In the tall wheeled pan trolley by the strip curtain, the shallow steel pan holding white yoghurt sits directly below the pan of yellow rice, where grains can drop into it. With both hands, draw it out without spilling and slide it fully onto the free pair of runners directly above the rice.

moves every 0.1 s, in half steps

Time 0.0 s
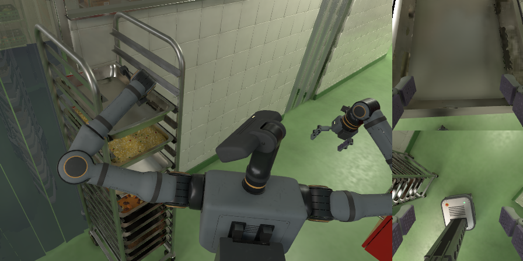C538 R652673461485595528594522475106e690659381 L456651480466573559574482565106e437644383

R500498497500500500460 L500498497500500500460
R493494498502500503460e500504503 L512498489503500500460
R482486496506498505460e503516510 L532500476507498500460
R468474497511496512500e502522513 L550492463516494495460
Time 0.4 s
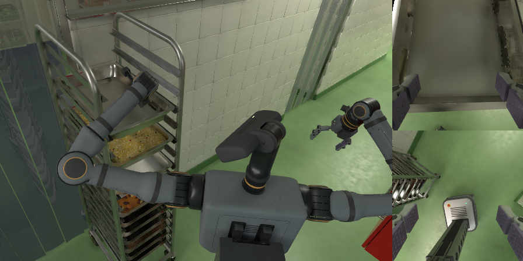C538 R650671461483594530594525476095e690660381 L459651478466572561574480565092e437645383

R456466501515492516460e502544533 L559482456526488491460e492528499
R448458504517492520460e499572568 L556470455531484482468e492526496
R443456508520490520461e493584590 L547464460532484476500e494522495
R442454513518490521500e484574595 L534460469531484472500e497516492
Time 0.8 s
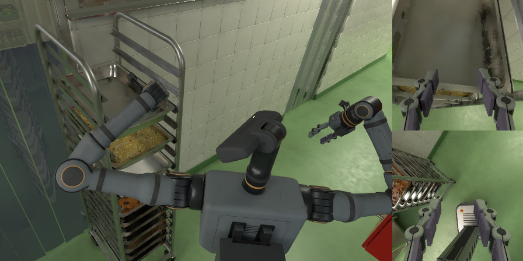C538 R643665462473589538592535483045e690670390 L467646471467564569566464566053e436649382

R442454516518490521500e479558588 L526458475530484470500e498514491
R439450516517490522500e473546588 L519456478530484467500e498510491
R439448516517490522500 L516456478529484466500e498510491
R439446516517490522500 L512454476526486465500e498510491
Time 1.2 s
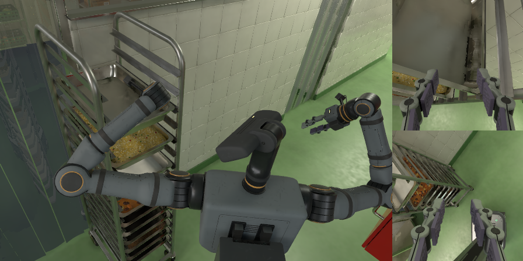C538 R632656466458579545587550494036e686678405 L472638467472556578549439562053e435651381

R441446514515490524500 L510454477525488464500e500508490
R441444514515490524500 L509454478524488462500e500508490
R440442517514490525500 L506454481524488462500
R440440517512490526500 L504452479521488462500
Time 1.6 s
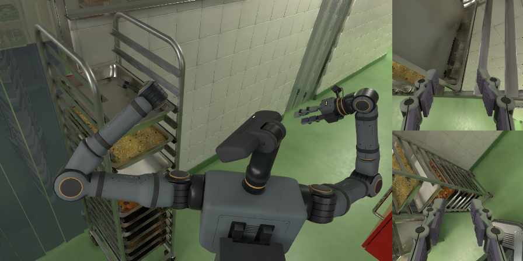C538 R622647469445568549579561503036e679682420 L473631464478550583529422555053e435653379

R439440518510490527500 L503452480521490462500
R439440516509490526500 L502452479520490460500
R441438512508490527500 L500450477520492460500
R440438513506488525500 L498452477519492458500
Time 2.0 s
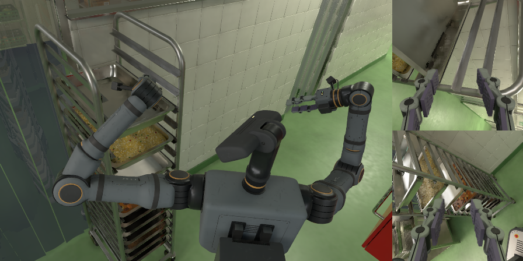C538 R611636472433556548568572511036e669682433 L473623461484545588505412547053e436652375

R442438513505488526500 L495452476518494457500
R441438514504490525500 L495452476516496458500
R442438513502490526500 L493452478515496456500
R441436512499490526500 L492450476513494458500
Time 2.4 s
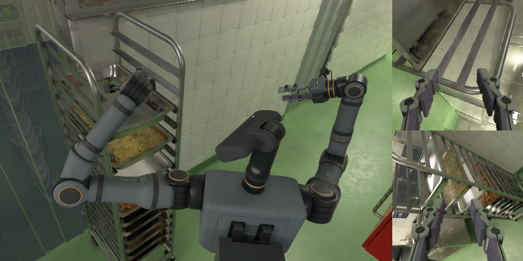C538 R601626475422545544556581516036e657680443 L472615457492540591480410538053e435655375

R443436508499490526500 L491450472513496458500
R445436506498490524500 L490448470513496458500
R445438506498490524500 L488450471512498456500
R442438509497490522500 L485452474511498454500
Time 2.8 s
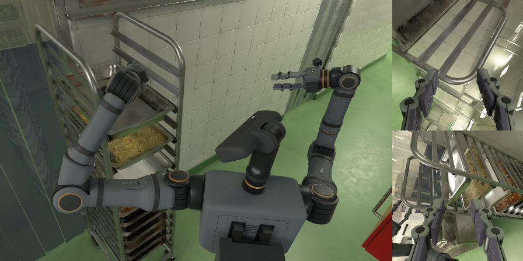C538 R592616477415535538544588518036e646677450 L470607453499535594459414532053e436654371

R441438512496490521500 L482452473509500456500
R441438512493492520500 L481450472509500456500
R442438509493492520500 L477450470509502456500
R442440506493492520500 L476450468508502454500
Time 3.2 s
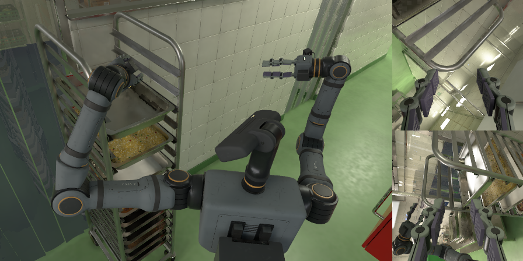C538 R580605480408525531531594516036e634671454 L466598448509529595435429528053e437654368

R442442506492492519500 L475450466506502455500
R442442506490494517500 L470450467506502455500
R442442506489494516500 L468450467506504455500
R442442506491494514500 L465450466506504455500
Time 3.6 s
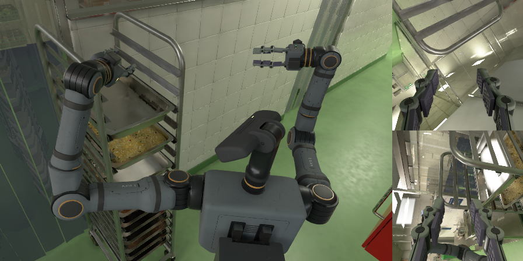C538 R569595482405518526521597511036e624666456 L460590443518522596419449527053e438654365

R440444507491496514500 L460450467505504456500
R439446508490496513500 L456450468504506455500
R439446506490498513500 L450448467504506455500
R438446504488498511500 L444446465505506456500
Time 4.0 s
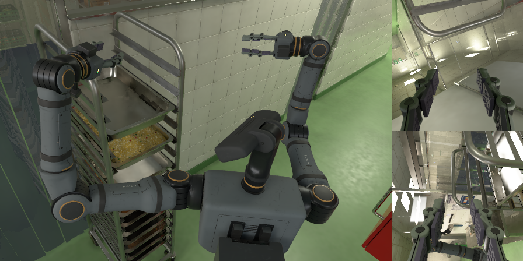C538 R558586484403513522514599506036e615659456 L451582438526515595409472530053e440651362

R438448504488500511500 L435442464505506456500
R436448505487500510500 L426436465505504456500
R438450507489502508500 L416428468506504458500
R445454506490502507500 L420428477507502470500
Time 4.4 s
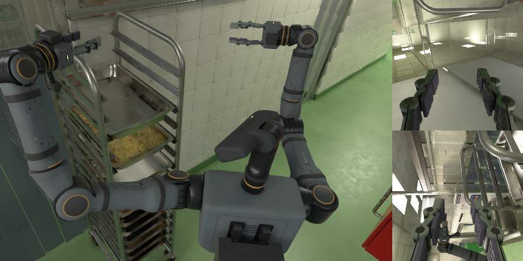C538 R548578485403510521510600499036e607651454 L440572434532506595406493532053e444644358

R455460504492502506500 L435434486508500481500
R471472502494502505500 L461452494
L484472499
hold
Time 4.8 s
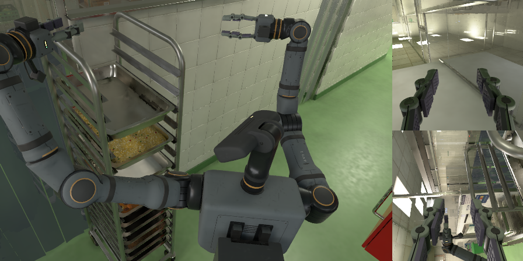C538 R540573486403508521507600494036e604646453 L430564432532501595405500532053e448633359

hold
hold
hold
hold
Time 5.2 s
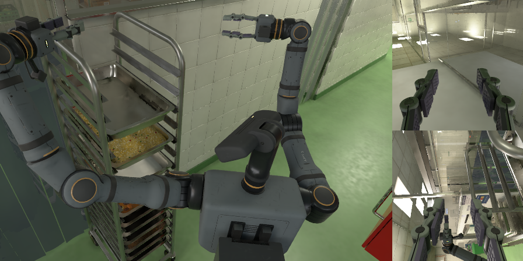C538 R541573486403508521507600495036e604646453 L430563433532500595405500532053e448633359

hold
R505496494 L505496494
R507496492
hold
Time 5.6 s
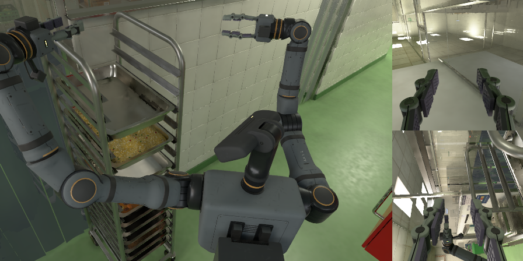C538 R541573486403508521507600495036e604646453 L430563432532500595405500532053e449633359

hold
hold
hold
hold
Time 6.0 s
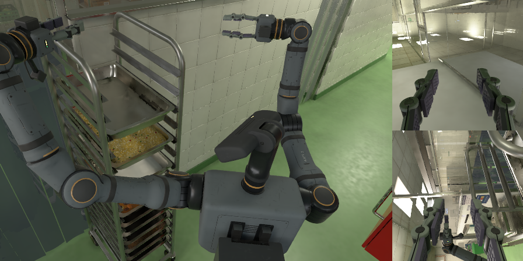C538 R541573486403508521507600495036e604646453 L430563432532500595405500532053e449633359

L502500496
R505504496e499506498 L505506496e498510501
R505512496e499514498 L505512496e498516501
R505522496e497524500 L505520496e498524501
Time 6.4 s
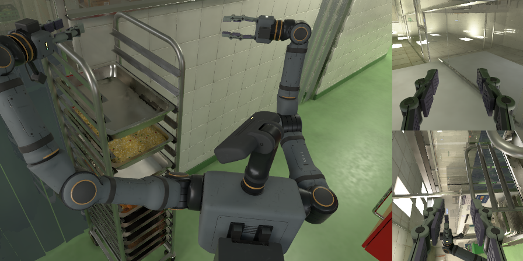C538 R541574486403508521507600495036e604647453 L430565432532500595405500532053e448634359

R504530495e497532500 L504528495e500530503
R502538496e499538498 L504538495e501540502
R502546496e499546498 L502546496e501548502
R503552498e497552500 L503552498e498554501
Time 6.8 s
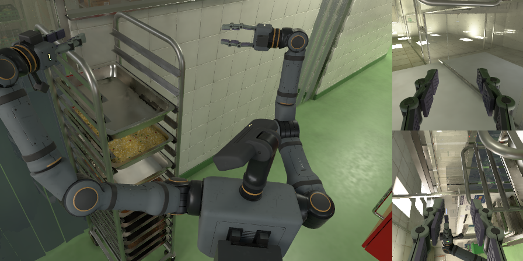C538 R541580486403508521507600495036e604653453 L430571432532500595405500532053e448641359

R505558496e497560502 L503558498e493564500
R505560496e497562502 L505558496e491566502
R502554496e496556501 L505554496e496558501
R502552496e497552500 L504552495e498554501
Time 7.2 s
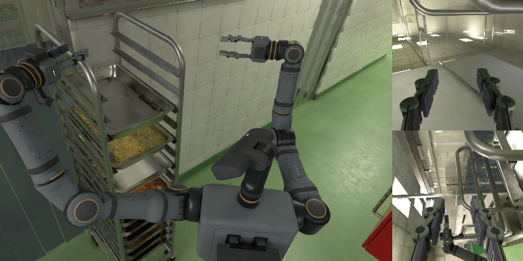C538 R541591486403508521507600495036e603664453 L430582432532500595405500532053e447652359

R504552495e497552500 L504552495e498556501
R504550495e499550498 L504550495e498552501
R505548496e499550498 L505548496e500550503
R505548496e499550498 L503550498e500552503
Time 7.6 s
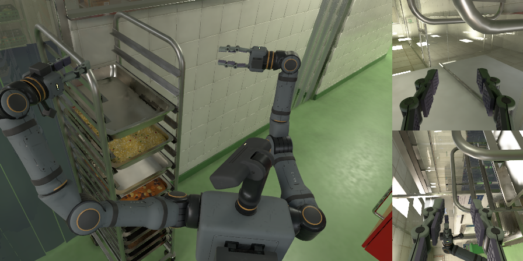C538 R541601486403508521507600495036e603673453 L430591432532500595405500532053e447661359

R505548496e499550498 L503548498e501550502
R502550496e497552500 L503550498e498552501
R502548496e497550500 L505548496e498550501
R502548496e497550500 L504548495e498552501
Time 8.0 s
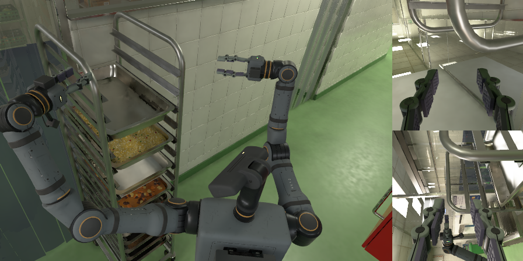C538 R541609486403508521507600495036e603682453 L431600432532500595405500532053e447670359

R504548495e499548498 L504546495e498550501
R505544496e499546498 L502542496e501544502
R503544498e499544498 L503542498e501546502
R503544498e499546498 L503544498e500546503
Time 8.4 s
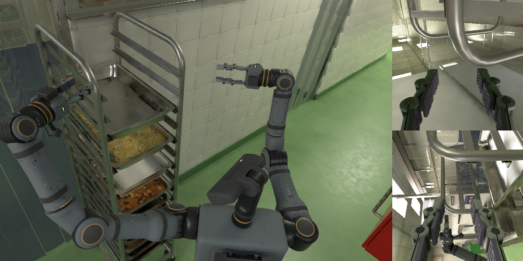C538 R541618486403508521507600495036e603690453 L430608432532500595405500532053e447678359

R503544498e499544498 L505544496e501546502
R502544496e499546498 L502544496e501546502
R502546496e499546498 L502546496e501548502
R504550495e497552500 L503550498e498554501
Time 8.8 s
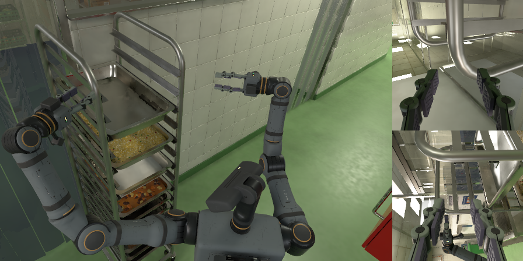C538 R541625486403508521507600495036e603698453 L430615432532500595405500532053e447686359

R504550495e497552500 L505550496e498554501
R503550498e497552500 L505550496e498552501
R503548498e499548498 L503548498e501550502
R503550498e499552498 L502550496e500552503
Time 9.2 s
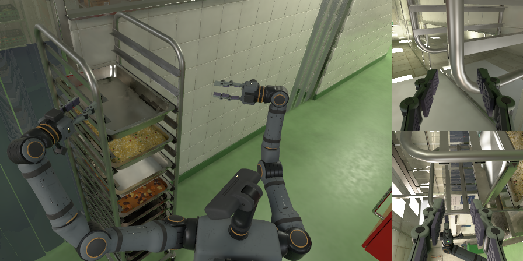C538 R541635486403508521507600495036e603707453 L430626432532500595405500532053e447695359

R504548495e499550498 L502548496e501550502
R504550495e497552500 L504550495e498552501
R502548496e499550498 L503548498e500550500
R503548498e499550498 L503548498e500550503
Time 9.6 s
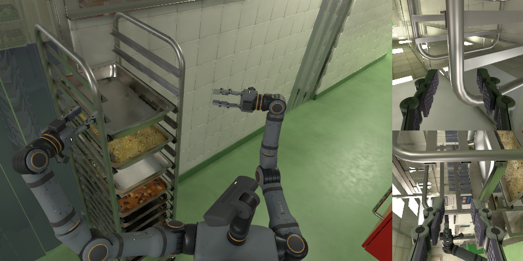C538 R541644486403508521507600495036e603716453 L430635432532500595405500532053e447704359

R503548498e499550498 L503548498e500550503
R503548498e499550498 L503548498e498552501
R503548498e497550500 L505548496e498550501
R502546496e499548498 L503546498e501548502
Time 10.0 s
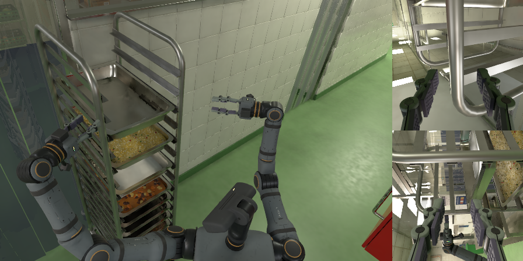C538 R541652486403508521507600495036e603725453 L431643432532500595405500532053e447713359

R502550496e497552500 L502548496e500552500
R504548495e499548498 L502546496e501548502
R503550498e498552501 L502548496e498552501
R503546498e499546498 L503546498e498548501
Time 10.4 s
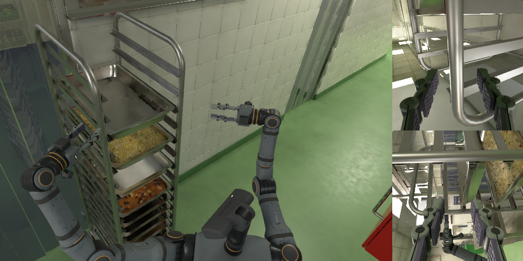C538 R541661486403508521507600495036e603734453 L430652432532500595405500532053e447721359

R503546498e499546498 L503546498e498548501
R503544498e499544498 L503544498e501546502
R502540496e500542497 L505540496e504542502
R502534496e502536496 L505534496e508534501
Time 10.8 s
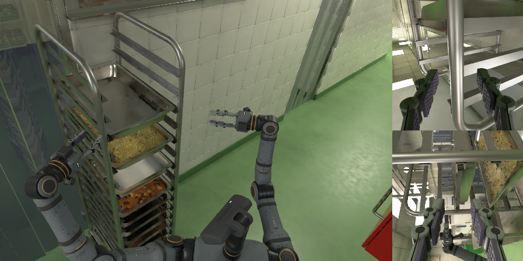C538 R541669486403508521507600495036e603742453 L431660432532500595405500532053e447729359

R504528495e500528497 L504528495e507526502
R505520496e500522497 L502518496e504520502
R503512498 L502510496e501514502
R503504498
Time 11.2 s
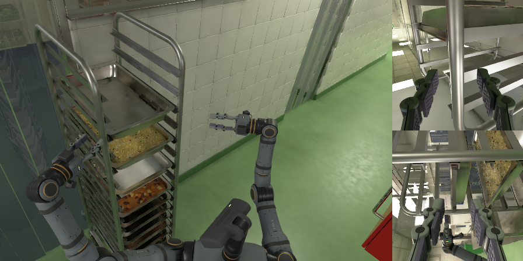C538 R541672486403508521507600495036e604746453 L431663432532500595405500532053e449733359

hold
hold
E499498
E489481
E472452
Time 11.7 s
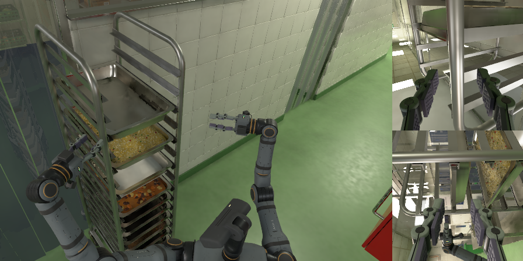C538 R541672486403508521507600495036e604746453 L431663432532500595405500532053e449733359

E453419
E440396
E437392
E447409
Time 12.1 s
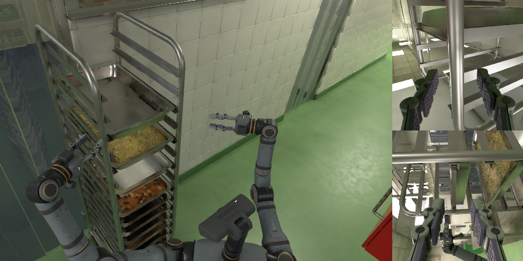C538 R541672486403508521507600495036e604746453 L430663432532500595405500532053e449733359

E466441
hold
hold
hold
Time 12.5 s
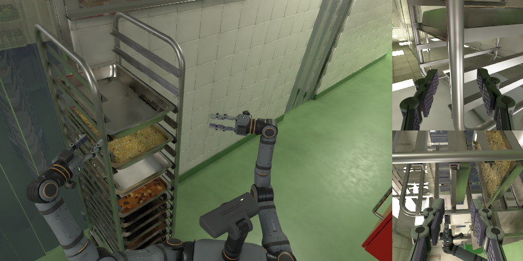C538 R541672486403508521507600495036e604746453 L430663432532500595405500532053e449733359

hold
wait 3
R502502497 L504502498
R502508497e498510499 L504508498e499512502
R502518497e498520499 L504518498e499520502
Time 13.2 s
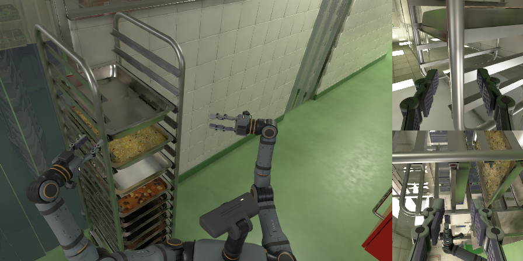C538 R541673486403508521507600495036e604746453 L431664432532500595405500532053e448734359

R502528497e498528499 L501526498e501528503
R504534498e498536499 L502534497e501536503
R504542498e498544499 L502542497e499546502
R502550497e497552501 L502552497e496556499
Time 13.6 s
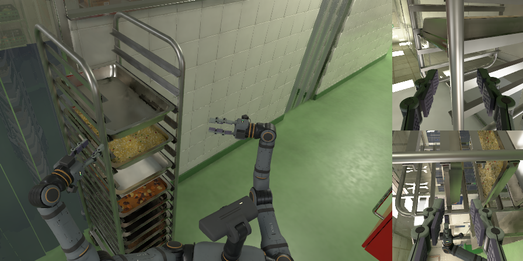C538 R541679486403508521507600495036e604752453 L430670432532500595405500532053e448740359

R502558497e496562502 L504558498e492566502
R502558497e496560502 L504558498e493564500
R501556498e497558501 L502554497e494560501
R502548497e498548499 L502548497e499548502
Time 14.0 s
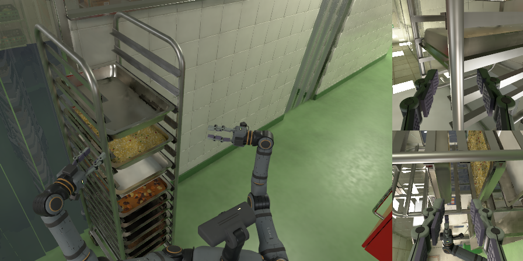C538 R541689486403508521507600495036e603763453 L430680432532500595405500532053e447750359

R502546497e498548499 L502546497e502546501
R504546498e498548499 L504546498e502548501
R504550498e500550500 L504548498e499552502
R504548498e498550499 L504548498e499550502
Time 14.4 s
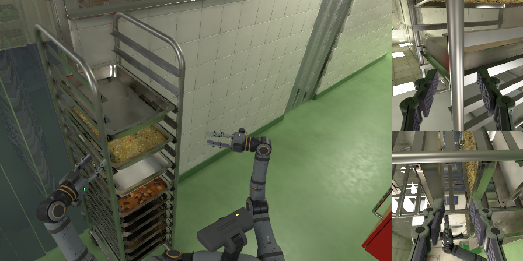C538 R541698486403508521507600495036e603771453 L431688432532500595405500532053e447759359

R502550497e498552499 L502550497e499552502
R502548497e498550499 L502548497e502550501
R502550497e498552499 L502550497e499554502
R502548497e498550499 L502548497e499552502
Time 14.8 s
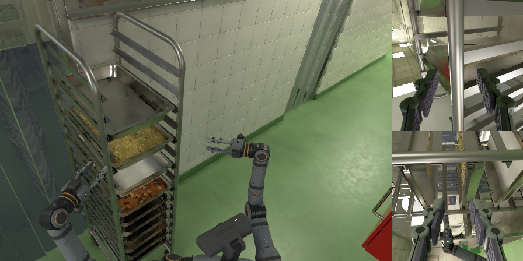C538 R541707486403508521507600495036e603780453 L431697432532500595405500532053e447768359

R502548497e498550499 L504548498e499552502
R502548497e498548499 L502546497e500550500
R502548497e498550499 L502546497e499550502
R502544497e498546499 L502544497e502546501
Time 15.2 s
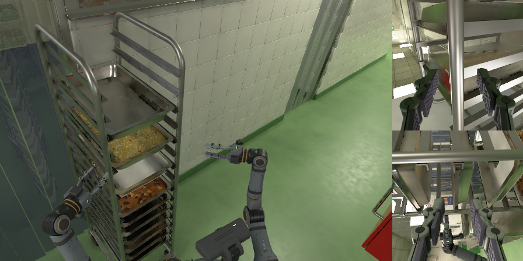C538 R541714486403508521507600495036e603789453 L431705432532500595405500532053e447777359

R502548497e498548499 L504548498e499550502
R504548498e498548499 L504548498e500550500
R504548498e500550500 L504548498e499550502
R504546498e498548499 L501546498e499548502
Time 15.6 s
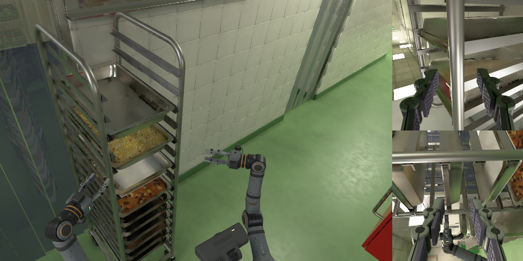C538 R541724486403508521507600495036e603797453 L431715432532500595405500532053e447785359

R501546498e498546499 L502546497e499548502
R501546498e498546499 L502544497e502548501
R501548498e498550499 L502548497e499550502
R502546497e498548499 L501546498e502548501
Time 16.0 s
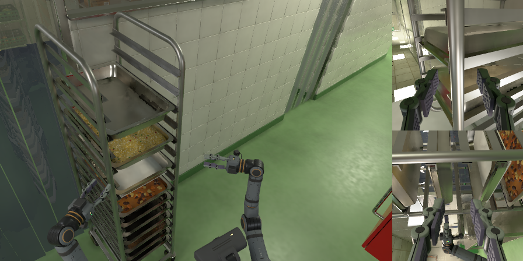C538 R541731486403508521507600495036e603806453 L431722432532500595405500532053e447793359

R502548497e498550499 L501548498e499550502
R502548497e498550499 L501548498e499550502
R502548497e498550499 L504548498e499552502
R502546497e498548499 L504546498e500550500
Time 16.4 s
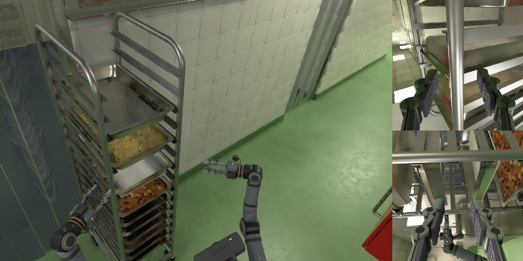C538 R541741486403508521507600495036e603815453 L430732432532500595405500532053e447802359

R502544497e498546499 L504544498e502546501
R504546498e500548500 L502546497e500550500
R504548498e500548500 L502546497e499550502
R503548499e500548500 L502546497e499550502
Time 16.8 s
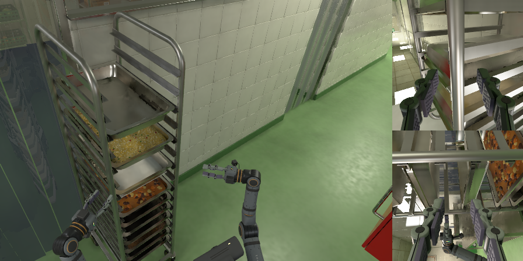C538 R541748485403508521507600495036e603823453 L431739432532500595405500532053e447811359

R501546498e498548499 L501546498e499548502
R501544498e498546499 L502544497e502546501
R502540497e499542497 L501540498e504540501
R502534497e501534496 L502532497e509532501
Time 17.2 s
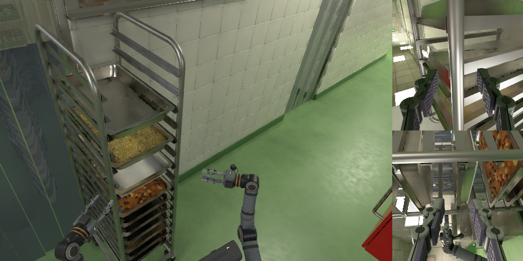C538 R541757486403508521507600495036e603831453 L431748432532500595405500532053e447818359

R502524497e501526496 L504524498e508524503
R501516498e499516497 L502514497e506518502
hold
L501502498
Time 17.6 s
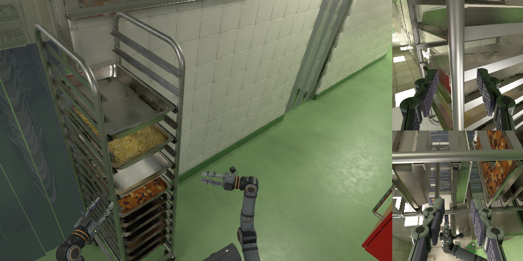C538 R541761486403508521507600495036e604834452 L431752432532500595405500532053e449821359

R504500498
hold
hold
hold
L512498522
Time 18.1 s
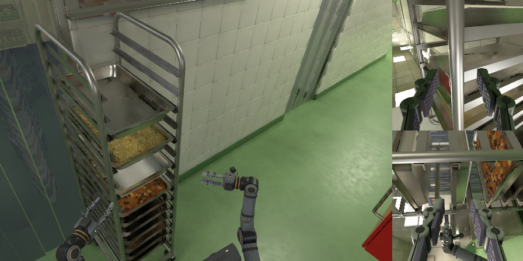C538 R541761486403508521507600495036e604834453 L431752432532500595405500532053e449822359

L521498548501500498500
L528498566
L527498565
L522498555
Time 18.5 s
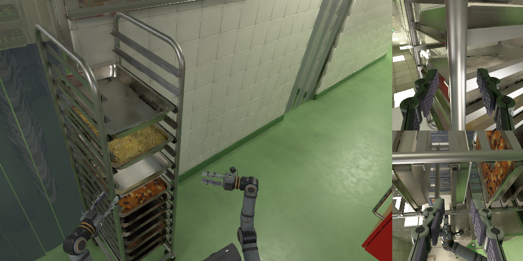C538 R541761486403508521507600495036e604834453 L434752440532500595405501532053e448821361

L518498543
L512498529
L508498517
hold
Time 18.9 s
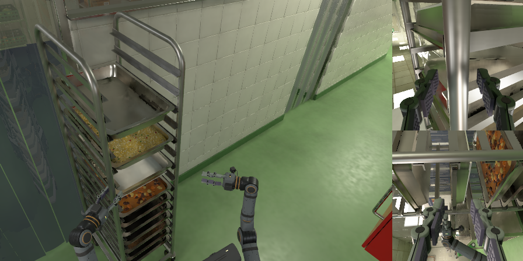C538 R541761486403508521507600495036e604834453 L436752448532500595405501532053e448820363

hold
hold
L502498497500500500460
L503498499500500500460
L503498499500500500460
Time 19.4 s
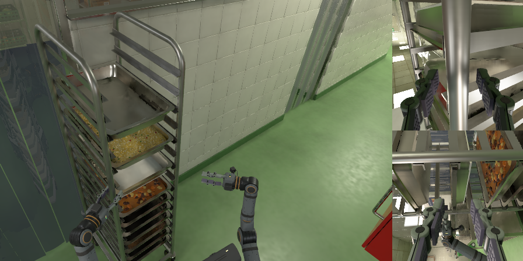C538 R541761486403508521507600495036e604834453 L437752448532500595405501532049e447821363

hold
L502496497500500500460
L502498497500500500468
hold
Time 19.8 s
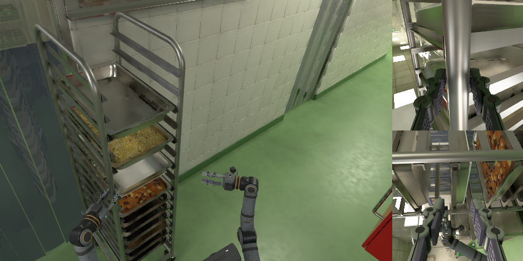C538 R541761486403508521507600495036e604834453 L437752449533500595405500533032e447820363

hold
L502498497500498500500
L508498496500496500500
L514498493
L525498490500494500500
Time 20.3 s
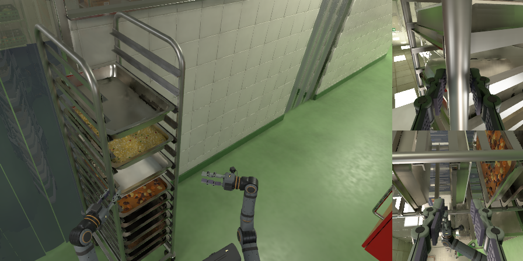C538 R541761486403508521507600495036e604834453 L437752449533500594406500533031e447820363

L539498487500492500500
L555496486500492500500
R508496496 L570498484499492502500
L582496484497492501500
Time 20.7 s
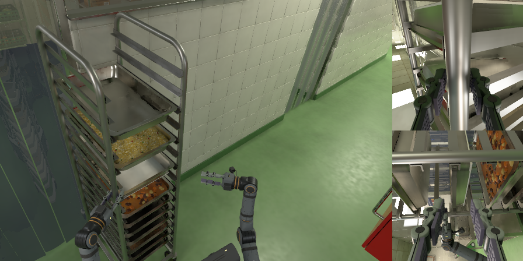C538 R540761486403508521507600495036e604835453 L442752447529499596404500529031e447823359

L589496484497490501500
L590496487499488502500
L589496492500490500500
L589496496
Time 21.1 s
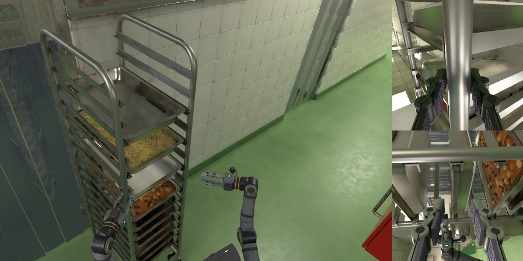C538 R541761485403508521507600495036e604834453 L455752443522499597403501522030e450824353

L587496502499500502500
L583496504499506502500
R506500502 L577496507500512500500
L567496508500516500500
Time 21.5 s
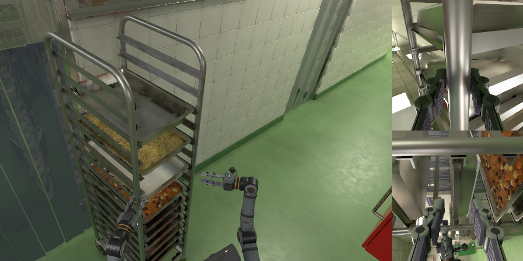C538 R541761485403508521507600495036e604834452 L467752441522500597403500522030e455822347

L556496510500514500500
L543496511500512500500
L531496511
L521496511
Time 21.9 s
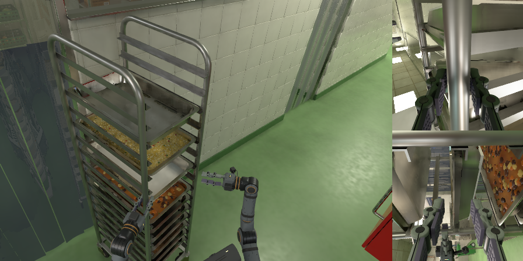C538 R541761485403508521507600495036e604834453 L475752441528500596404500528029e457821346

hold
L510496511500504500500
hold
hold
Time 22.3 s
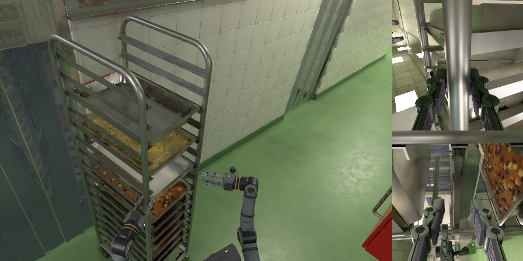C538 R541761485403508521507600495036e604834453 L475752441529500596404500529029e457821346

L505498503500502500524
R502500504500502500500 L503498499
R490500508499504497500 L502498497
R475498512498506496500 L502498494
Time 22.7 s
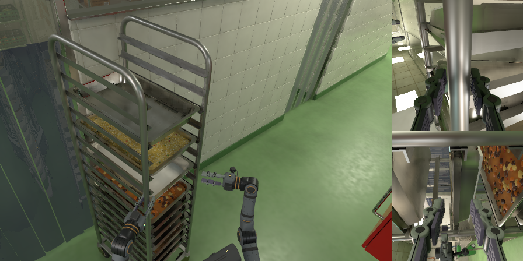C538 R541761486403508522507600494036e603834452 L476752441530500596404500530036e457822346

R462496514497508493500 L494498477
R461494515497508493500 L487498454
R461494515497510493500 L482498433
R463494516496510495500 L482498426502500501460
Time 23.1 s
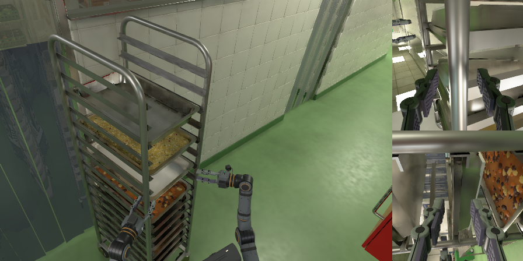C538 R534761489404513526511599492036e600830450 L474752435530500595405500530053e456824345

R462496518496510495500 L484498437500502500460
R463496516496508495500 L490498457500502500460
R476496511498506496500 L495498478
L499498490500500500460
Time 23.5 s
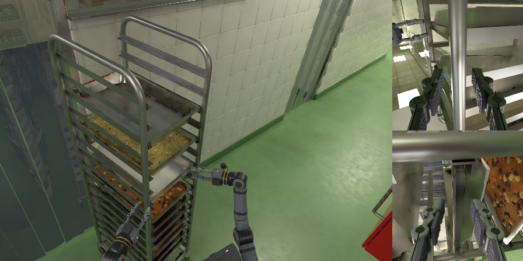C538 R528760492406516530513599489036e596825447 L471752427531500595405500531039e456827343

R500498500 L502498494500500500467
hold
hold
hold
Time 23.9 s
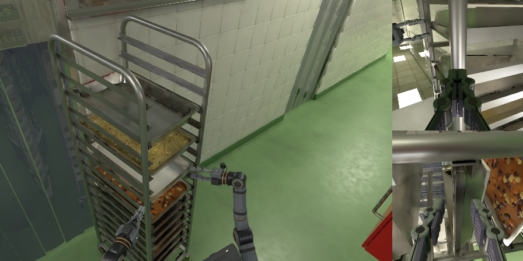C538 R527760492406517531514598489036e596825447 L471752427531500595405501531000e456828343

hold
hold
L503496499
R503496499
L504496501
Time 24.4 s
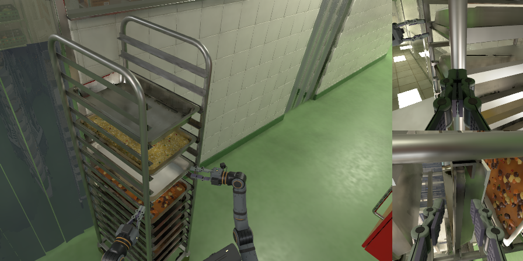C538 R527760493406517531514598489036e596825447 L471752427531500595405501531000e456827343

hold
R503498499 L503498499
L501498498
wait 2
L496498495501498503500
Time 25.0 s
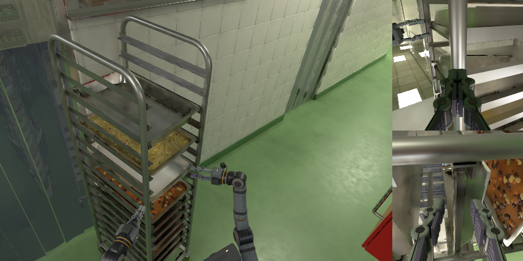C538 R527760493406517531514598489036e596825447 L471752427531500595405500531000e456827343

L484500492504498508500
L464502486509500515500
L441508480515500524500
L419512478520498532500
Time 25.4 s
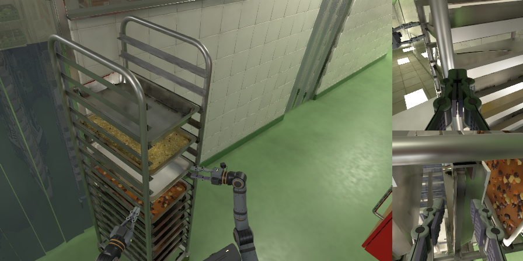C538 R527760493406517531514598489036e596825447 L464753425530497595405489530000e452830346

L402520481522498539500
L391526488524496544500
L384534503525494550500
L383540519525494553500
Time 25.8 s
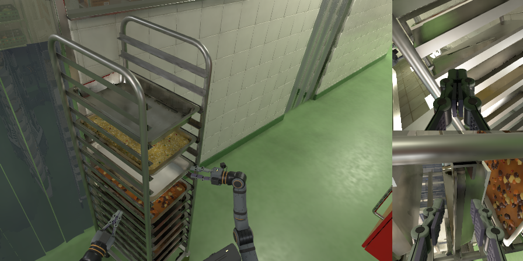C538 R527760493406517531514598489036e596825447 L444758424531490595411461524000e441841358

L389542537524494554500
L402542558522496555500
L423538574519496555500
L445532584514498555500
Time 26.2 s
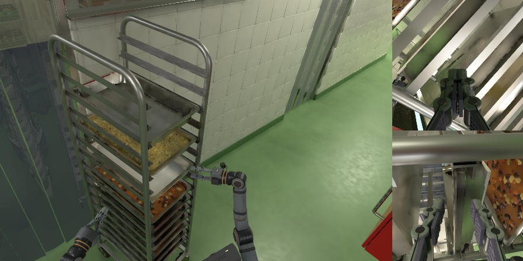C538 R527760493406517531514598489036e596825447 L429765432533487594426435517000e434849381

L466524588511500553500e498498620
L483516584509502549500e508490608
L498508575509502544500e513482604
L509502566506502538500e516480585
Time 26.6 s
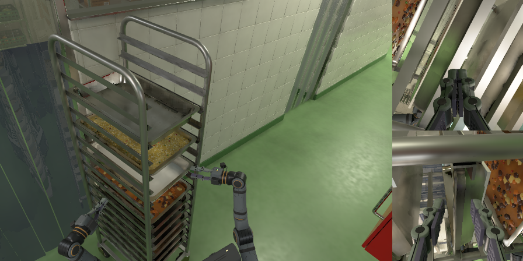C538 R527760493406517531514598489036e596825447 L424768447537491592448415512000e434848400

L515498550504502531500e516480563
L513496535503502521500e513484542
L508496517501502513500e508490524
L504498508501500506500e503498509
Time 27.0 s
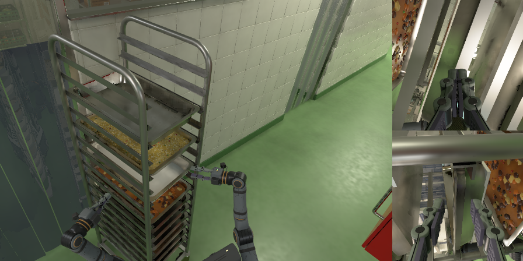C538 R527760493406517531514598489036e596825447 L426769454540494591462408511000e437845409

L503496499e501500503
hold
hold
hold
L497498505501500506500
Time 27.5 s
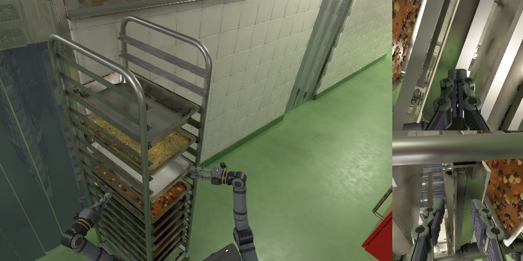C538 R527760493406517531514598489036e596825447 L426768454540494592462408511000e437845410

L492500512503500514500
L487502523504500524500
L483502530506500530500
L481504536504500534500
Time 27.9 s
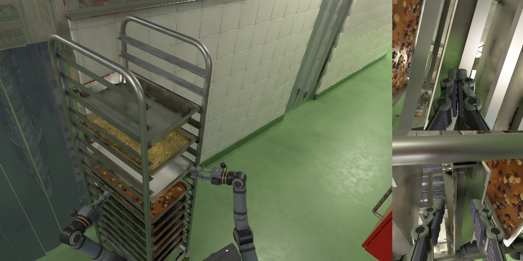C538 R527760493406517531514598489036e596825447 L424769458541497591473404509000e439842414

L480506537503500535500
L481508536503500535500
L483508534501498534500
L485508531501498532500
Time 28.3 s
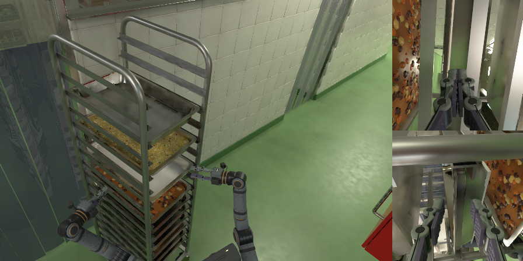C538 R527760493406517531514598489036e596825447 L420771464541503591494400506000e443835418

L489508524498498525500
L494504513499500516500
hold
hold
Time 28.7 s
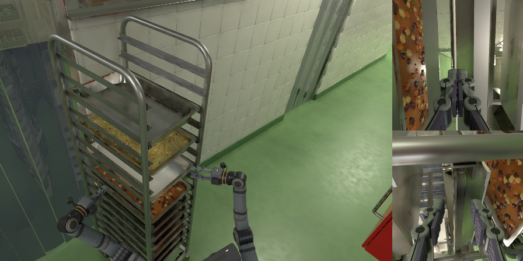C538 R527760493406517531514598489036e596825447 L419772468541508591505400507000e445831420

hold
L503498499
hold
hold
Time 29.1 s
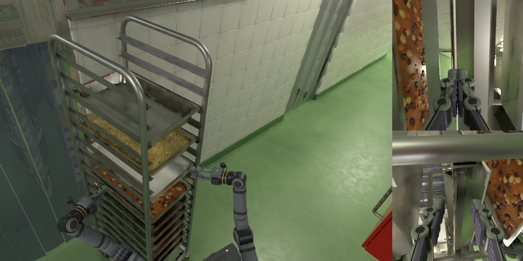C538 R527760493406517531514598489036e596825447 L419772468540509591505400507000e445832420

L519496515
R501498498 L536496533
R494500506502500501500 L544496546
R484504513 L541496544
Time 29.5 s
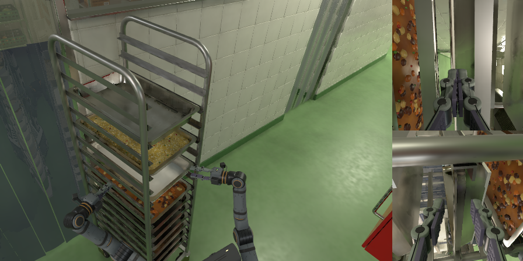C538 R527760494406516531514598489036e596825447 L424772474540509591506400507000e445835422

R479504517 L534498536
R478504515 L528498530
R485502512 L524498525
R490500508500502500464 L522496521502500501500
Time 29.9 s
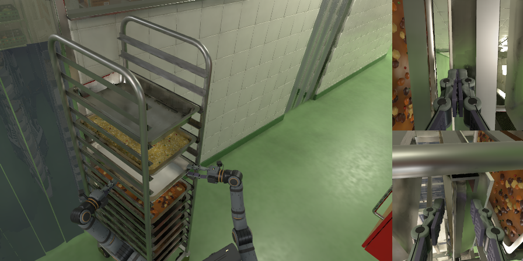C538 R523761496406516531514599489036e595824446 L428772479540509591505400507000e445837425

R495500504 L518496519
L518496517
L512498510
hold
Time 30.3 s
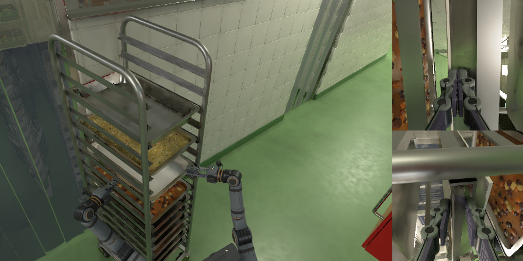C538 R522762498407517532514598489020e594824446 L430772482540508591506400506000e446839426

L506498502500500500500
hold
hold
R507492490 L510498499
R512492486 L516498494
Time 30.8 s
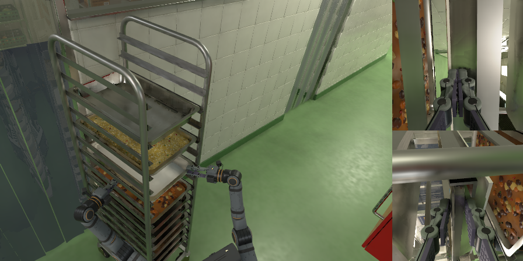C538 R522762498407517532514598489020e594824446 L430772482539508592505400506000e445839426

R523492477 L527496484
R534492467501498503500 L536496474
R547492457 L550494464
R560492449 L560494456
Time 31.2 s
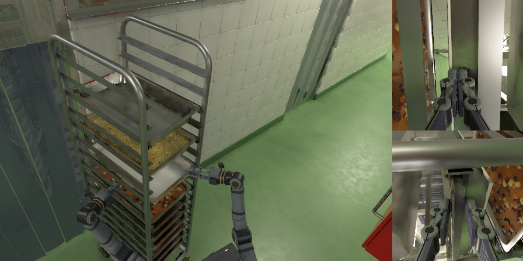C538 R525762495407517532514598490020e595827448 L434772479539508592505400507000e444842424

R571492443 L569494450
R576492440 L574494446
R578494436 L578496443
R580494436 L582496441
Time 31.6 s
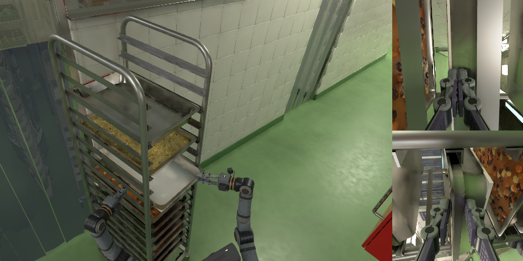C538 R536762486407516532513599490020e600832451 L444772471539508592505400507000e440846419

R580494436 L582496441
R578494436 L581496443
R573494440 L576496447
R565496445 L569496450
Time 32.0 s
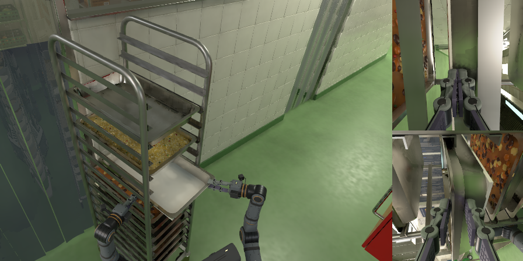C538 R550762475407516532514599490020e608833453 L459772460539508592506400507000e437848413

R558494452 L559496457
R548494460 L552496465
R536494471 L538494475
R526496479 L527494484
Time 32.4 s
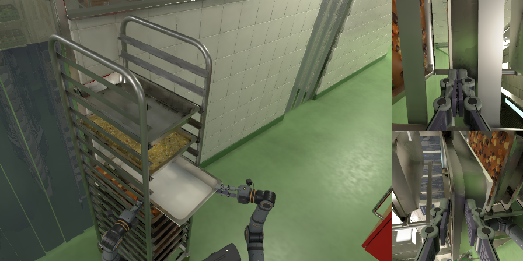C538 R558762468407516532513599490020e614833453 L467772453539508592506400507000e438847413

L517494492
R510496492499500502516 L511496495
L499496490
L489496481
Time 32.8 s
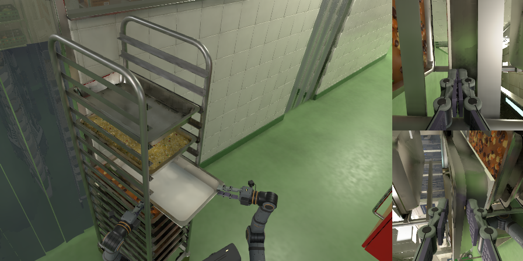C538 R560761466406515532513599490029e615833453 L469772452540508591506400507000e438846413

L472496462
R501498498 L459496447
R510496495 L452498435
R527494491 L455498434500500500536
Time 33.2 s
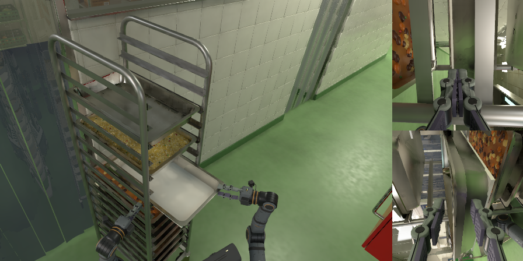C538 R560761466406516532513599489036e615833453 L462772444540508591505400506000e436846408

R543492497 L475498440500502500500
R553490503500498500500 L500496450501506498500
R556484513501494498500 L526494450504508498500
R555478519503488499500 L541490445507510497500
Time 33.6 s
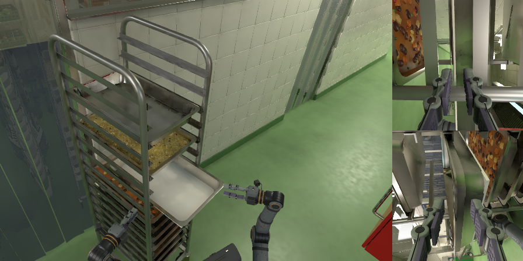C538 R568760467406516531513599489036e622831452 L460772435542507590505400505023e436845406

R557470533506480502500 L552482446509512494500
R556470553510474507500 L561474454511514490500
R528480574512472508500 L568466473515514488500
R491496583512474508500 L570462488516516487500
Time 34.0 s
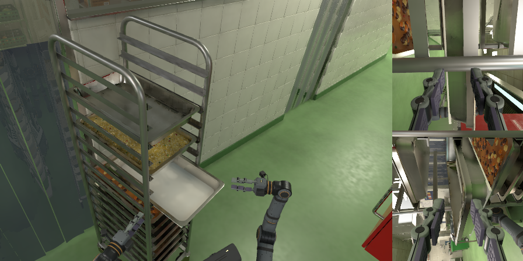C538 R577755475402513518513599496036e628827450 L470768427548499588500400499036e436843407

R452508581512474503500 L565464507514520490500
R430516571513474502500 L557468518510522492500
R423520552514472500500 L544478524507522497500
R425520537514472500500 L529488521503518499500
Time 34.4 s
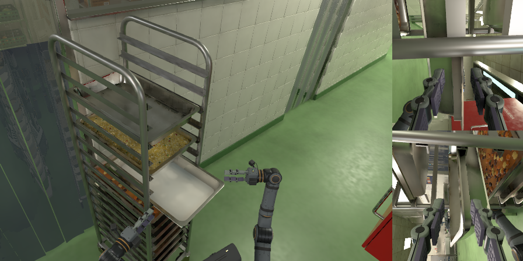C538 R567758488401511502511599505036e621822448 L480763429558491581494400493036e437844409

R437516519513476499500 L512494510502512501500
R451512509512484500500
R473508501507492500500
L504496498
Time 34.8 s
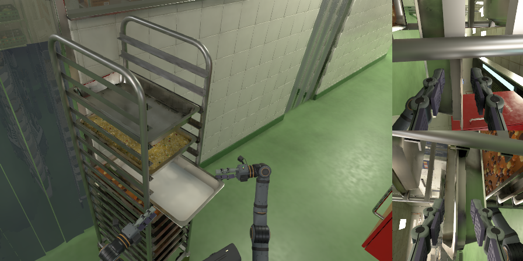C538 R558760491401512490510599513036e616816445 L481763431562491578494400493036e437845409

hold
R499498497500500500500
hold
hold
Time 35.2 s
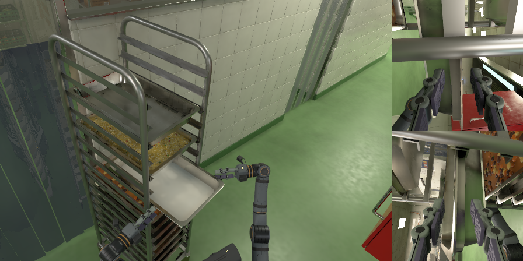C538 R558760491401512490511599514036e615816445 L481763431562491578494400493036e437845409

R502498497
R499498497 L502498501
R484500499 L502498516
R469502499 L502496530
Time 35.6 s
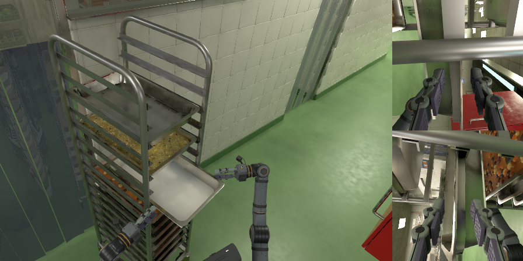C538 R556760491401512490511599514036e615815444 L481763432562491578495400493036e437845408

R466504494 L506496535
R475504486 L512496529
R488502482 L514496519
R492502483 L514496512500500500500
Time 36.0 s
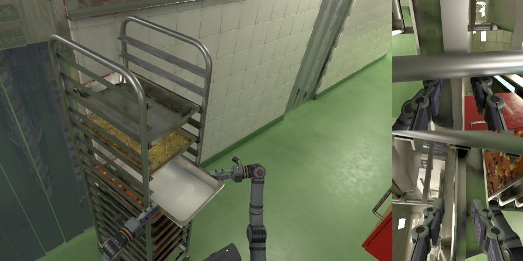C538 R552761490401512490511599514036e612819446 L483763438562491578495400493036e437846411

hold
L504496501
hold
R502498497500498500464 L502496497500500500464
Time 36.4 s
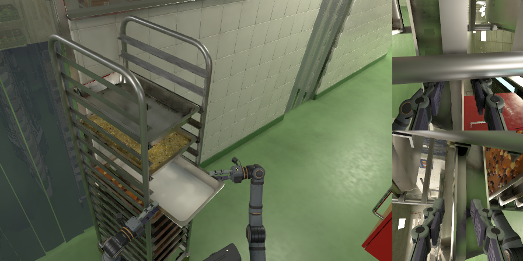C538 R551762489401512490511599514036e612820447 L483763438562491578494400493036e438845412

hold
hold
hold
L501496498500500500500
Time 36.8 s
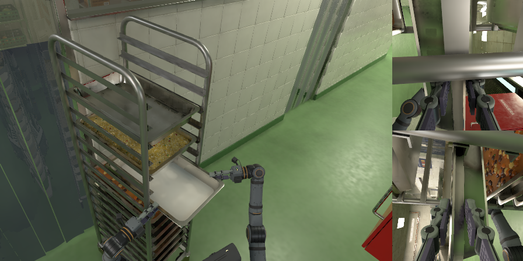C538 R551762489401513490511598514020e612820447 L483763438562492578495400494021e438845412

hold
L504494498
hold
hold
R507494490 L510494492
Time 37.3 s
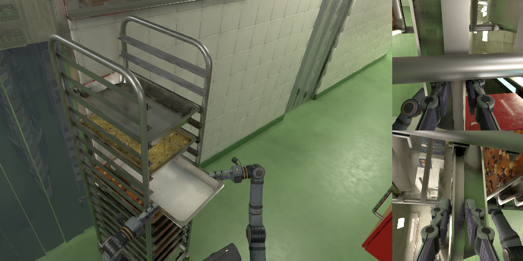C538 R551762489401513490512598514020e612820447 L483763438562492578495400494020e438845413

R514492485 L518492488
R529492474 L533492476
R543492464 L545492465
R554494454501500503500 L556492455
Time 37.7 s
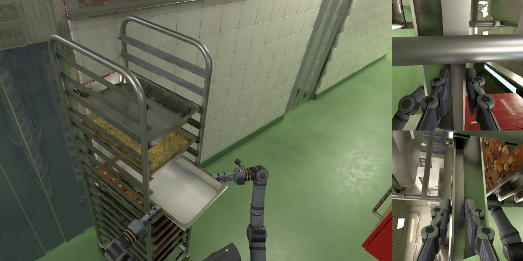C538 R554762486401513490512598513020e614823449 L486763435562493578495400495020e440842417

R562494450 L563492448
R566494447 L567492446
R568492447 L569492445
R563494451 L563492448
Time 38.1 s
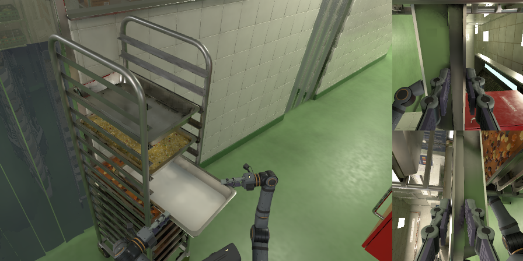C538 R565761478401513490512598513020e620828451 L496763427562493579495400495020e447833426

R557494456 L558492452
R544496466 L544494462
R530496476 L532496473506502499511
R518496488
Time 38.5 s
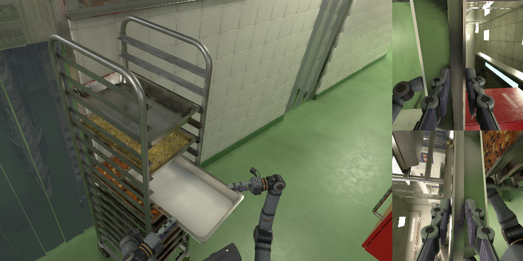C538 R573761471401513490511598513020e625831452 L505763421562493578495400495020e455824430

hold
L504494493
R502496497
hold
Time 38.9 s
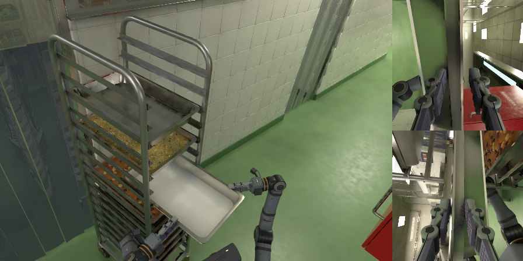C538 R573761471401512490511598514020e625831452 L505762420562491578495400493031e455824430

L498498499500500500500
L485498505
L466498516
L445498533
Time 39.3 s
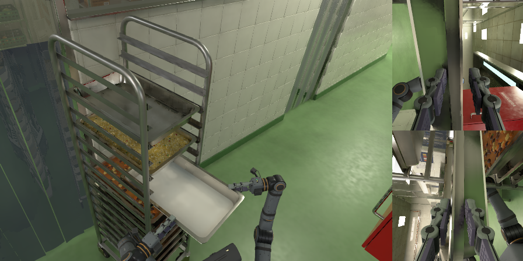C538 R573762471401512490511598514020e625831452 L502762422562492578495400494031e453826429

L429498549
L420498560
L419498562
L432498556
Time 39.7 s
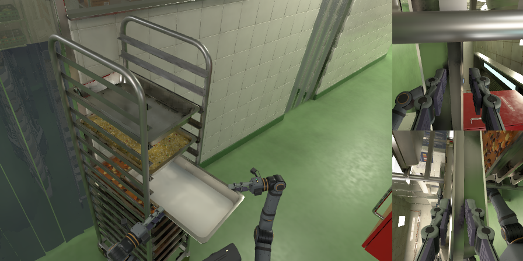C538 R573761471401512490511598514020e625831452 L488762433563492578495400494031e442840419

L450498544
L472498527
hold
hold
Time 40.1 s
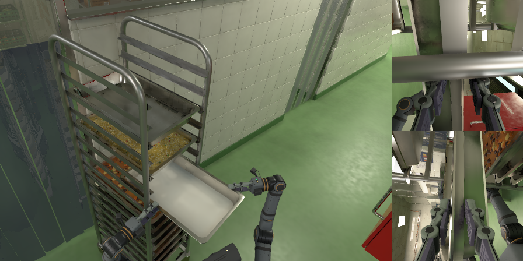C538 R573762471401512490511598514020e625831452 L483763438562492578495400493031e438845413

L502496497500500500469
hold
hold
L502498497
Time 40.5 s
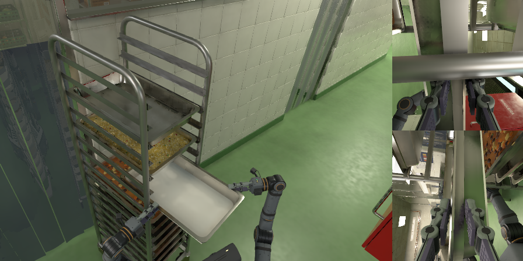C538 R573761471401513490511599513020e625831452 L483763438563492578495400494020e438845414

hold
hold
hold
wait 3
L503492495
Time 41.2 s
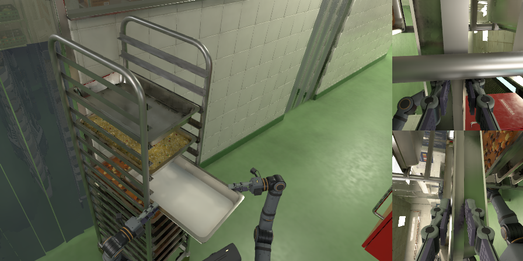C538 R573762471401513490511598513020e625831452 L483763438563492578495400494020e438844414

hold
hold
hold
R507494493 L507492490
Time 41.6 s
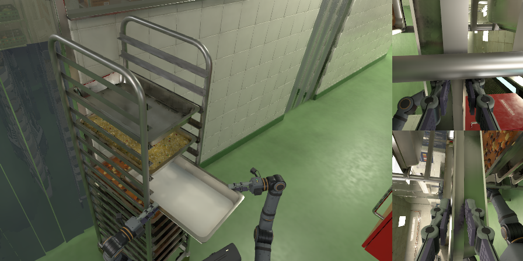C538 R573761471401513490511599513020e625831452 L483763438562493578495400495020e439844415

R512492489 L513492487
R525492480 L523492479
R535494473 L533492471
R545494465501500503500 L543492464
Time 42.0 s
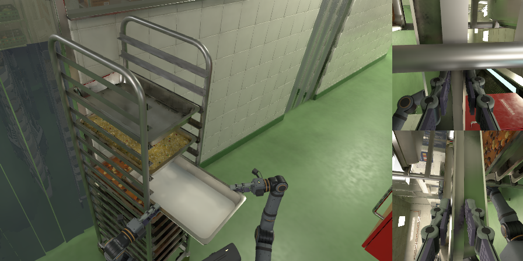C538 R576761469401513490511598513020e627831451 L486763436562493578495400495020e440842418

R552496460 L550492456
R557494456499500502500 L557492454
R561494454 L559492450
R561494454498500503500 L559492450
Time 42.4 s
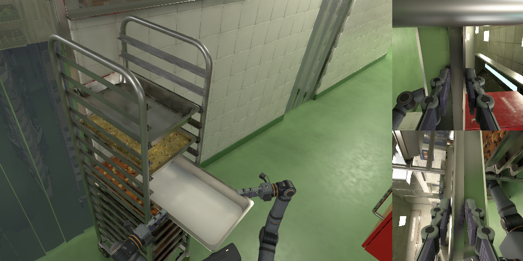C538 R584761462401512490511599513020e634833451 L494763429562494578495400496020e446834425

R558496455 L557492454
R552496460499500502500 L549494458
R546496466 L543494464
R534496474497498501500 L533494471
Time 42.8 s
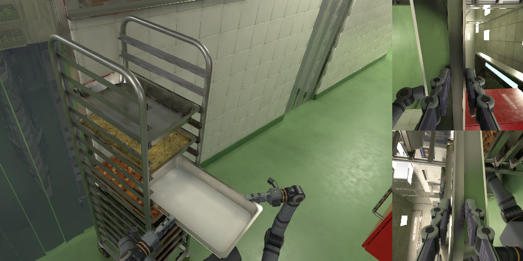C538 R593761455401512490511599512020e640834449 L503762422562494578495400496020e454825430

R524498482 L521496478506500499510
R514498490499500502500 L512496486
hold
hold
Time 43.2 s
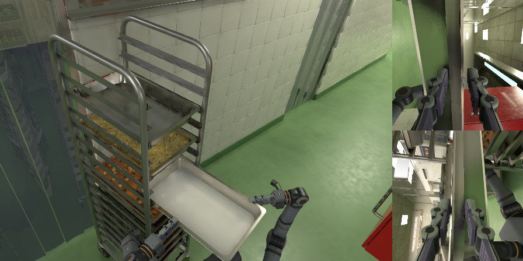C538 R596761453401512490511599511020e643834448 L505762420562493578495400494027e456822431

L498498499
L484498506
L467498517
L444498535
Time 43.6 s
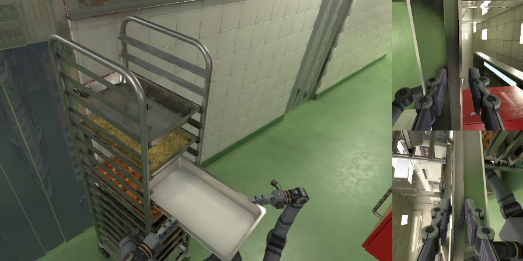C538 R596761453401512490510599512020e643834448 L503762421562492578495400493030e453826429

L427498550
L417498561
L416498562
L431498555
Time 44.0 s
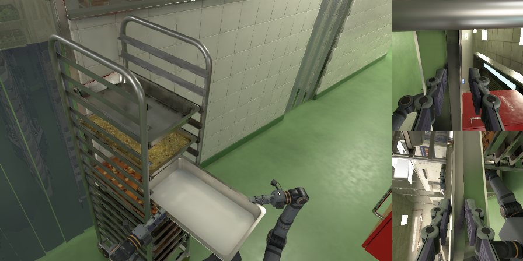C538 R596761453401512490510599512020e643834448 L490762431562492578495400494030e442839420

L449498545
L472498527
hold
hold
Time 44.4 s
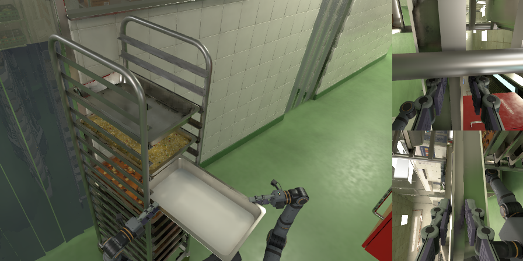C538 R596761453401512490510599512020e643834448 L483762437562492578495400493030e438844414

L501498498500500500470
hold
hold
hold
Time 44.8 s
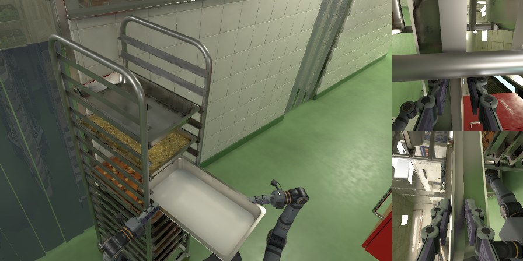C538 R596761453401512490510599511020e643834448 L483763438562492578495400494022e438844414

L501494496
hold
hold
hold
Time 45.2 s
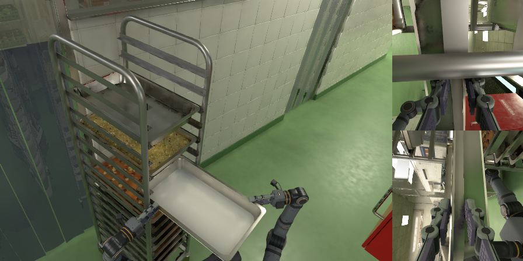C538 R596761454401512490511599511020e643834448 L483763438562493578495400494020e439844414

hold
hold
R503496495
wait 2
R510494492 L508490491
R515490488 L514488485
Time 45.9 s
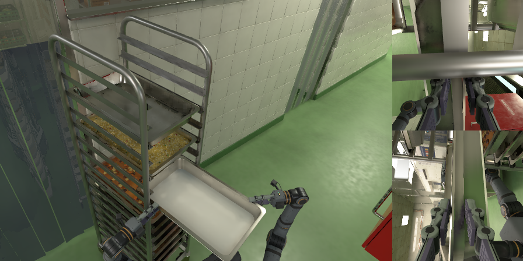C538 R596761453401512490511599511020e643834448 L483763437562493578495400495020e439844415

R526490479502500501500 L526486479
R537490469504500501500 L537486469
R550490461 L547486461
R556490455506498502500 L557482454
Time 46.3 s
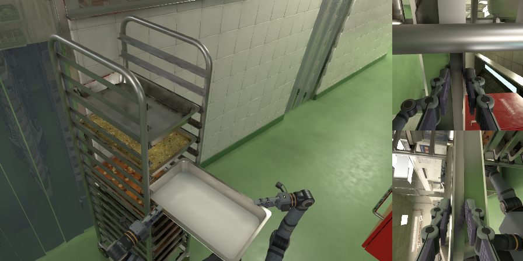C538 R602760448401512490511599511020e646833446 L489762433562493578495400496020e443839421

R563490451506498502500 L562482450
R566492447506500502500 L566484447
R566494447506500502500 L566488447
R562494450506500502500 L561492447
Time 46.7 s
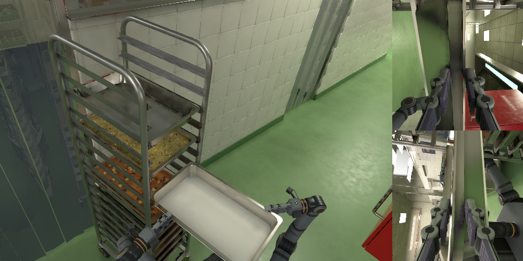C538 R613760440401512490511598514020e654832442 L500761424562494578496400495020e452827429

R555494457506498502500 L554492454
R546494463 L545494460
R535496473 L533494471
R496498509499500502500 L498496499500498500500
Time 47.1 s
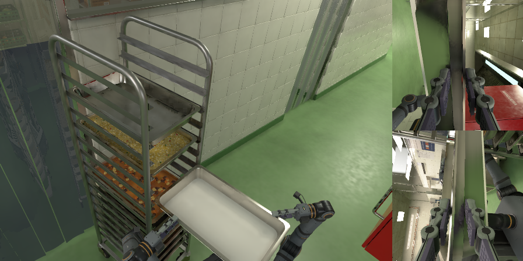C538 R619760434401513490511598516020e659831438 L506760421564494577496400495020e458822432

R489496517499500502500
L490496493
hold
hold
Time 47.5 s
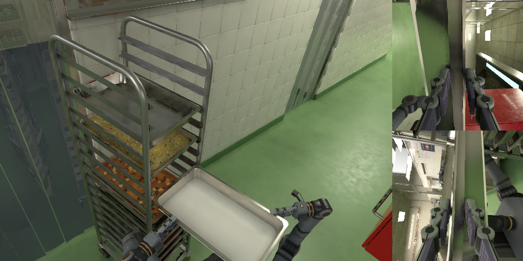C538 R617760437401513489511598515020e657831439 L504761421562495579496400497020e459820432

R502498497 L502496497506502499500
L502498497506506499500
R503502495503500502500 L503500495508510498500
R506502494 L505500492508514498500
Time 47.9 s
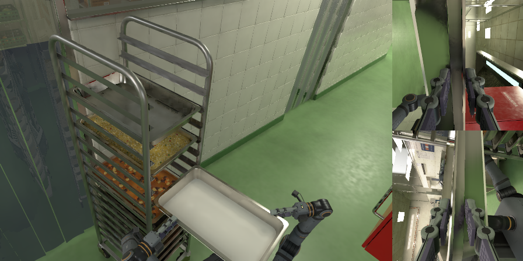C538 R617760436401513490511598515020e658832439 L504761421564494577496400496020e457822431

R512502493 L512500489509514497500
R517500492 L517500485507512497500
R521500490502498501500 L522498485507508497500
R522498488 L523496484
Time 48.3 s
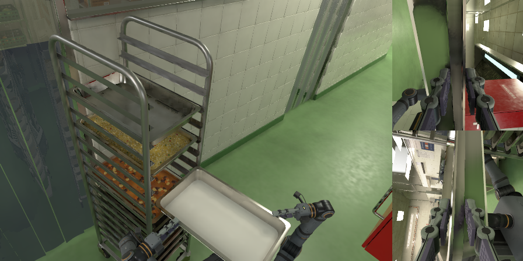C538 R620761435401513489511598516020e659833438 L507763419568493573495400495020e454826430

R518496490 L519494486
R514496493 L513494487
L508492491
R502496497501500503500
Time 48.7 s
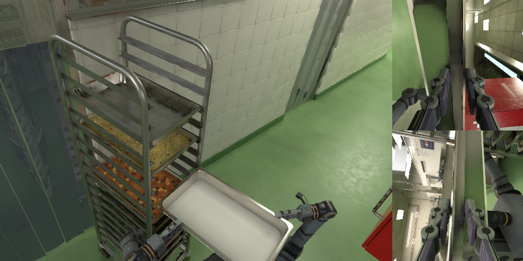C538 R622761435401513489511598516020e661832437 L509763418568492573495400494020e456824431

hold
L501494496507504497500
hold
hold
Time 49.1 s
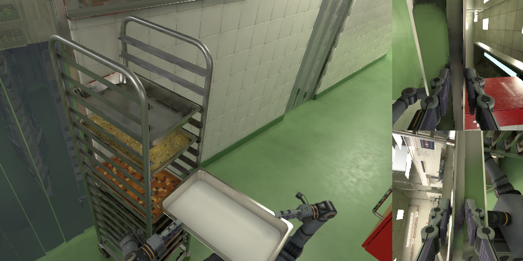C538 R622761435401513489511598517020e661833437 L509763418568492572495400494020e455825431

hold
L501492496507502497500
hold
R499494497 L501492496
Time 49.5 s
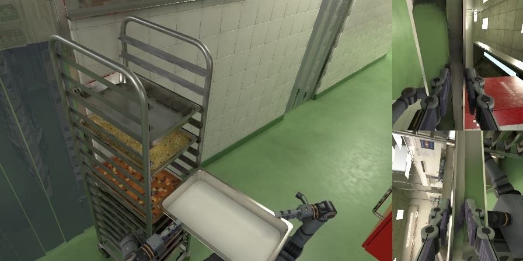C538 R622761435401513489511598517020e661833437 L509763418569492572495400493020e454825430

R499494497
R499494497
hold
L502492497507502497500
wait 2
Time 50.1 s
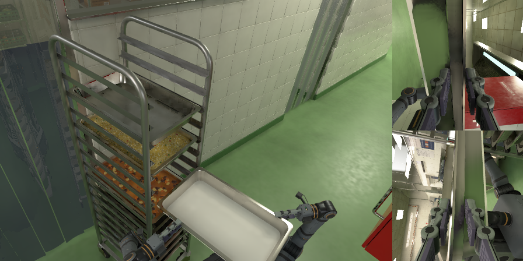C538 R622761435401513489511598517020e660832437 L509763418569491572495400493020e454825430

R499494497 L502492494
R498488496 L502486494e502492501
R498478496e500484500 L502476494e504476505
R499466497e500472500 L502464497e504466505
R499456497e500460500 L502454497e504458505
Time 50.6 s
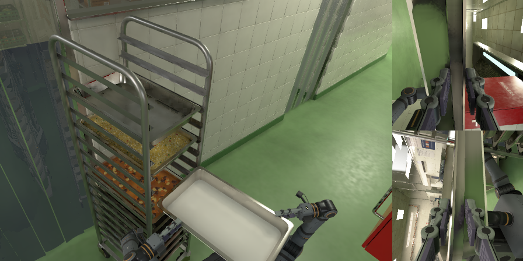C538 R622759435401513489511598516020e660830437 L509760418568491572495400493020e456822431

R499450497e497454501 L502450497e506454506
R498452496e497456501 L502450497e504454505
R498456496e500460500 L502454497e499460502
R499460497e503466502 L501458498e494464501
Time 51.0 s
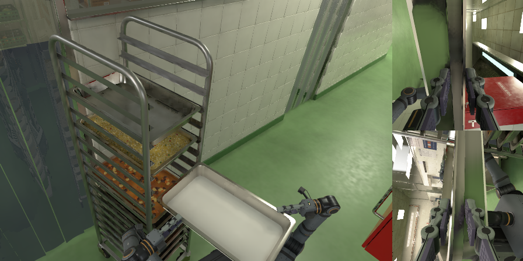C538 R622751435401513489511598517020e659822437 L509752418568491572495400493020e458814432

R499462497e503468502 L501462498e491468499
R498464496e503470502 L502462497e491470499
R498464496e503468502 L502462497e489470498
R498460496e503466502 L502460497e493466500
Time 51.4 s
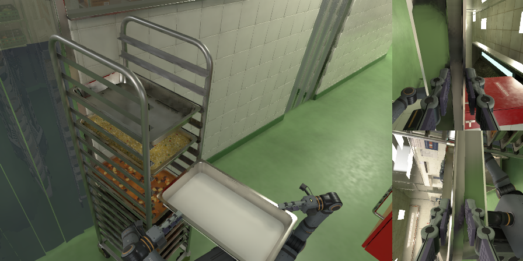C538 R622745435401513489511598517020e659817437 L509747418568491572495400493020e458808432

R499460497e502464501 L502458497e493466500
R498460496e502464501 L502458497e494464501
R498460496e502464501 L502458497e494464501
R498462496e503468502 L502462497e489470498
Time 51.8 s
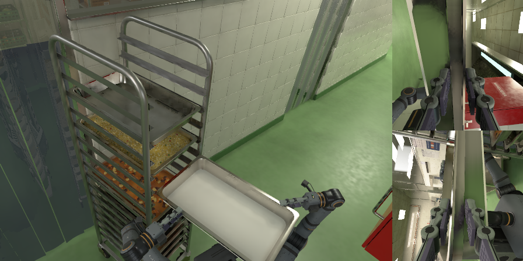C538 R622739435401513489511598516020e659810437 L509740418568491572495400493020e458802432

R498462496e503466502 L502462497e489468498
R498460496e502466501 L502460497e491468499
R498458496e502464501 L502458497e494464501
R498462496e502466501 L502460497e491466499
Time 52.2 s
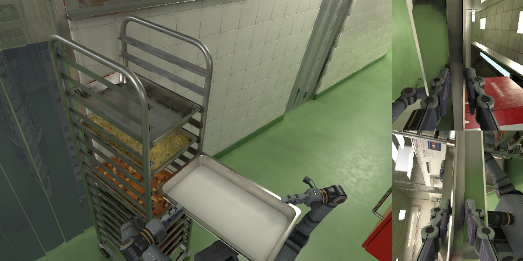C538 R622733435401513489511598517020e659804437 L509734418568491572495400493020e458796432

R498462496e503468502 L502460497e493466500
R498460496e502464501 L502458497e494466501
R498460496e503466502 L502460497e493466500
R498460496e502466501 L502460497e493466500
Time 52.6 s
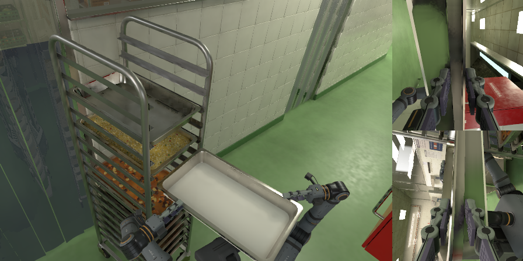C538 R622727435401513489511598517020e659798437 L509728418568491572495400493020e458790432

R498464496e503468502 L502462497e489470498
R498462496e503468502 L502460497e493468500
R498460496e502466501 L502458497e494466501
R498462496e503466502 L502460497e493468500
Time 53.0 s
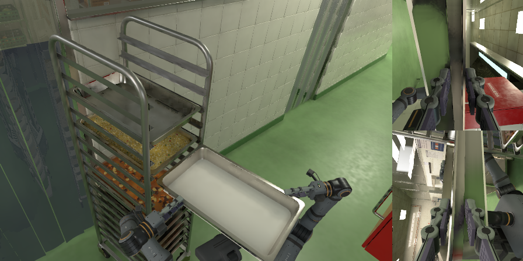C538 R622721435401513489511598517020e659792437 L509722418568491572495400493020e458784432

R498460496e502466501 L502460497e493468500
R498460496e501464503 L502460497e493466500
R498458496e501462503 L502458497e494466501
R498462496e503468502 L502462497e491468499
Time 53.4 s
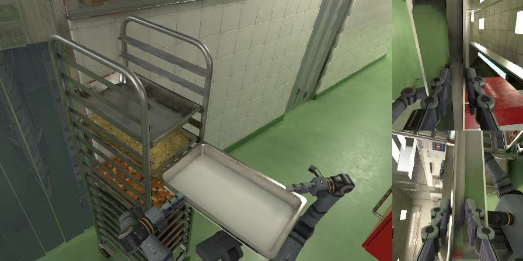C538 R622715435401513489511598517020e659786437 L509716418568491572495400493020e458778432

R498464496e503470502 L502462497e491470499
R498464496e503468502 L502462497e491470499
R498462496e502468501 L502460497e491468499
R498460496e502464501 L502458497e493464500
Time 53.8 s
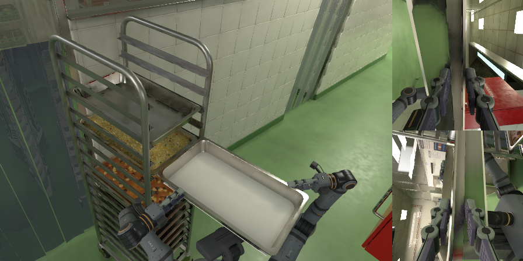C538 R622709435401513489511598517020e659780437 L509711418568491572495400493020e458772432

R498458496e502464501 L501458496e494464501
R498460496e502466501 L501460496e494466501
R498464496e503470502 L502464497e491470499
R498464496e504470501 L502464497e491470499
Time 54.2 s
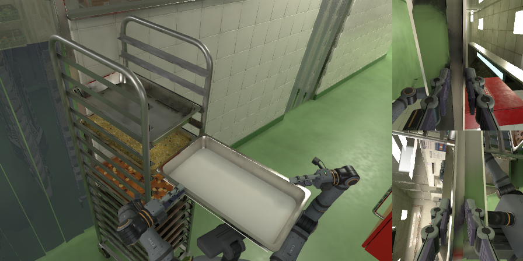C538 R622703435401513489511598516020e659774437 L509705418568491572495400493020e458766432

R499462494e504468501 L502462497e493468500
R499462494e503468502 L502462497e493468500
R499462494e503468502 L502460497e494466501
R498464496e503468502 L502462497e491468499
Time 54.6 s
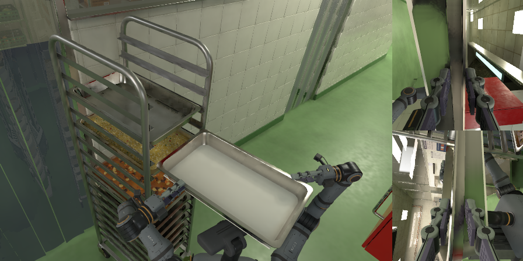C538 R622698435401513489511598517020e659769437 L509699418569491572495400493020e458761432

R498462496e503468502 L502460497e493466500
R498466496e505472503 L501464496e488472497
R498472496e508478503 L501472496e478480493
Re508490503 Le477494492
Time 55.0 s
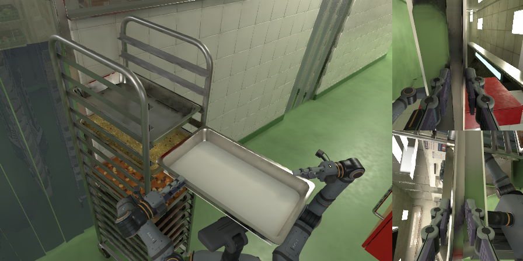C538 R622693435401513489511598517020e660764437 L509694418569491572495400493020e457756432

Re506496502 L502490497e482500495
Le489504495
R501494496 Le492502497
Le492504497
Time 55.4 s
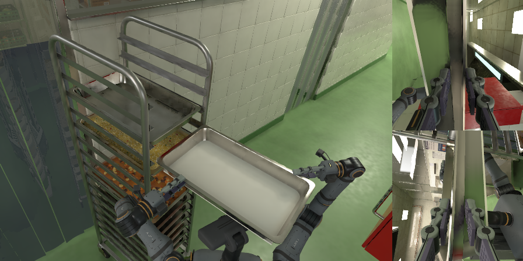C538 R622692435401513489511598517020e660763437 L509693418569491572495400493020e455756431

Le492502497
Le492502497
Le492502497
R498494496 Le489506495
R493496500 L496494499
R485496505 L489494502
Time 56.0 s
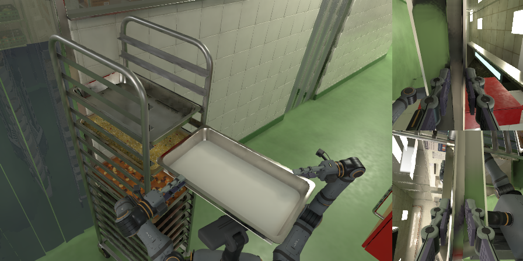C538 R622692435401513489511598517020e660763437 L509693418569491572495400493020e455756431

R475496512 L479494510507502497500e467530481
R468496520 L470492516e463534476
R460496524 L465492525e456544469
R457496529 L460494529e451550461
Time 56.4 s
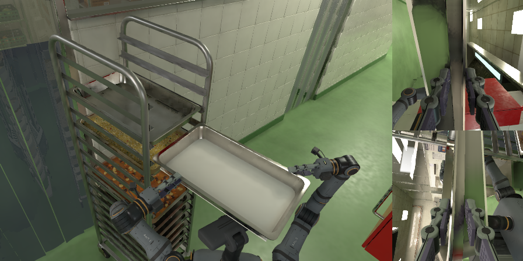C538 R617692439401513489511598517020e657764439 L504693421569491572495400493020e450762428

R454496530501500503500 L457494529e451552454
R454496530 L457496529e453550448
R454496530 L457496529e455548444
R454498530 L459496530e460544440
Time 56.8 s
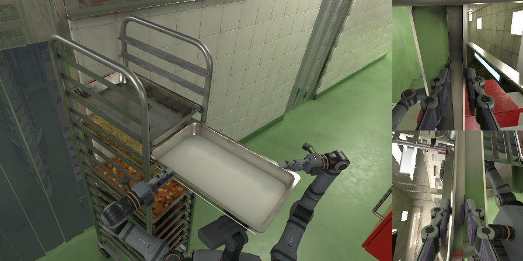C538 R609692445401513489511598517020e652764443 L496694428569491572494400492020e442771420

R454498530 L459494530e464538438
R455498528 L459494530e471530438
R459496526 L461494527e476524439
R463496524 L466494523e479520441
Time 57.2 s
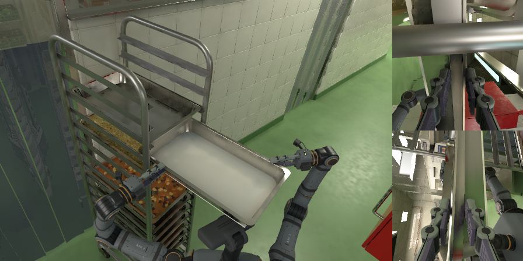C538 R602693451401513489511598517020e647765446 L489694434570491571494400492020e437777411

R469496518 L474494519e485512450
R477496513 L481492514e489506459
R487496506 L491492506e493500474
Le495498485
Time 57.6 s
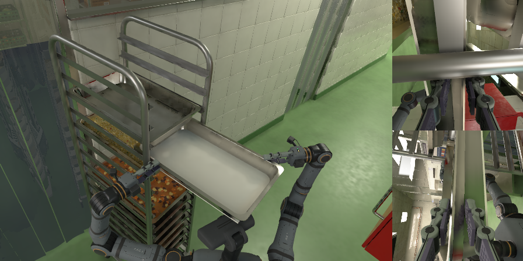C538 R597693454401513489511598517020e643765448 L484695437569490571494400492020e435780404

Le499496494
Le499496497
Le499496497
Le500496500
Le500494500
Le500496500
R503500492 L506494494e499498497
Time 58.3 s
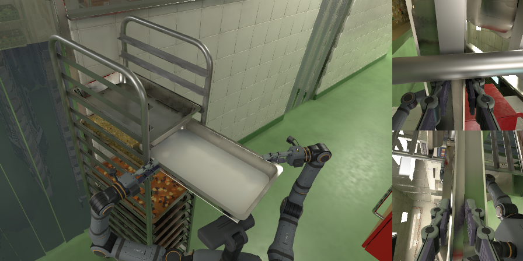C538 R596693455401513489511598516020e643765448 L484695437569490572494400492020e435780403

R503504492 L506500494e499502497
R503506495 L505502496e500506500
R503502495 Le500504500
L505494496e500496500
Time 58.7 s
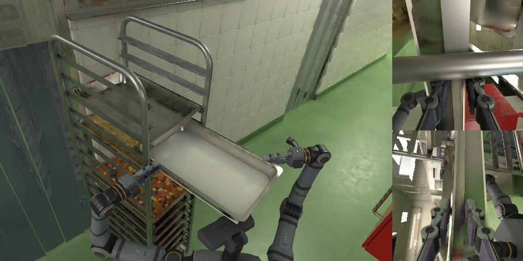C538 R597695455401513489511598517020e643767448 L484696437569490572494400492020e435781403

Le499496497
Le499496497
Le499496497
Le499496497
Le499496497
Le499496497
R502494497496500502500 L507492497e499494497
R504494498491500503500 Le500496500
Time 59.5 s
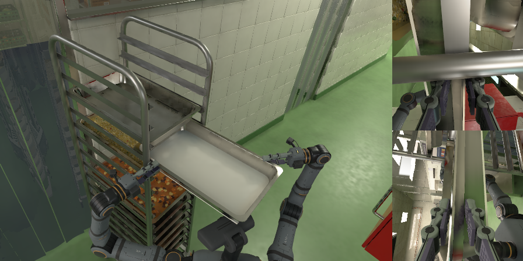C538 R597695454401513489511598516020e643767448 L484696437569490572494401492020e435781403

R504494498486500503500 L508496498499498502511e500496500
R504496498 Le500496500
hold
hold
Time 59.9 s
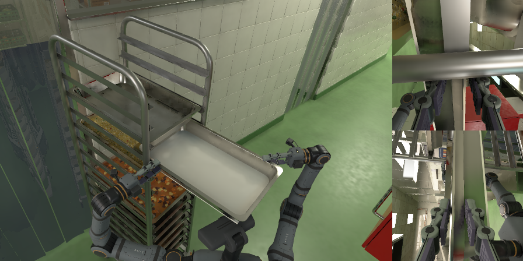C538 R597695455401511488510599511020e643768448 L485696437569491572495400493031e435781403

L507496490e501500506
L518496476501498498500e504494519
L536496459e514484545
L561498444500498500500e527464575
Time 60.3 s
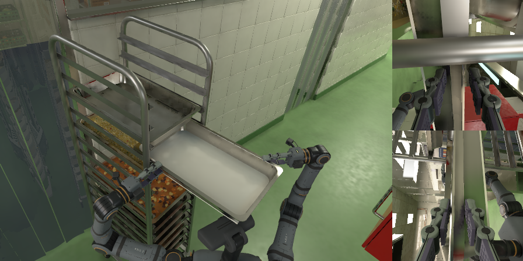C538 R597695455401511488510599511020e643768448 L487696435568490573494400493031e436780406

L578498436500498500500e543442598
L588496431e561422604
L585496436502496501500
L572498449
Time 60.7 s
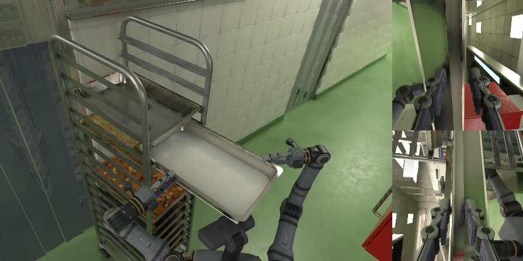C538 R597695455401511488510599511020e643768448 L502696423566490574494400492031e444768423

L554498466
L529498481
L514498490500500500500
hold
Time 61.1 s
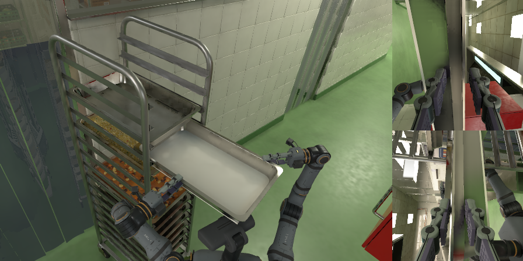C538 R597695455401511488510599511020e643768448 L507696420566490575494400492031e452760429

L502498497500500500469
hold
hold
hold
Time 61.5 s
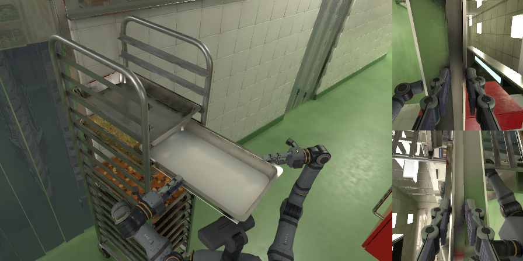C538 R597695455401511488510599511020e643768448 L507696420566491575494400492021e452760429

hold
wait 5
L501498496
hold
hold
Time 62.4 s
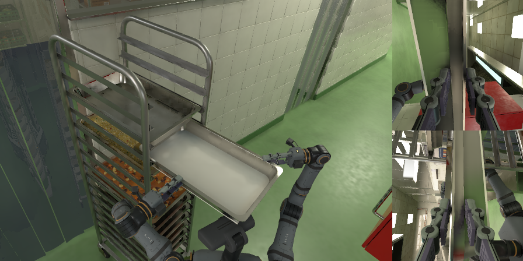C538 R597695455401511488510599511020e643768448 L507696420566491575495400493020e452760429

R497494501 L494498501
R490494508 L486496507
R476494518 L472496517
R460494529502500501500 L458496528
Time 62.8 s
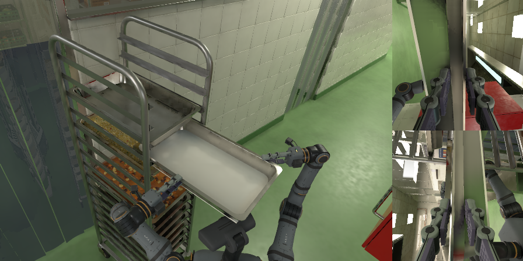C538 R595695456401511488510599511020e641767449 L506696421566492574495400493020e450763428

R447494537 L445496536
R439496542 L438496540
R435496544503500502500 L433496544
R437496545 L433496544
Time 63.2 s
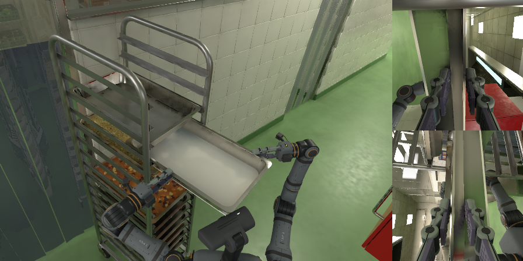C538 R587695463401511488510599511020e634766451 L497696428567492574495400493020e442773419

R442496541504500501500 L438496540
R450496536 L446494534
R462498528 L459496526
R474498519503500502500 L472496517501496498511
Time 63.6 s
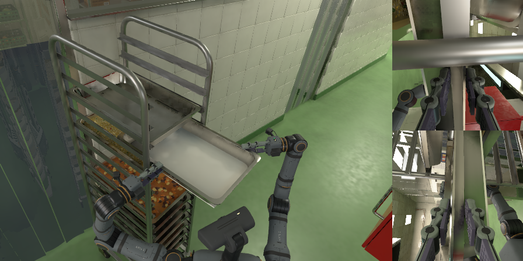C538 R576695471401512488510599513020e627765452 L487696436567492574495400493020e437779409

R487498508 L485496509
hold
hold
hold
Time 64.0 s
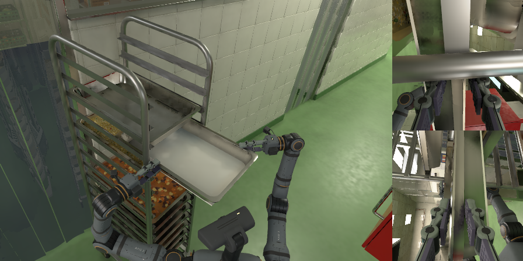C538 R575695472401511488510599513020e626765452 L484696438566491575495400493031e436780407

L501496496503500499500
L502498494
L512498482
L526498467
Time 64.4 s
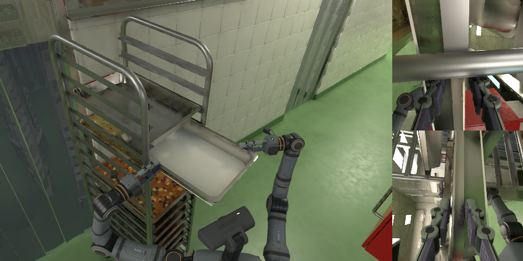C538 R575695472401511488510599513020e626765452 L485696437566490575494400492031e435780404

L549498451
L568498440
L582498434
L583498435
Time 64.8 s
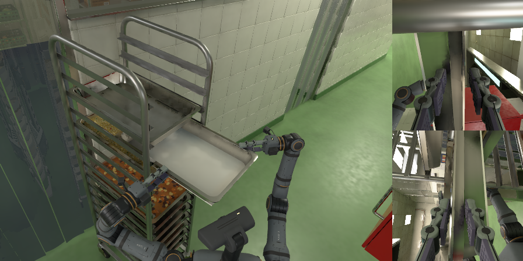C538 R575695472401511488510599513020e626765452 L493696430566490575494400492031e440774416

L574496446
L560498460
L537498476
L518498488
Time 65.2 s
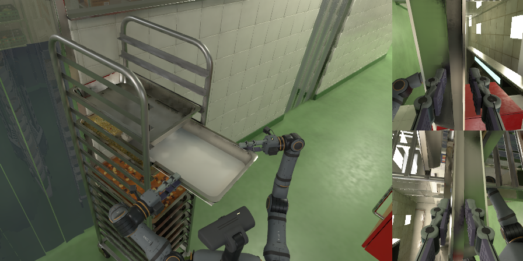C538 R575695472401511488510599513020e626765452 L505696421566490575494400492031e450762427

R501496496503500499500
L501498496500500500469
hold
R501496496502500501500
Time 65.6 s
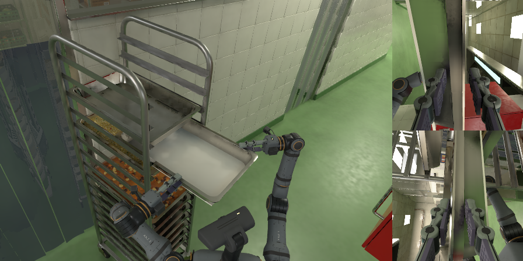C538 R575695472401512488510599514020e626764452 L506696421566490575494400492031e451761428

L502498497
hold
hold
hold
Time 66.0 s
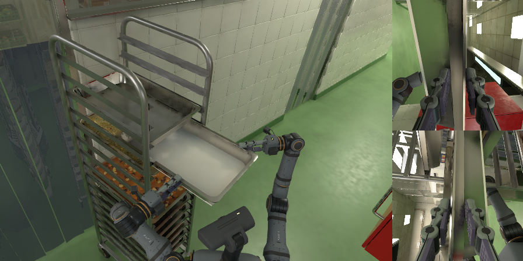C538 R575695472401512489510599514020e626764452 L506696421566491575494400493020e451761428

hold
R494494501 L497496501
R487494506 L488496507
R473494516 L475496517
R460494524 L462496525
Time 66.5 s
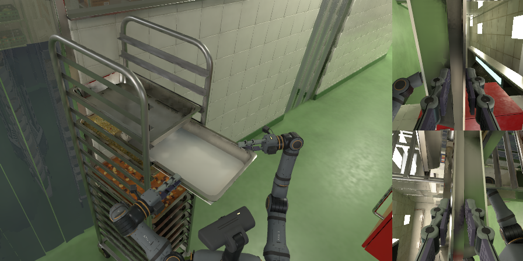C538 R573695474401512488510598514020e625764452 L504696422566491575495400493020e449763427

R449496534 L449494534
R441496538 L443494539
R438496543 L440494544
R439496542 L438494543
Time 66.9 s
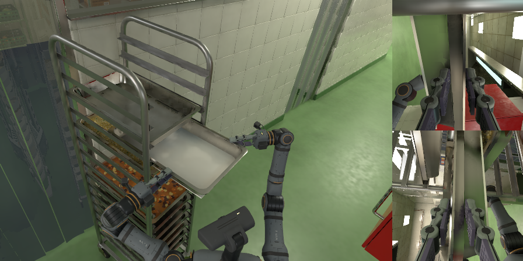C538 R564695481401512488511598514020e619760451 L495696429567492574495400493020e441773419

R441496538 L443494539
R449496534 L451494535
R462498525 L465496525
R476498515 L477496516
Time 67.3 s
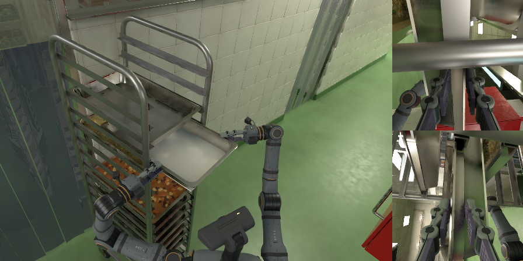C538 R555695488401512488510598514020e614755449 L486696436567492574495400493020e436779409

R486498507 L487496508
R493500503500500500516 L493496503503498499516
R496500499
L501496498503498499500
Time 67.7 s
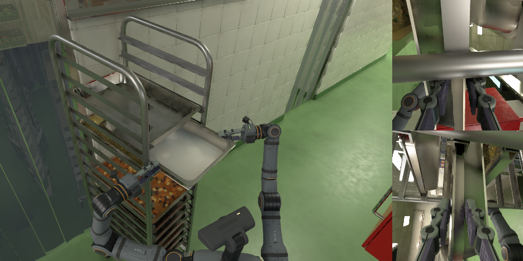C538 R553695489401512488510598514022e613753448 L484696438567491574495400493027e435780405

L502496497
hold
hold
R506500499 L503498495
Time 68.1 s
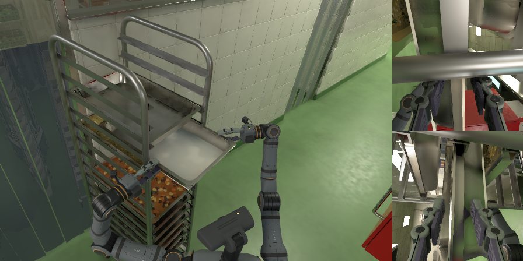C538 R553695489401512488510598514036e613754448 L484696438566490575494400492036e435780405

R512498503 L496498488
R523494508 L491500477
R541490507 L491500463
R554490505500502500500 L495500456500500500464
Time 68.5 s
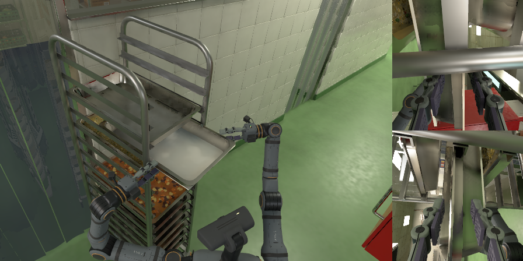C538 R556695491401512488510598514036e614751446 L483696435566490575494400492036e434781399

R562492493502504497500 L500502452501498503500e498500482
R567492482502508494500 L501506455501496506500e503492521
R577490467499516490500 L480512461497492508500e504490524
R585488455496526488500 L456516469493488507500e503492514
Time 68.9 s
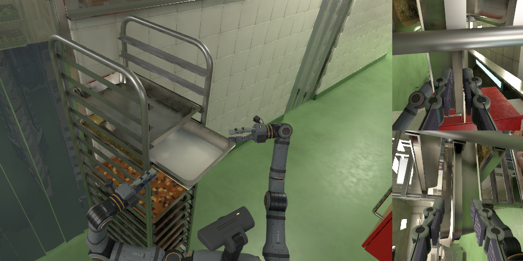C538 R567693489401515493514598514036e620751446 L481698427564492576497400492007e434781399

R577488445492534490500 L436516484492484504500e499500487
R558488437487536494500 L430516502491482503500e497506472
R531494432483536501500 L428518522489478505500e496508466
R507498428481534507500 L429520535488476504500e496508459
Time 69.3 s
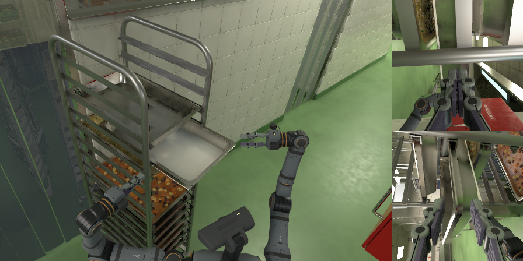C538 R577692480402519510520598506036e627758449 L471700426558496582499400496000e434781395

R479504422481532511500 L439522542488474507500e499506458
R457506419483528511500 L451520542490474508500
R442506431488520507500 L465516535493476507500
R442504453494512501500 L477510528494482506500e500500474
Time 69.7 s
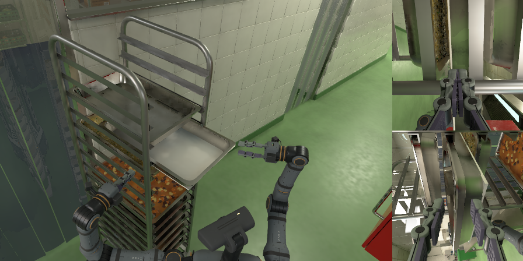C538 R572693466405515529513599491036e625765452 L460704434544505590504400503000e433782390

R460502476 L489506517497488505500e501500477
hold
R499498494500500500500
hold
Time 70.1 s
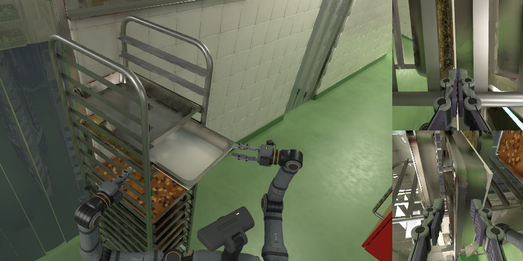C538 R566693464406516531514599490036e620764453 L458705437539507592506400505000e433782386

hold
L517496521498500499500
R499500497 L535496542497500498500
R496502502 L544496550
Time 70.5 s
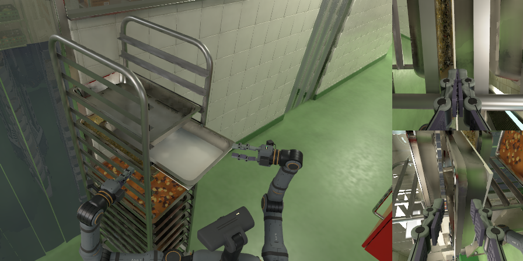C538 R566693464406516531514599489036e620764453 L460705440539508592505400506000e434781383

R495504508500498500500 L543496545
R487506513 L534496536
R484504513 L529496533
R483504511 L524496525
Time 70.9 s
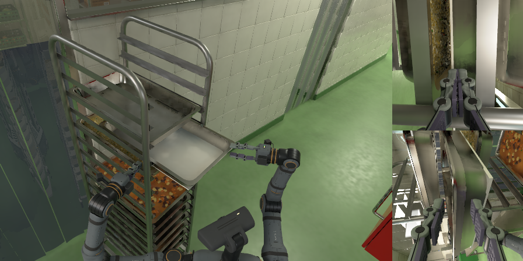C538 R564694466406516530514599490036e618765453 L466705447539509592505400507000e434779378

R488500507500500500464 L523496520
L520496518
R500498500 L518496517
L512496510
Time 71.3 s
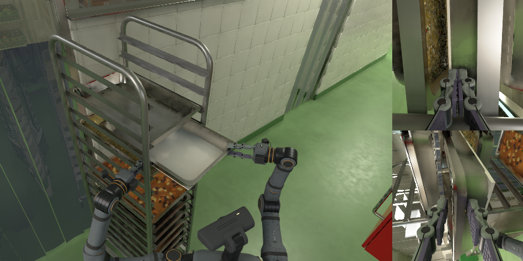C538 R562694467406517530514598489027e617766453 L470705451539508592505400507000e435777375

hold
R502494494
hold
L507498500
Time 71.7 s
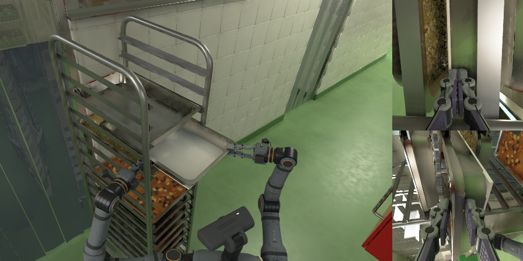C538 R562695468406517530515598489020e617766453 L470705452539508592505400507000e435776374

hold
hold
R495494497 L502498504
R490494501 L496496507
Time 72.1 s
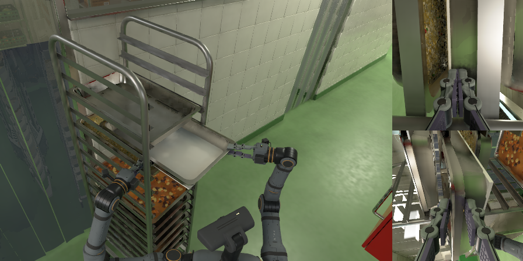C538 R562695468406517530515598489020e617766453 L470705452539508592505400507000e435776375

R479494510 L485498516
R465494520 L472498525
R453494531 L458498535
R443494539 L448498543
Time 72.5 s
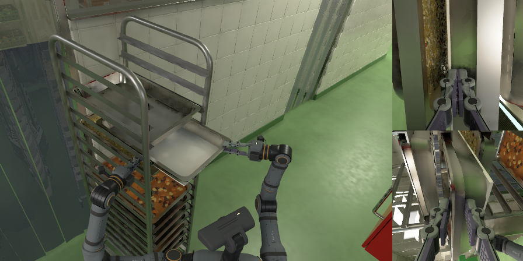C538 R556695472406517530515598490020e613766453 L464705457539508592505400507000e435776378

R435496544 L441498550
R429496549 L436498554
R423496555 L428498558
R419496557 L426498562
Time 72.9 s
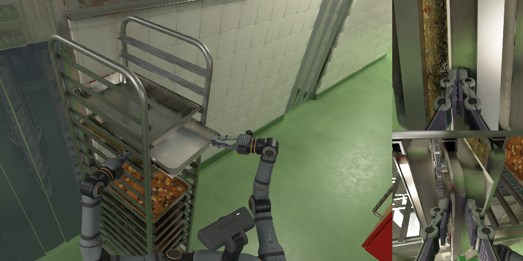C538 R545695482406517530515598490020e605765452 L452705466540508591505400507000e436773377

R421496556 L426498562
R423494555 L427498560
R429494549 L433496554
R435494544 L440496551
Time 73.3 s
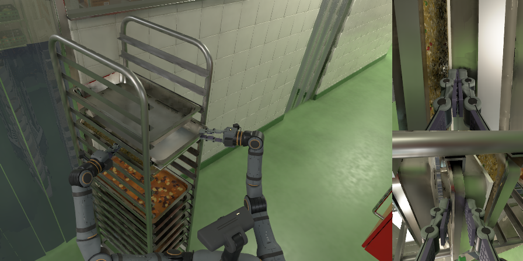C538 R532695492406518529516598489020e599761449 L440705476540508591505400507000e439763376

R444494538 L449496545
R453494531 L459496537
R467494521 L471496526
R477494513 L482496520
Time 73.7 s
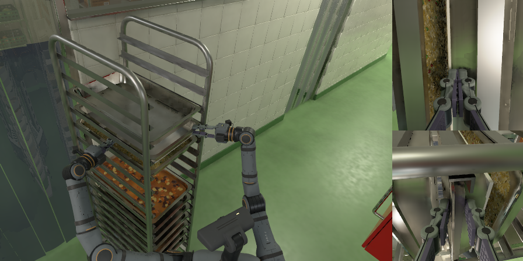C538 R524695497406517530515598489020e596757447 L432705482540508591505400507000e442755378

hold
L498498506
hold
hold
R502494494501500503516 L498498492
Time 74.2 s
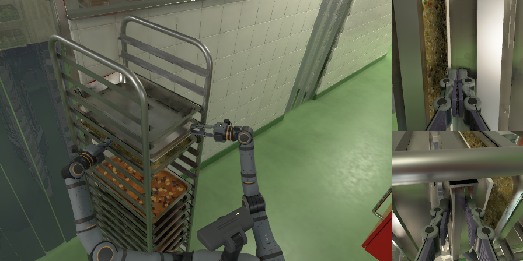C538 R523695498406517530515598489020e595756446 L431705483539508592505400507000e442754379

L490498479
L476498460
R504496493 L462496441
R512496489500500500500 L453498433
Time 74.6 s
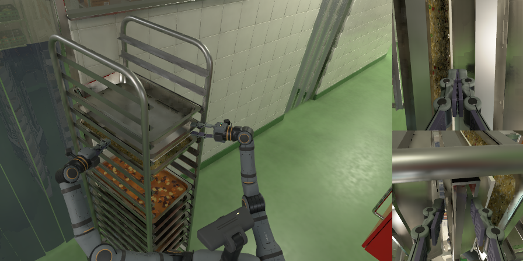C538 R523694498406516530514599490036e595756446 L426705476539508592505400506000e441756378

R520494484 L456496433498500499540
R529492478 L480486432493500488540
R536492474500500500522 L509472432489498473540
R552494460 L529464430485496461540
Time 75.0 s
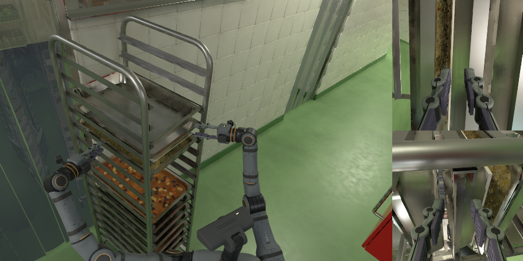C538 R527694495406516530514598490038e596758447 L423702465539508592495401510025e441757376

R568496447 L538464431482496457534
R576498440 L538468434484498456500
R574498441 L540472435485500457500
R560500453 L543474435485500457500
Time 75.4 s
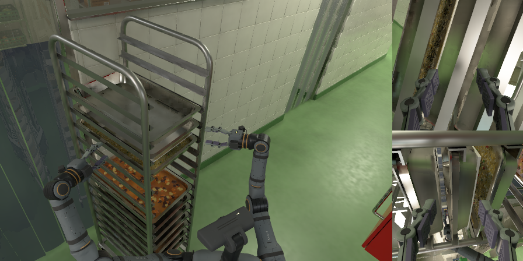C538 R540693485406516531513599490058e601763450 L429697454539506592469407520053e442759370

R542500465 L543476435485500457500
R523498479 L547478435485500457500
R512498489 L552480439488500456500
L557480439488502456500
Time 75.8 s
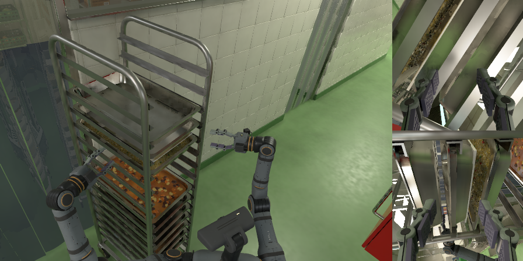C538 R544693482406516530514599490058e604764451 L437694443540504592446420527053e442762365

L562482442488502456500
L565482445486502455500
L567482448486502455500
L570482452488500456500
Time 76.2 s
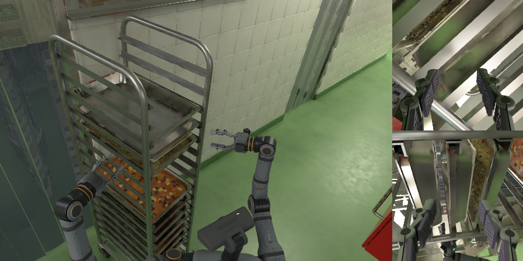C538 R544693482406517530514598490058e604764451 L447691434540500591427440532053e443766360

L569484457487500458500
L569484464485498457500
L567484470485498457500
L566484479484496459500
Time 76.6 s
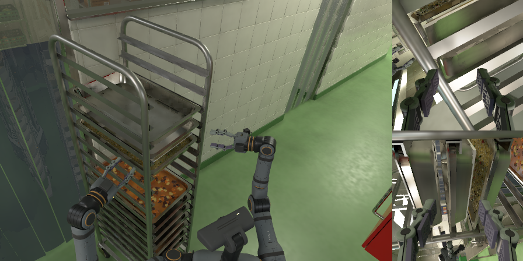C538 R544693482406517530514598490058e604763451 L459688428538498592414464535053e445767354

L562484486484496459500
L559482493484494459500
L556482498484492459500
L548484503484492466500
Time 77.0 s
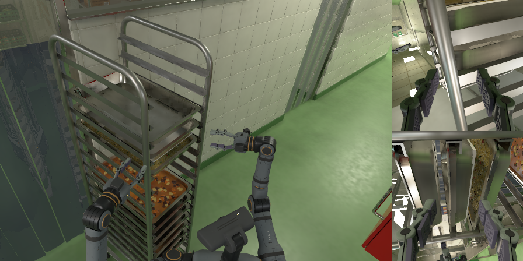C538 R544693482406517530514598490058e604764451 L469686427533499594406490533053e451763347

L540486505489494473500
L524490504494496484500
hold
hold
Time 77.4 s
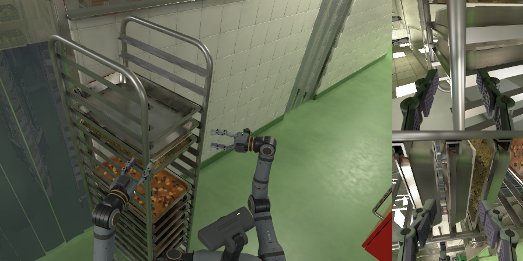C538 R544693482406517530514598490058e604764451 L472685428531500595405500531053e456759343

hold
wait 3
R504498498
R506498499
L504498498
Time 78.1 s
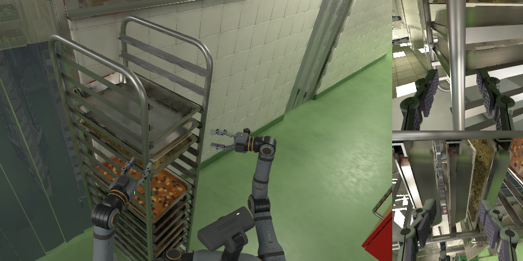C538 R544693482406517530514598490058e604763451 L472685428531500595405500531053e456759343

hold
hold
hold
hold
L506500506
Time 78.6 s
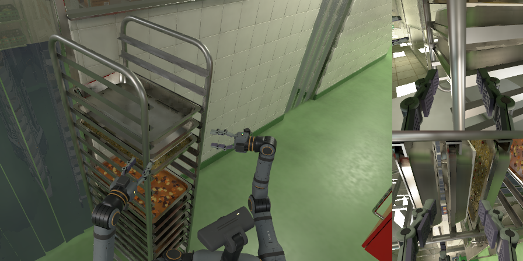C538 R544693482406517530514598490058e604763451 L472685428531500595405500531053e456759343

L510500521
L518500543
L522498558
R504498498 L522498558
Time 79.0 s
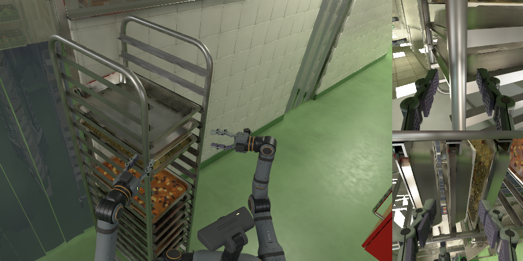C538 R544693482406517530514598490058e604763451 L474685435531500595405500531053e456757345

L519498548
L512498532
L510498518
hold
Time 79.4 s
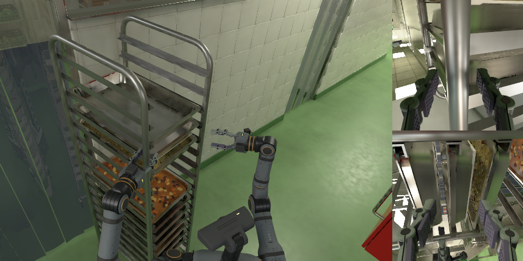C538 R544693482406517530514598490058e604763451 L477685442531500595405500531053e457754346

hold
R502498497
L504498498500500500460
L501498498500500500460
L501498498500500500460
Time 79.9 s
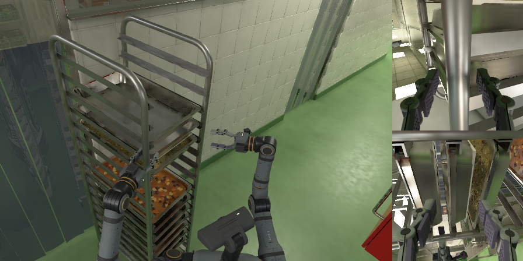C538 R544693482406517530514598490058e604763451 L477685442531500595405500531051e457754346

L502498497500500500460
L502498497500500500460
hold
hold
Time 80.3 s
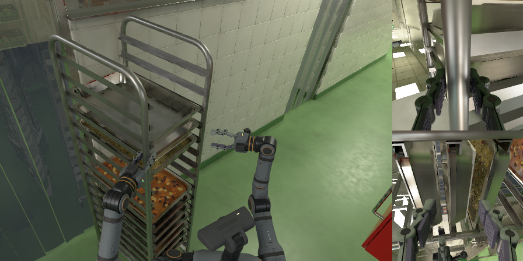C538 R544693482406517530514598490058e604763451 L477685442531500595405500531029e457754346

hold
hold
L496496499500500500500
L488496500
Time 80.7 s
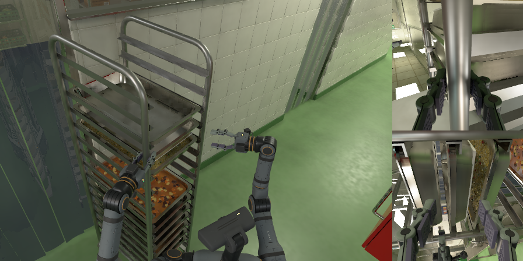C538 R544693482406516530514598490058e604763451 L477685442532500595405500532028e457754347

L478496500500502500500
L466496501500504500500
L452498504500506500500
L438498507501506498500
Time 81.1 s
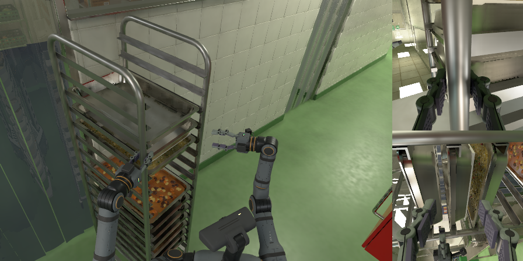C538 R545693481406516530514599490058e604763451 L474685442535501594406500535028e454755349

L429498511501504498500
L422498513501502498500
L420498517501496498500
L420498519501488498500
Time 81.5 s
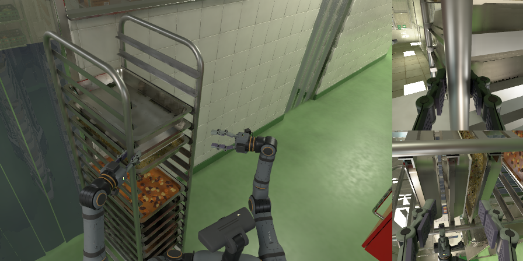C538 R545693481406516530514599490058e604763451 L463685443539500592408500539028e449757355

L422498521500482500500
L422498521500480500500
L422498521500480500500
L422498521500482500500
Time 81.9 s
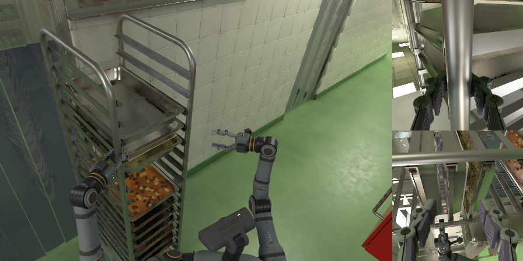C538 R545693481406516530514599490058e604763451 L451685445532500595405500532029e448757358

L425498520
L430498516
L439498513500500500500
L450498510502504501500
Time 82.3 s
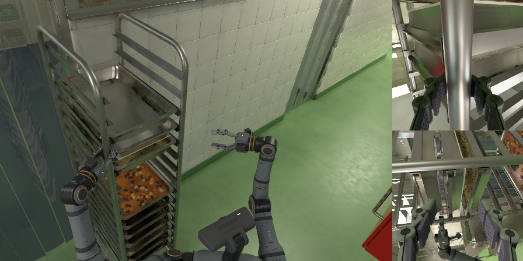C538 R544693482406516530514598490058e604763451 L439685448528500596404500528027e447756360

L463498505
L475498502500504500500
L487498498500502500500
L493498496
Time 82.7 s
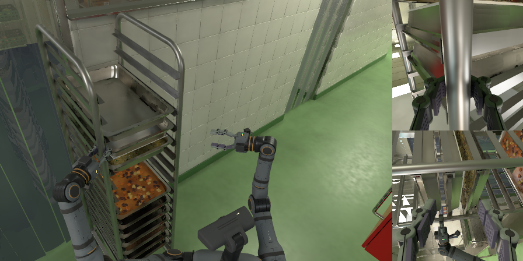C538 R544693482406516530514598490058e604763451 L435685449529500596404500529025e447754363

hold
hold
hold
L499498494500502500520
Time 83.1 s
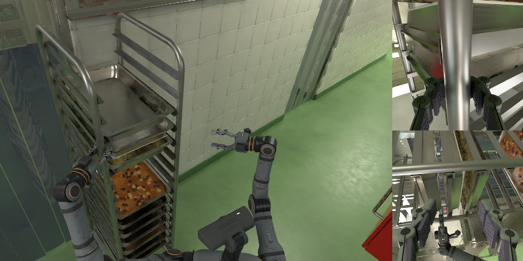C538 R544693482406516530514598490058e604763451 L435685450529500596404500529023e447754363

L502498494
L503498495
L503498495
L502498487
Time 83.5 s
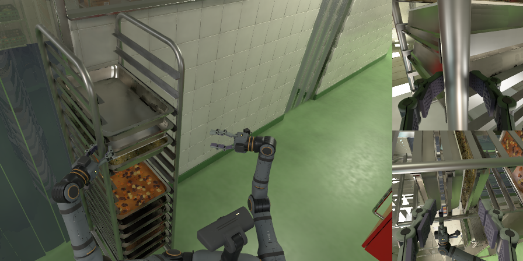C538 R544693481406517530514598490058e604763451 L435685449529500596404500529049e447754363

L497498472
L487498446
L481498427
L477498415
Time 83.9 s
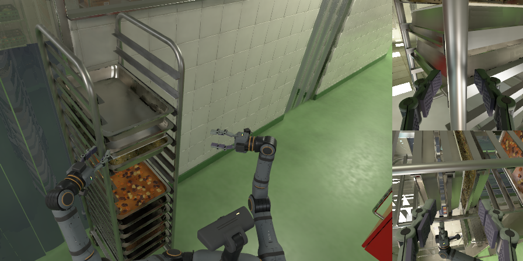C538 R544693482406517530514598490058e604763451 L433685442530500596404500530052e447755361

L480498418
L484498430
L488496445
L493498467
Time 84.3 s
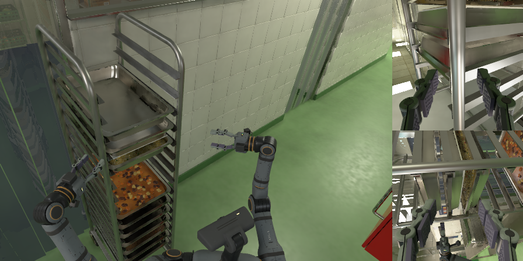C538 R544693482406517530514598490058e604763451 L429685429530500596404500530054e448756358

L498498484
hold
hold
hold
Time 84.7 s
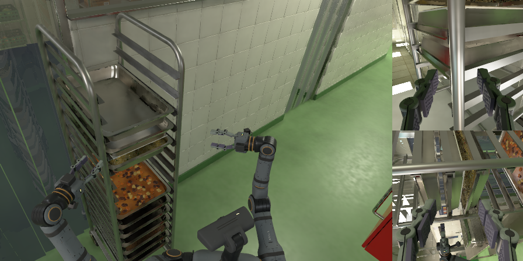C538 R544693482406517530514598490058e604763451 L429685428530500595405500530054e448755358

hold
hold
hold
hold
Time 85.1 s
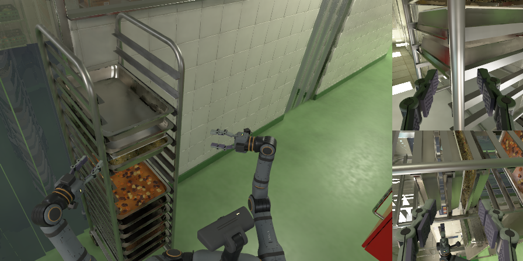C538 R544693482406517530514598490058e604763451 L429685428530500596404500530054e448755358

done
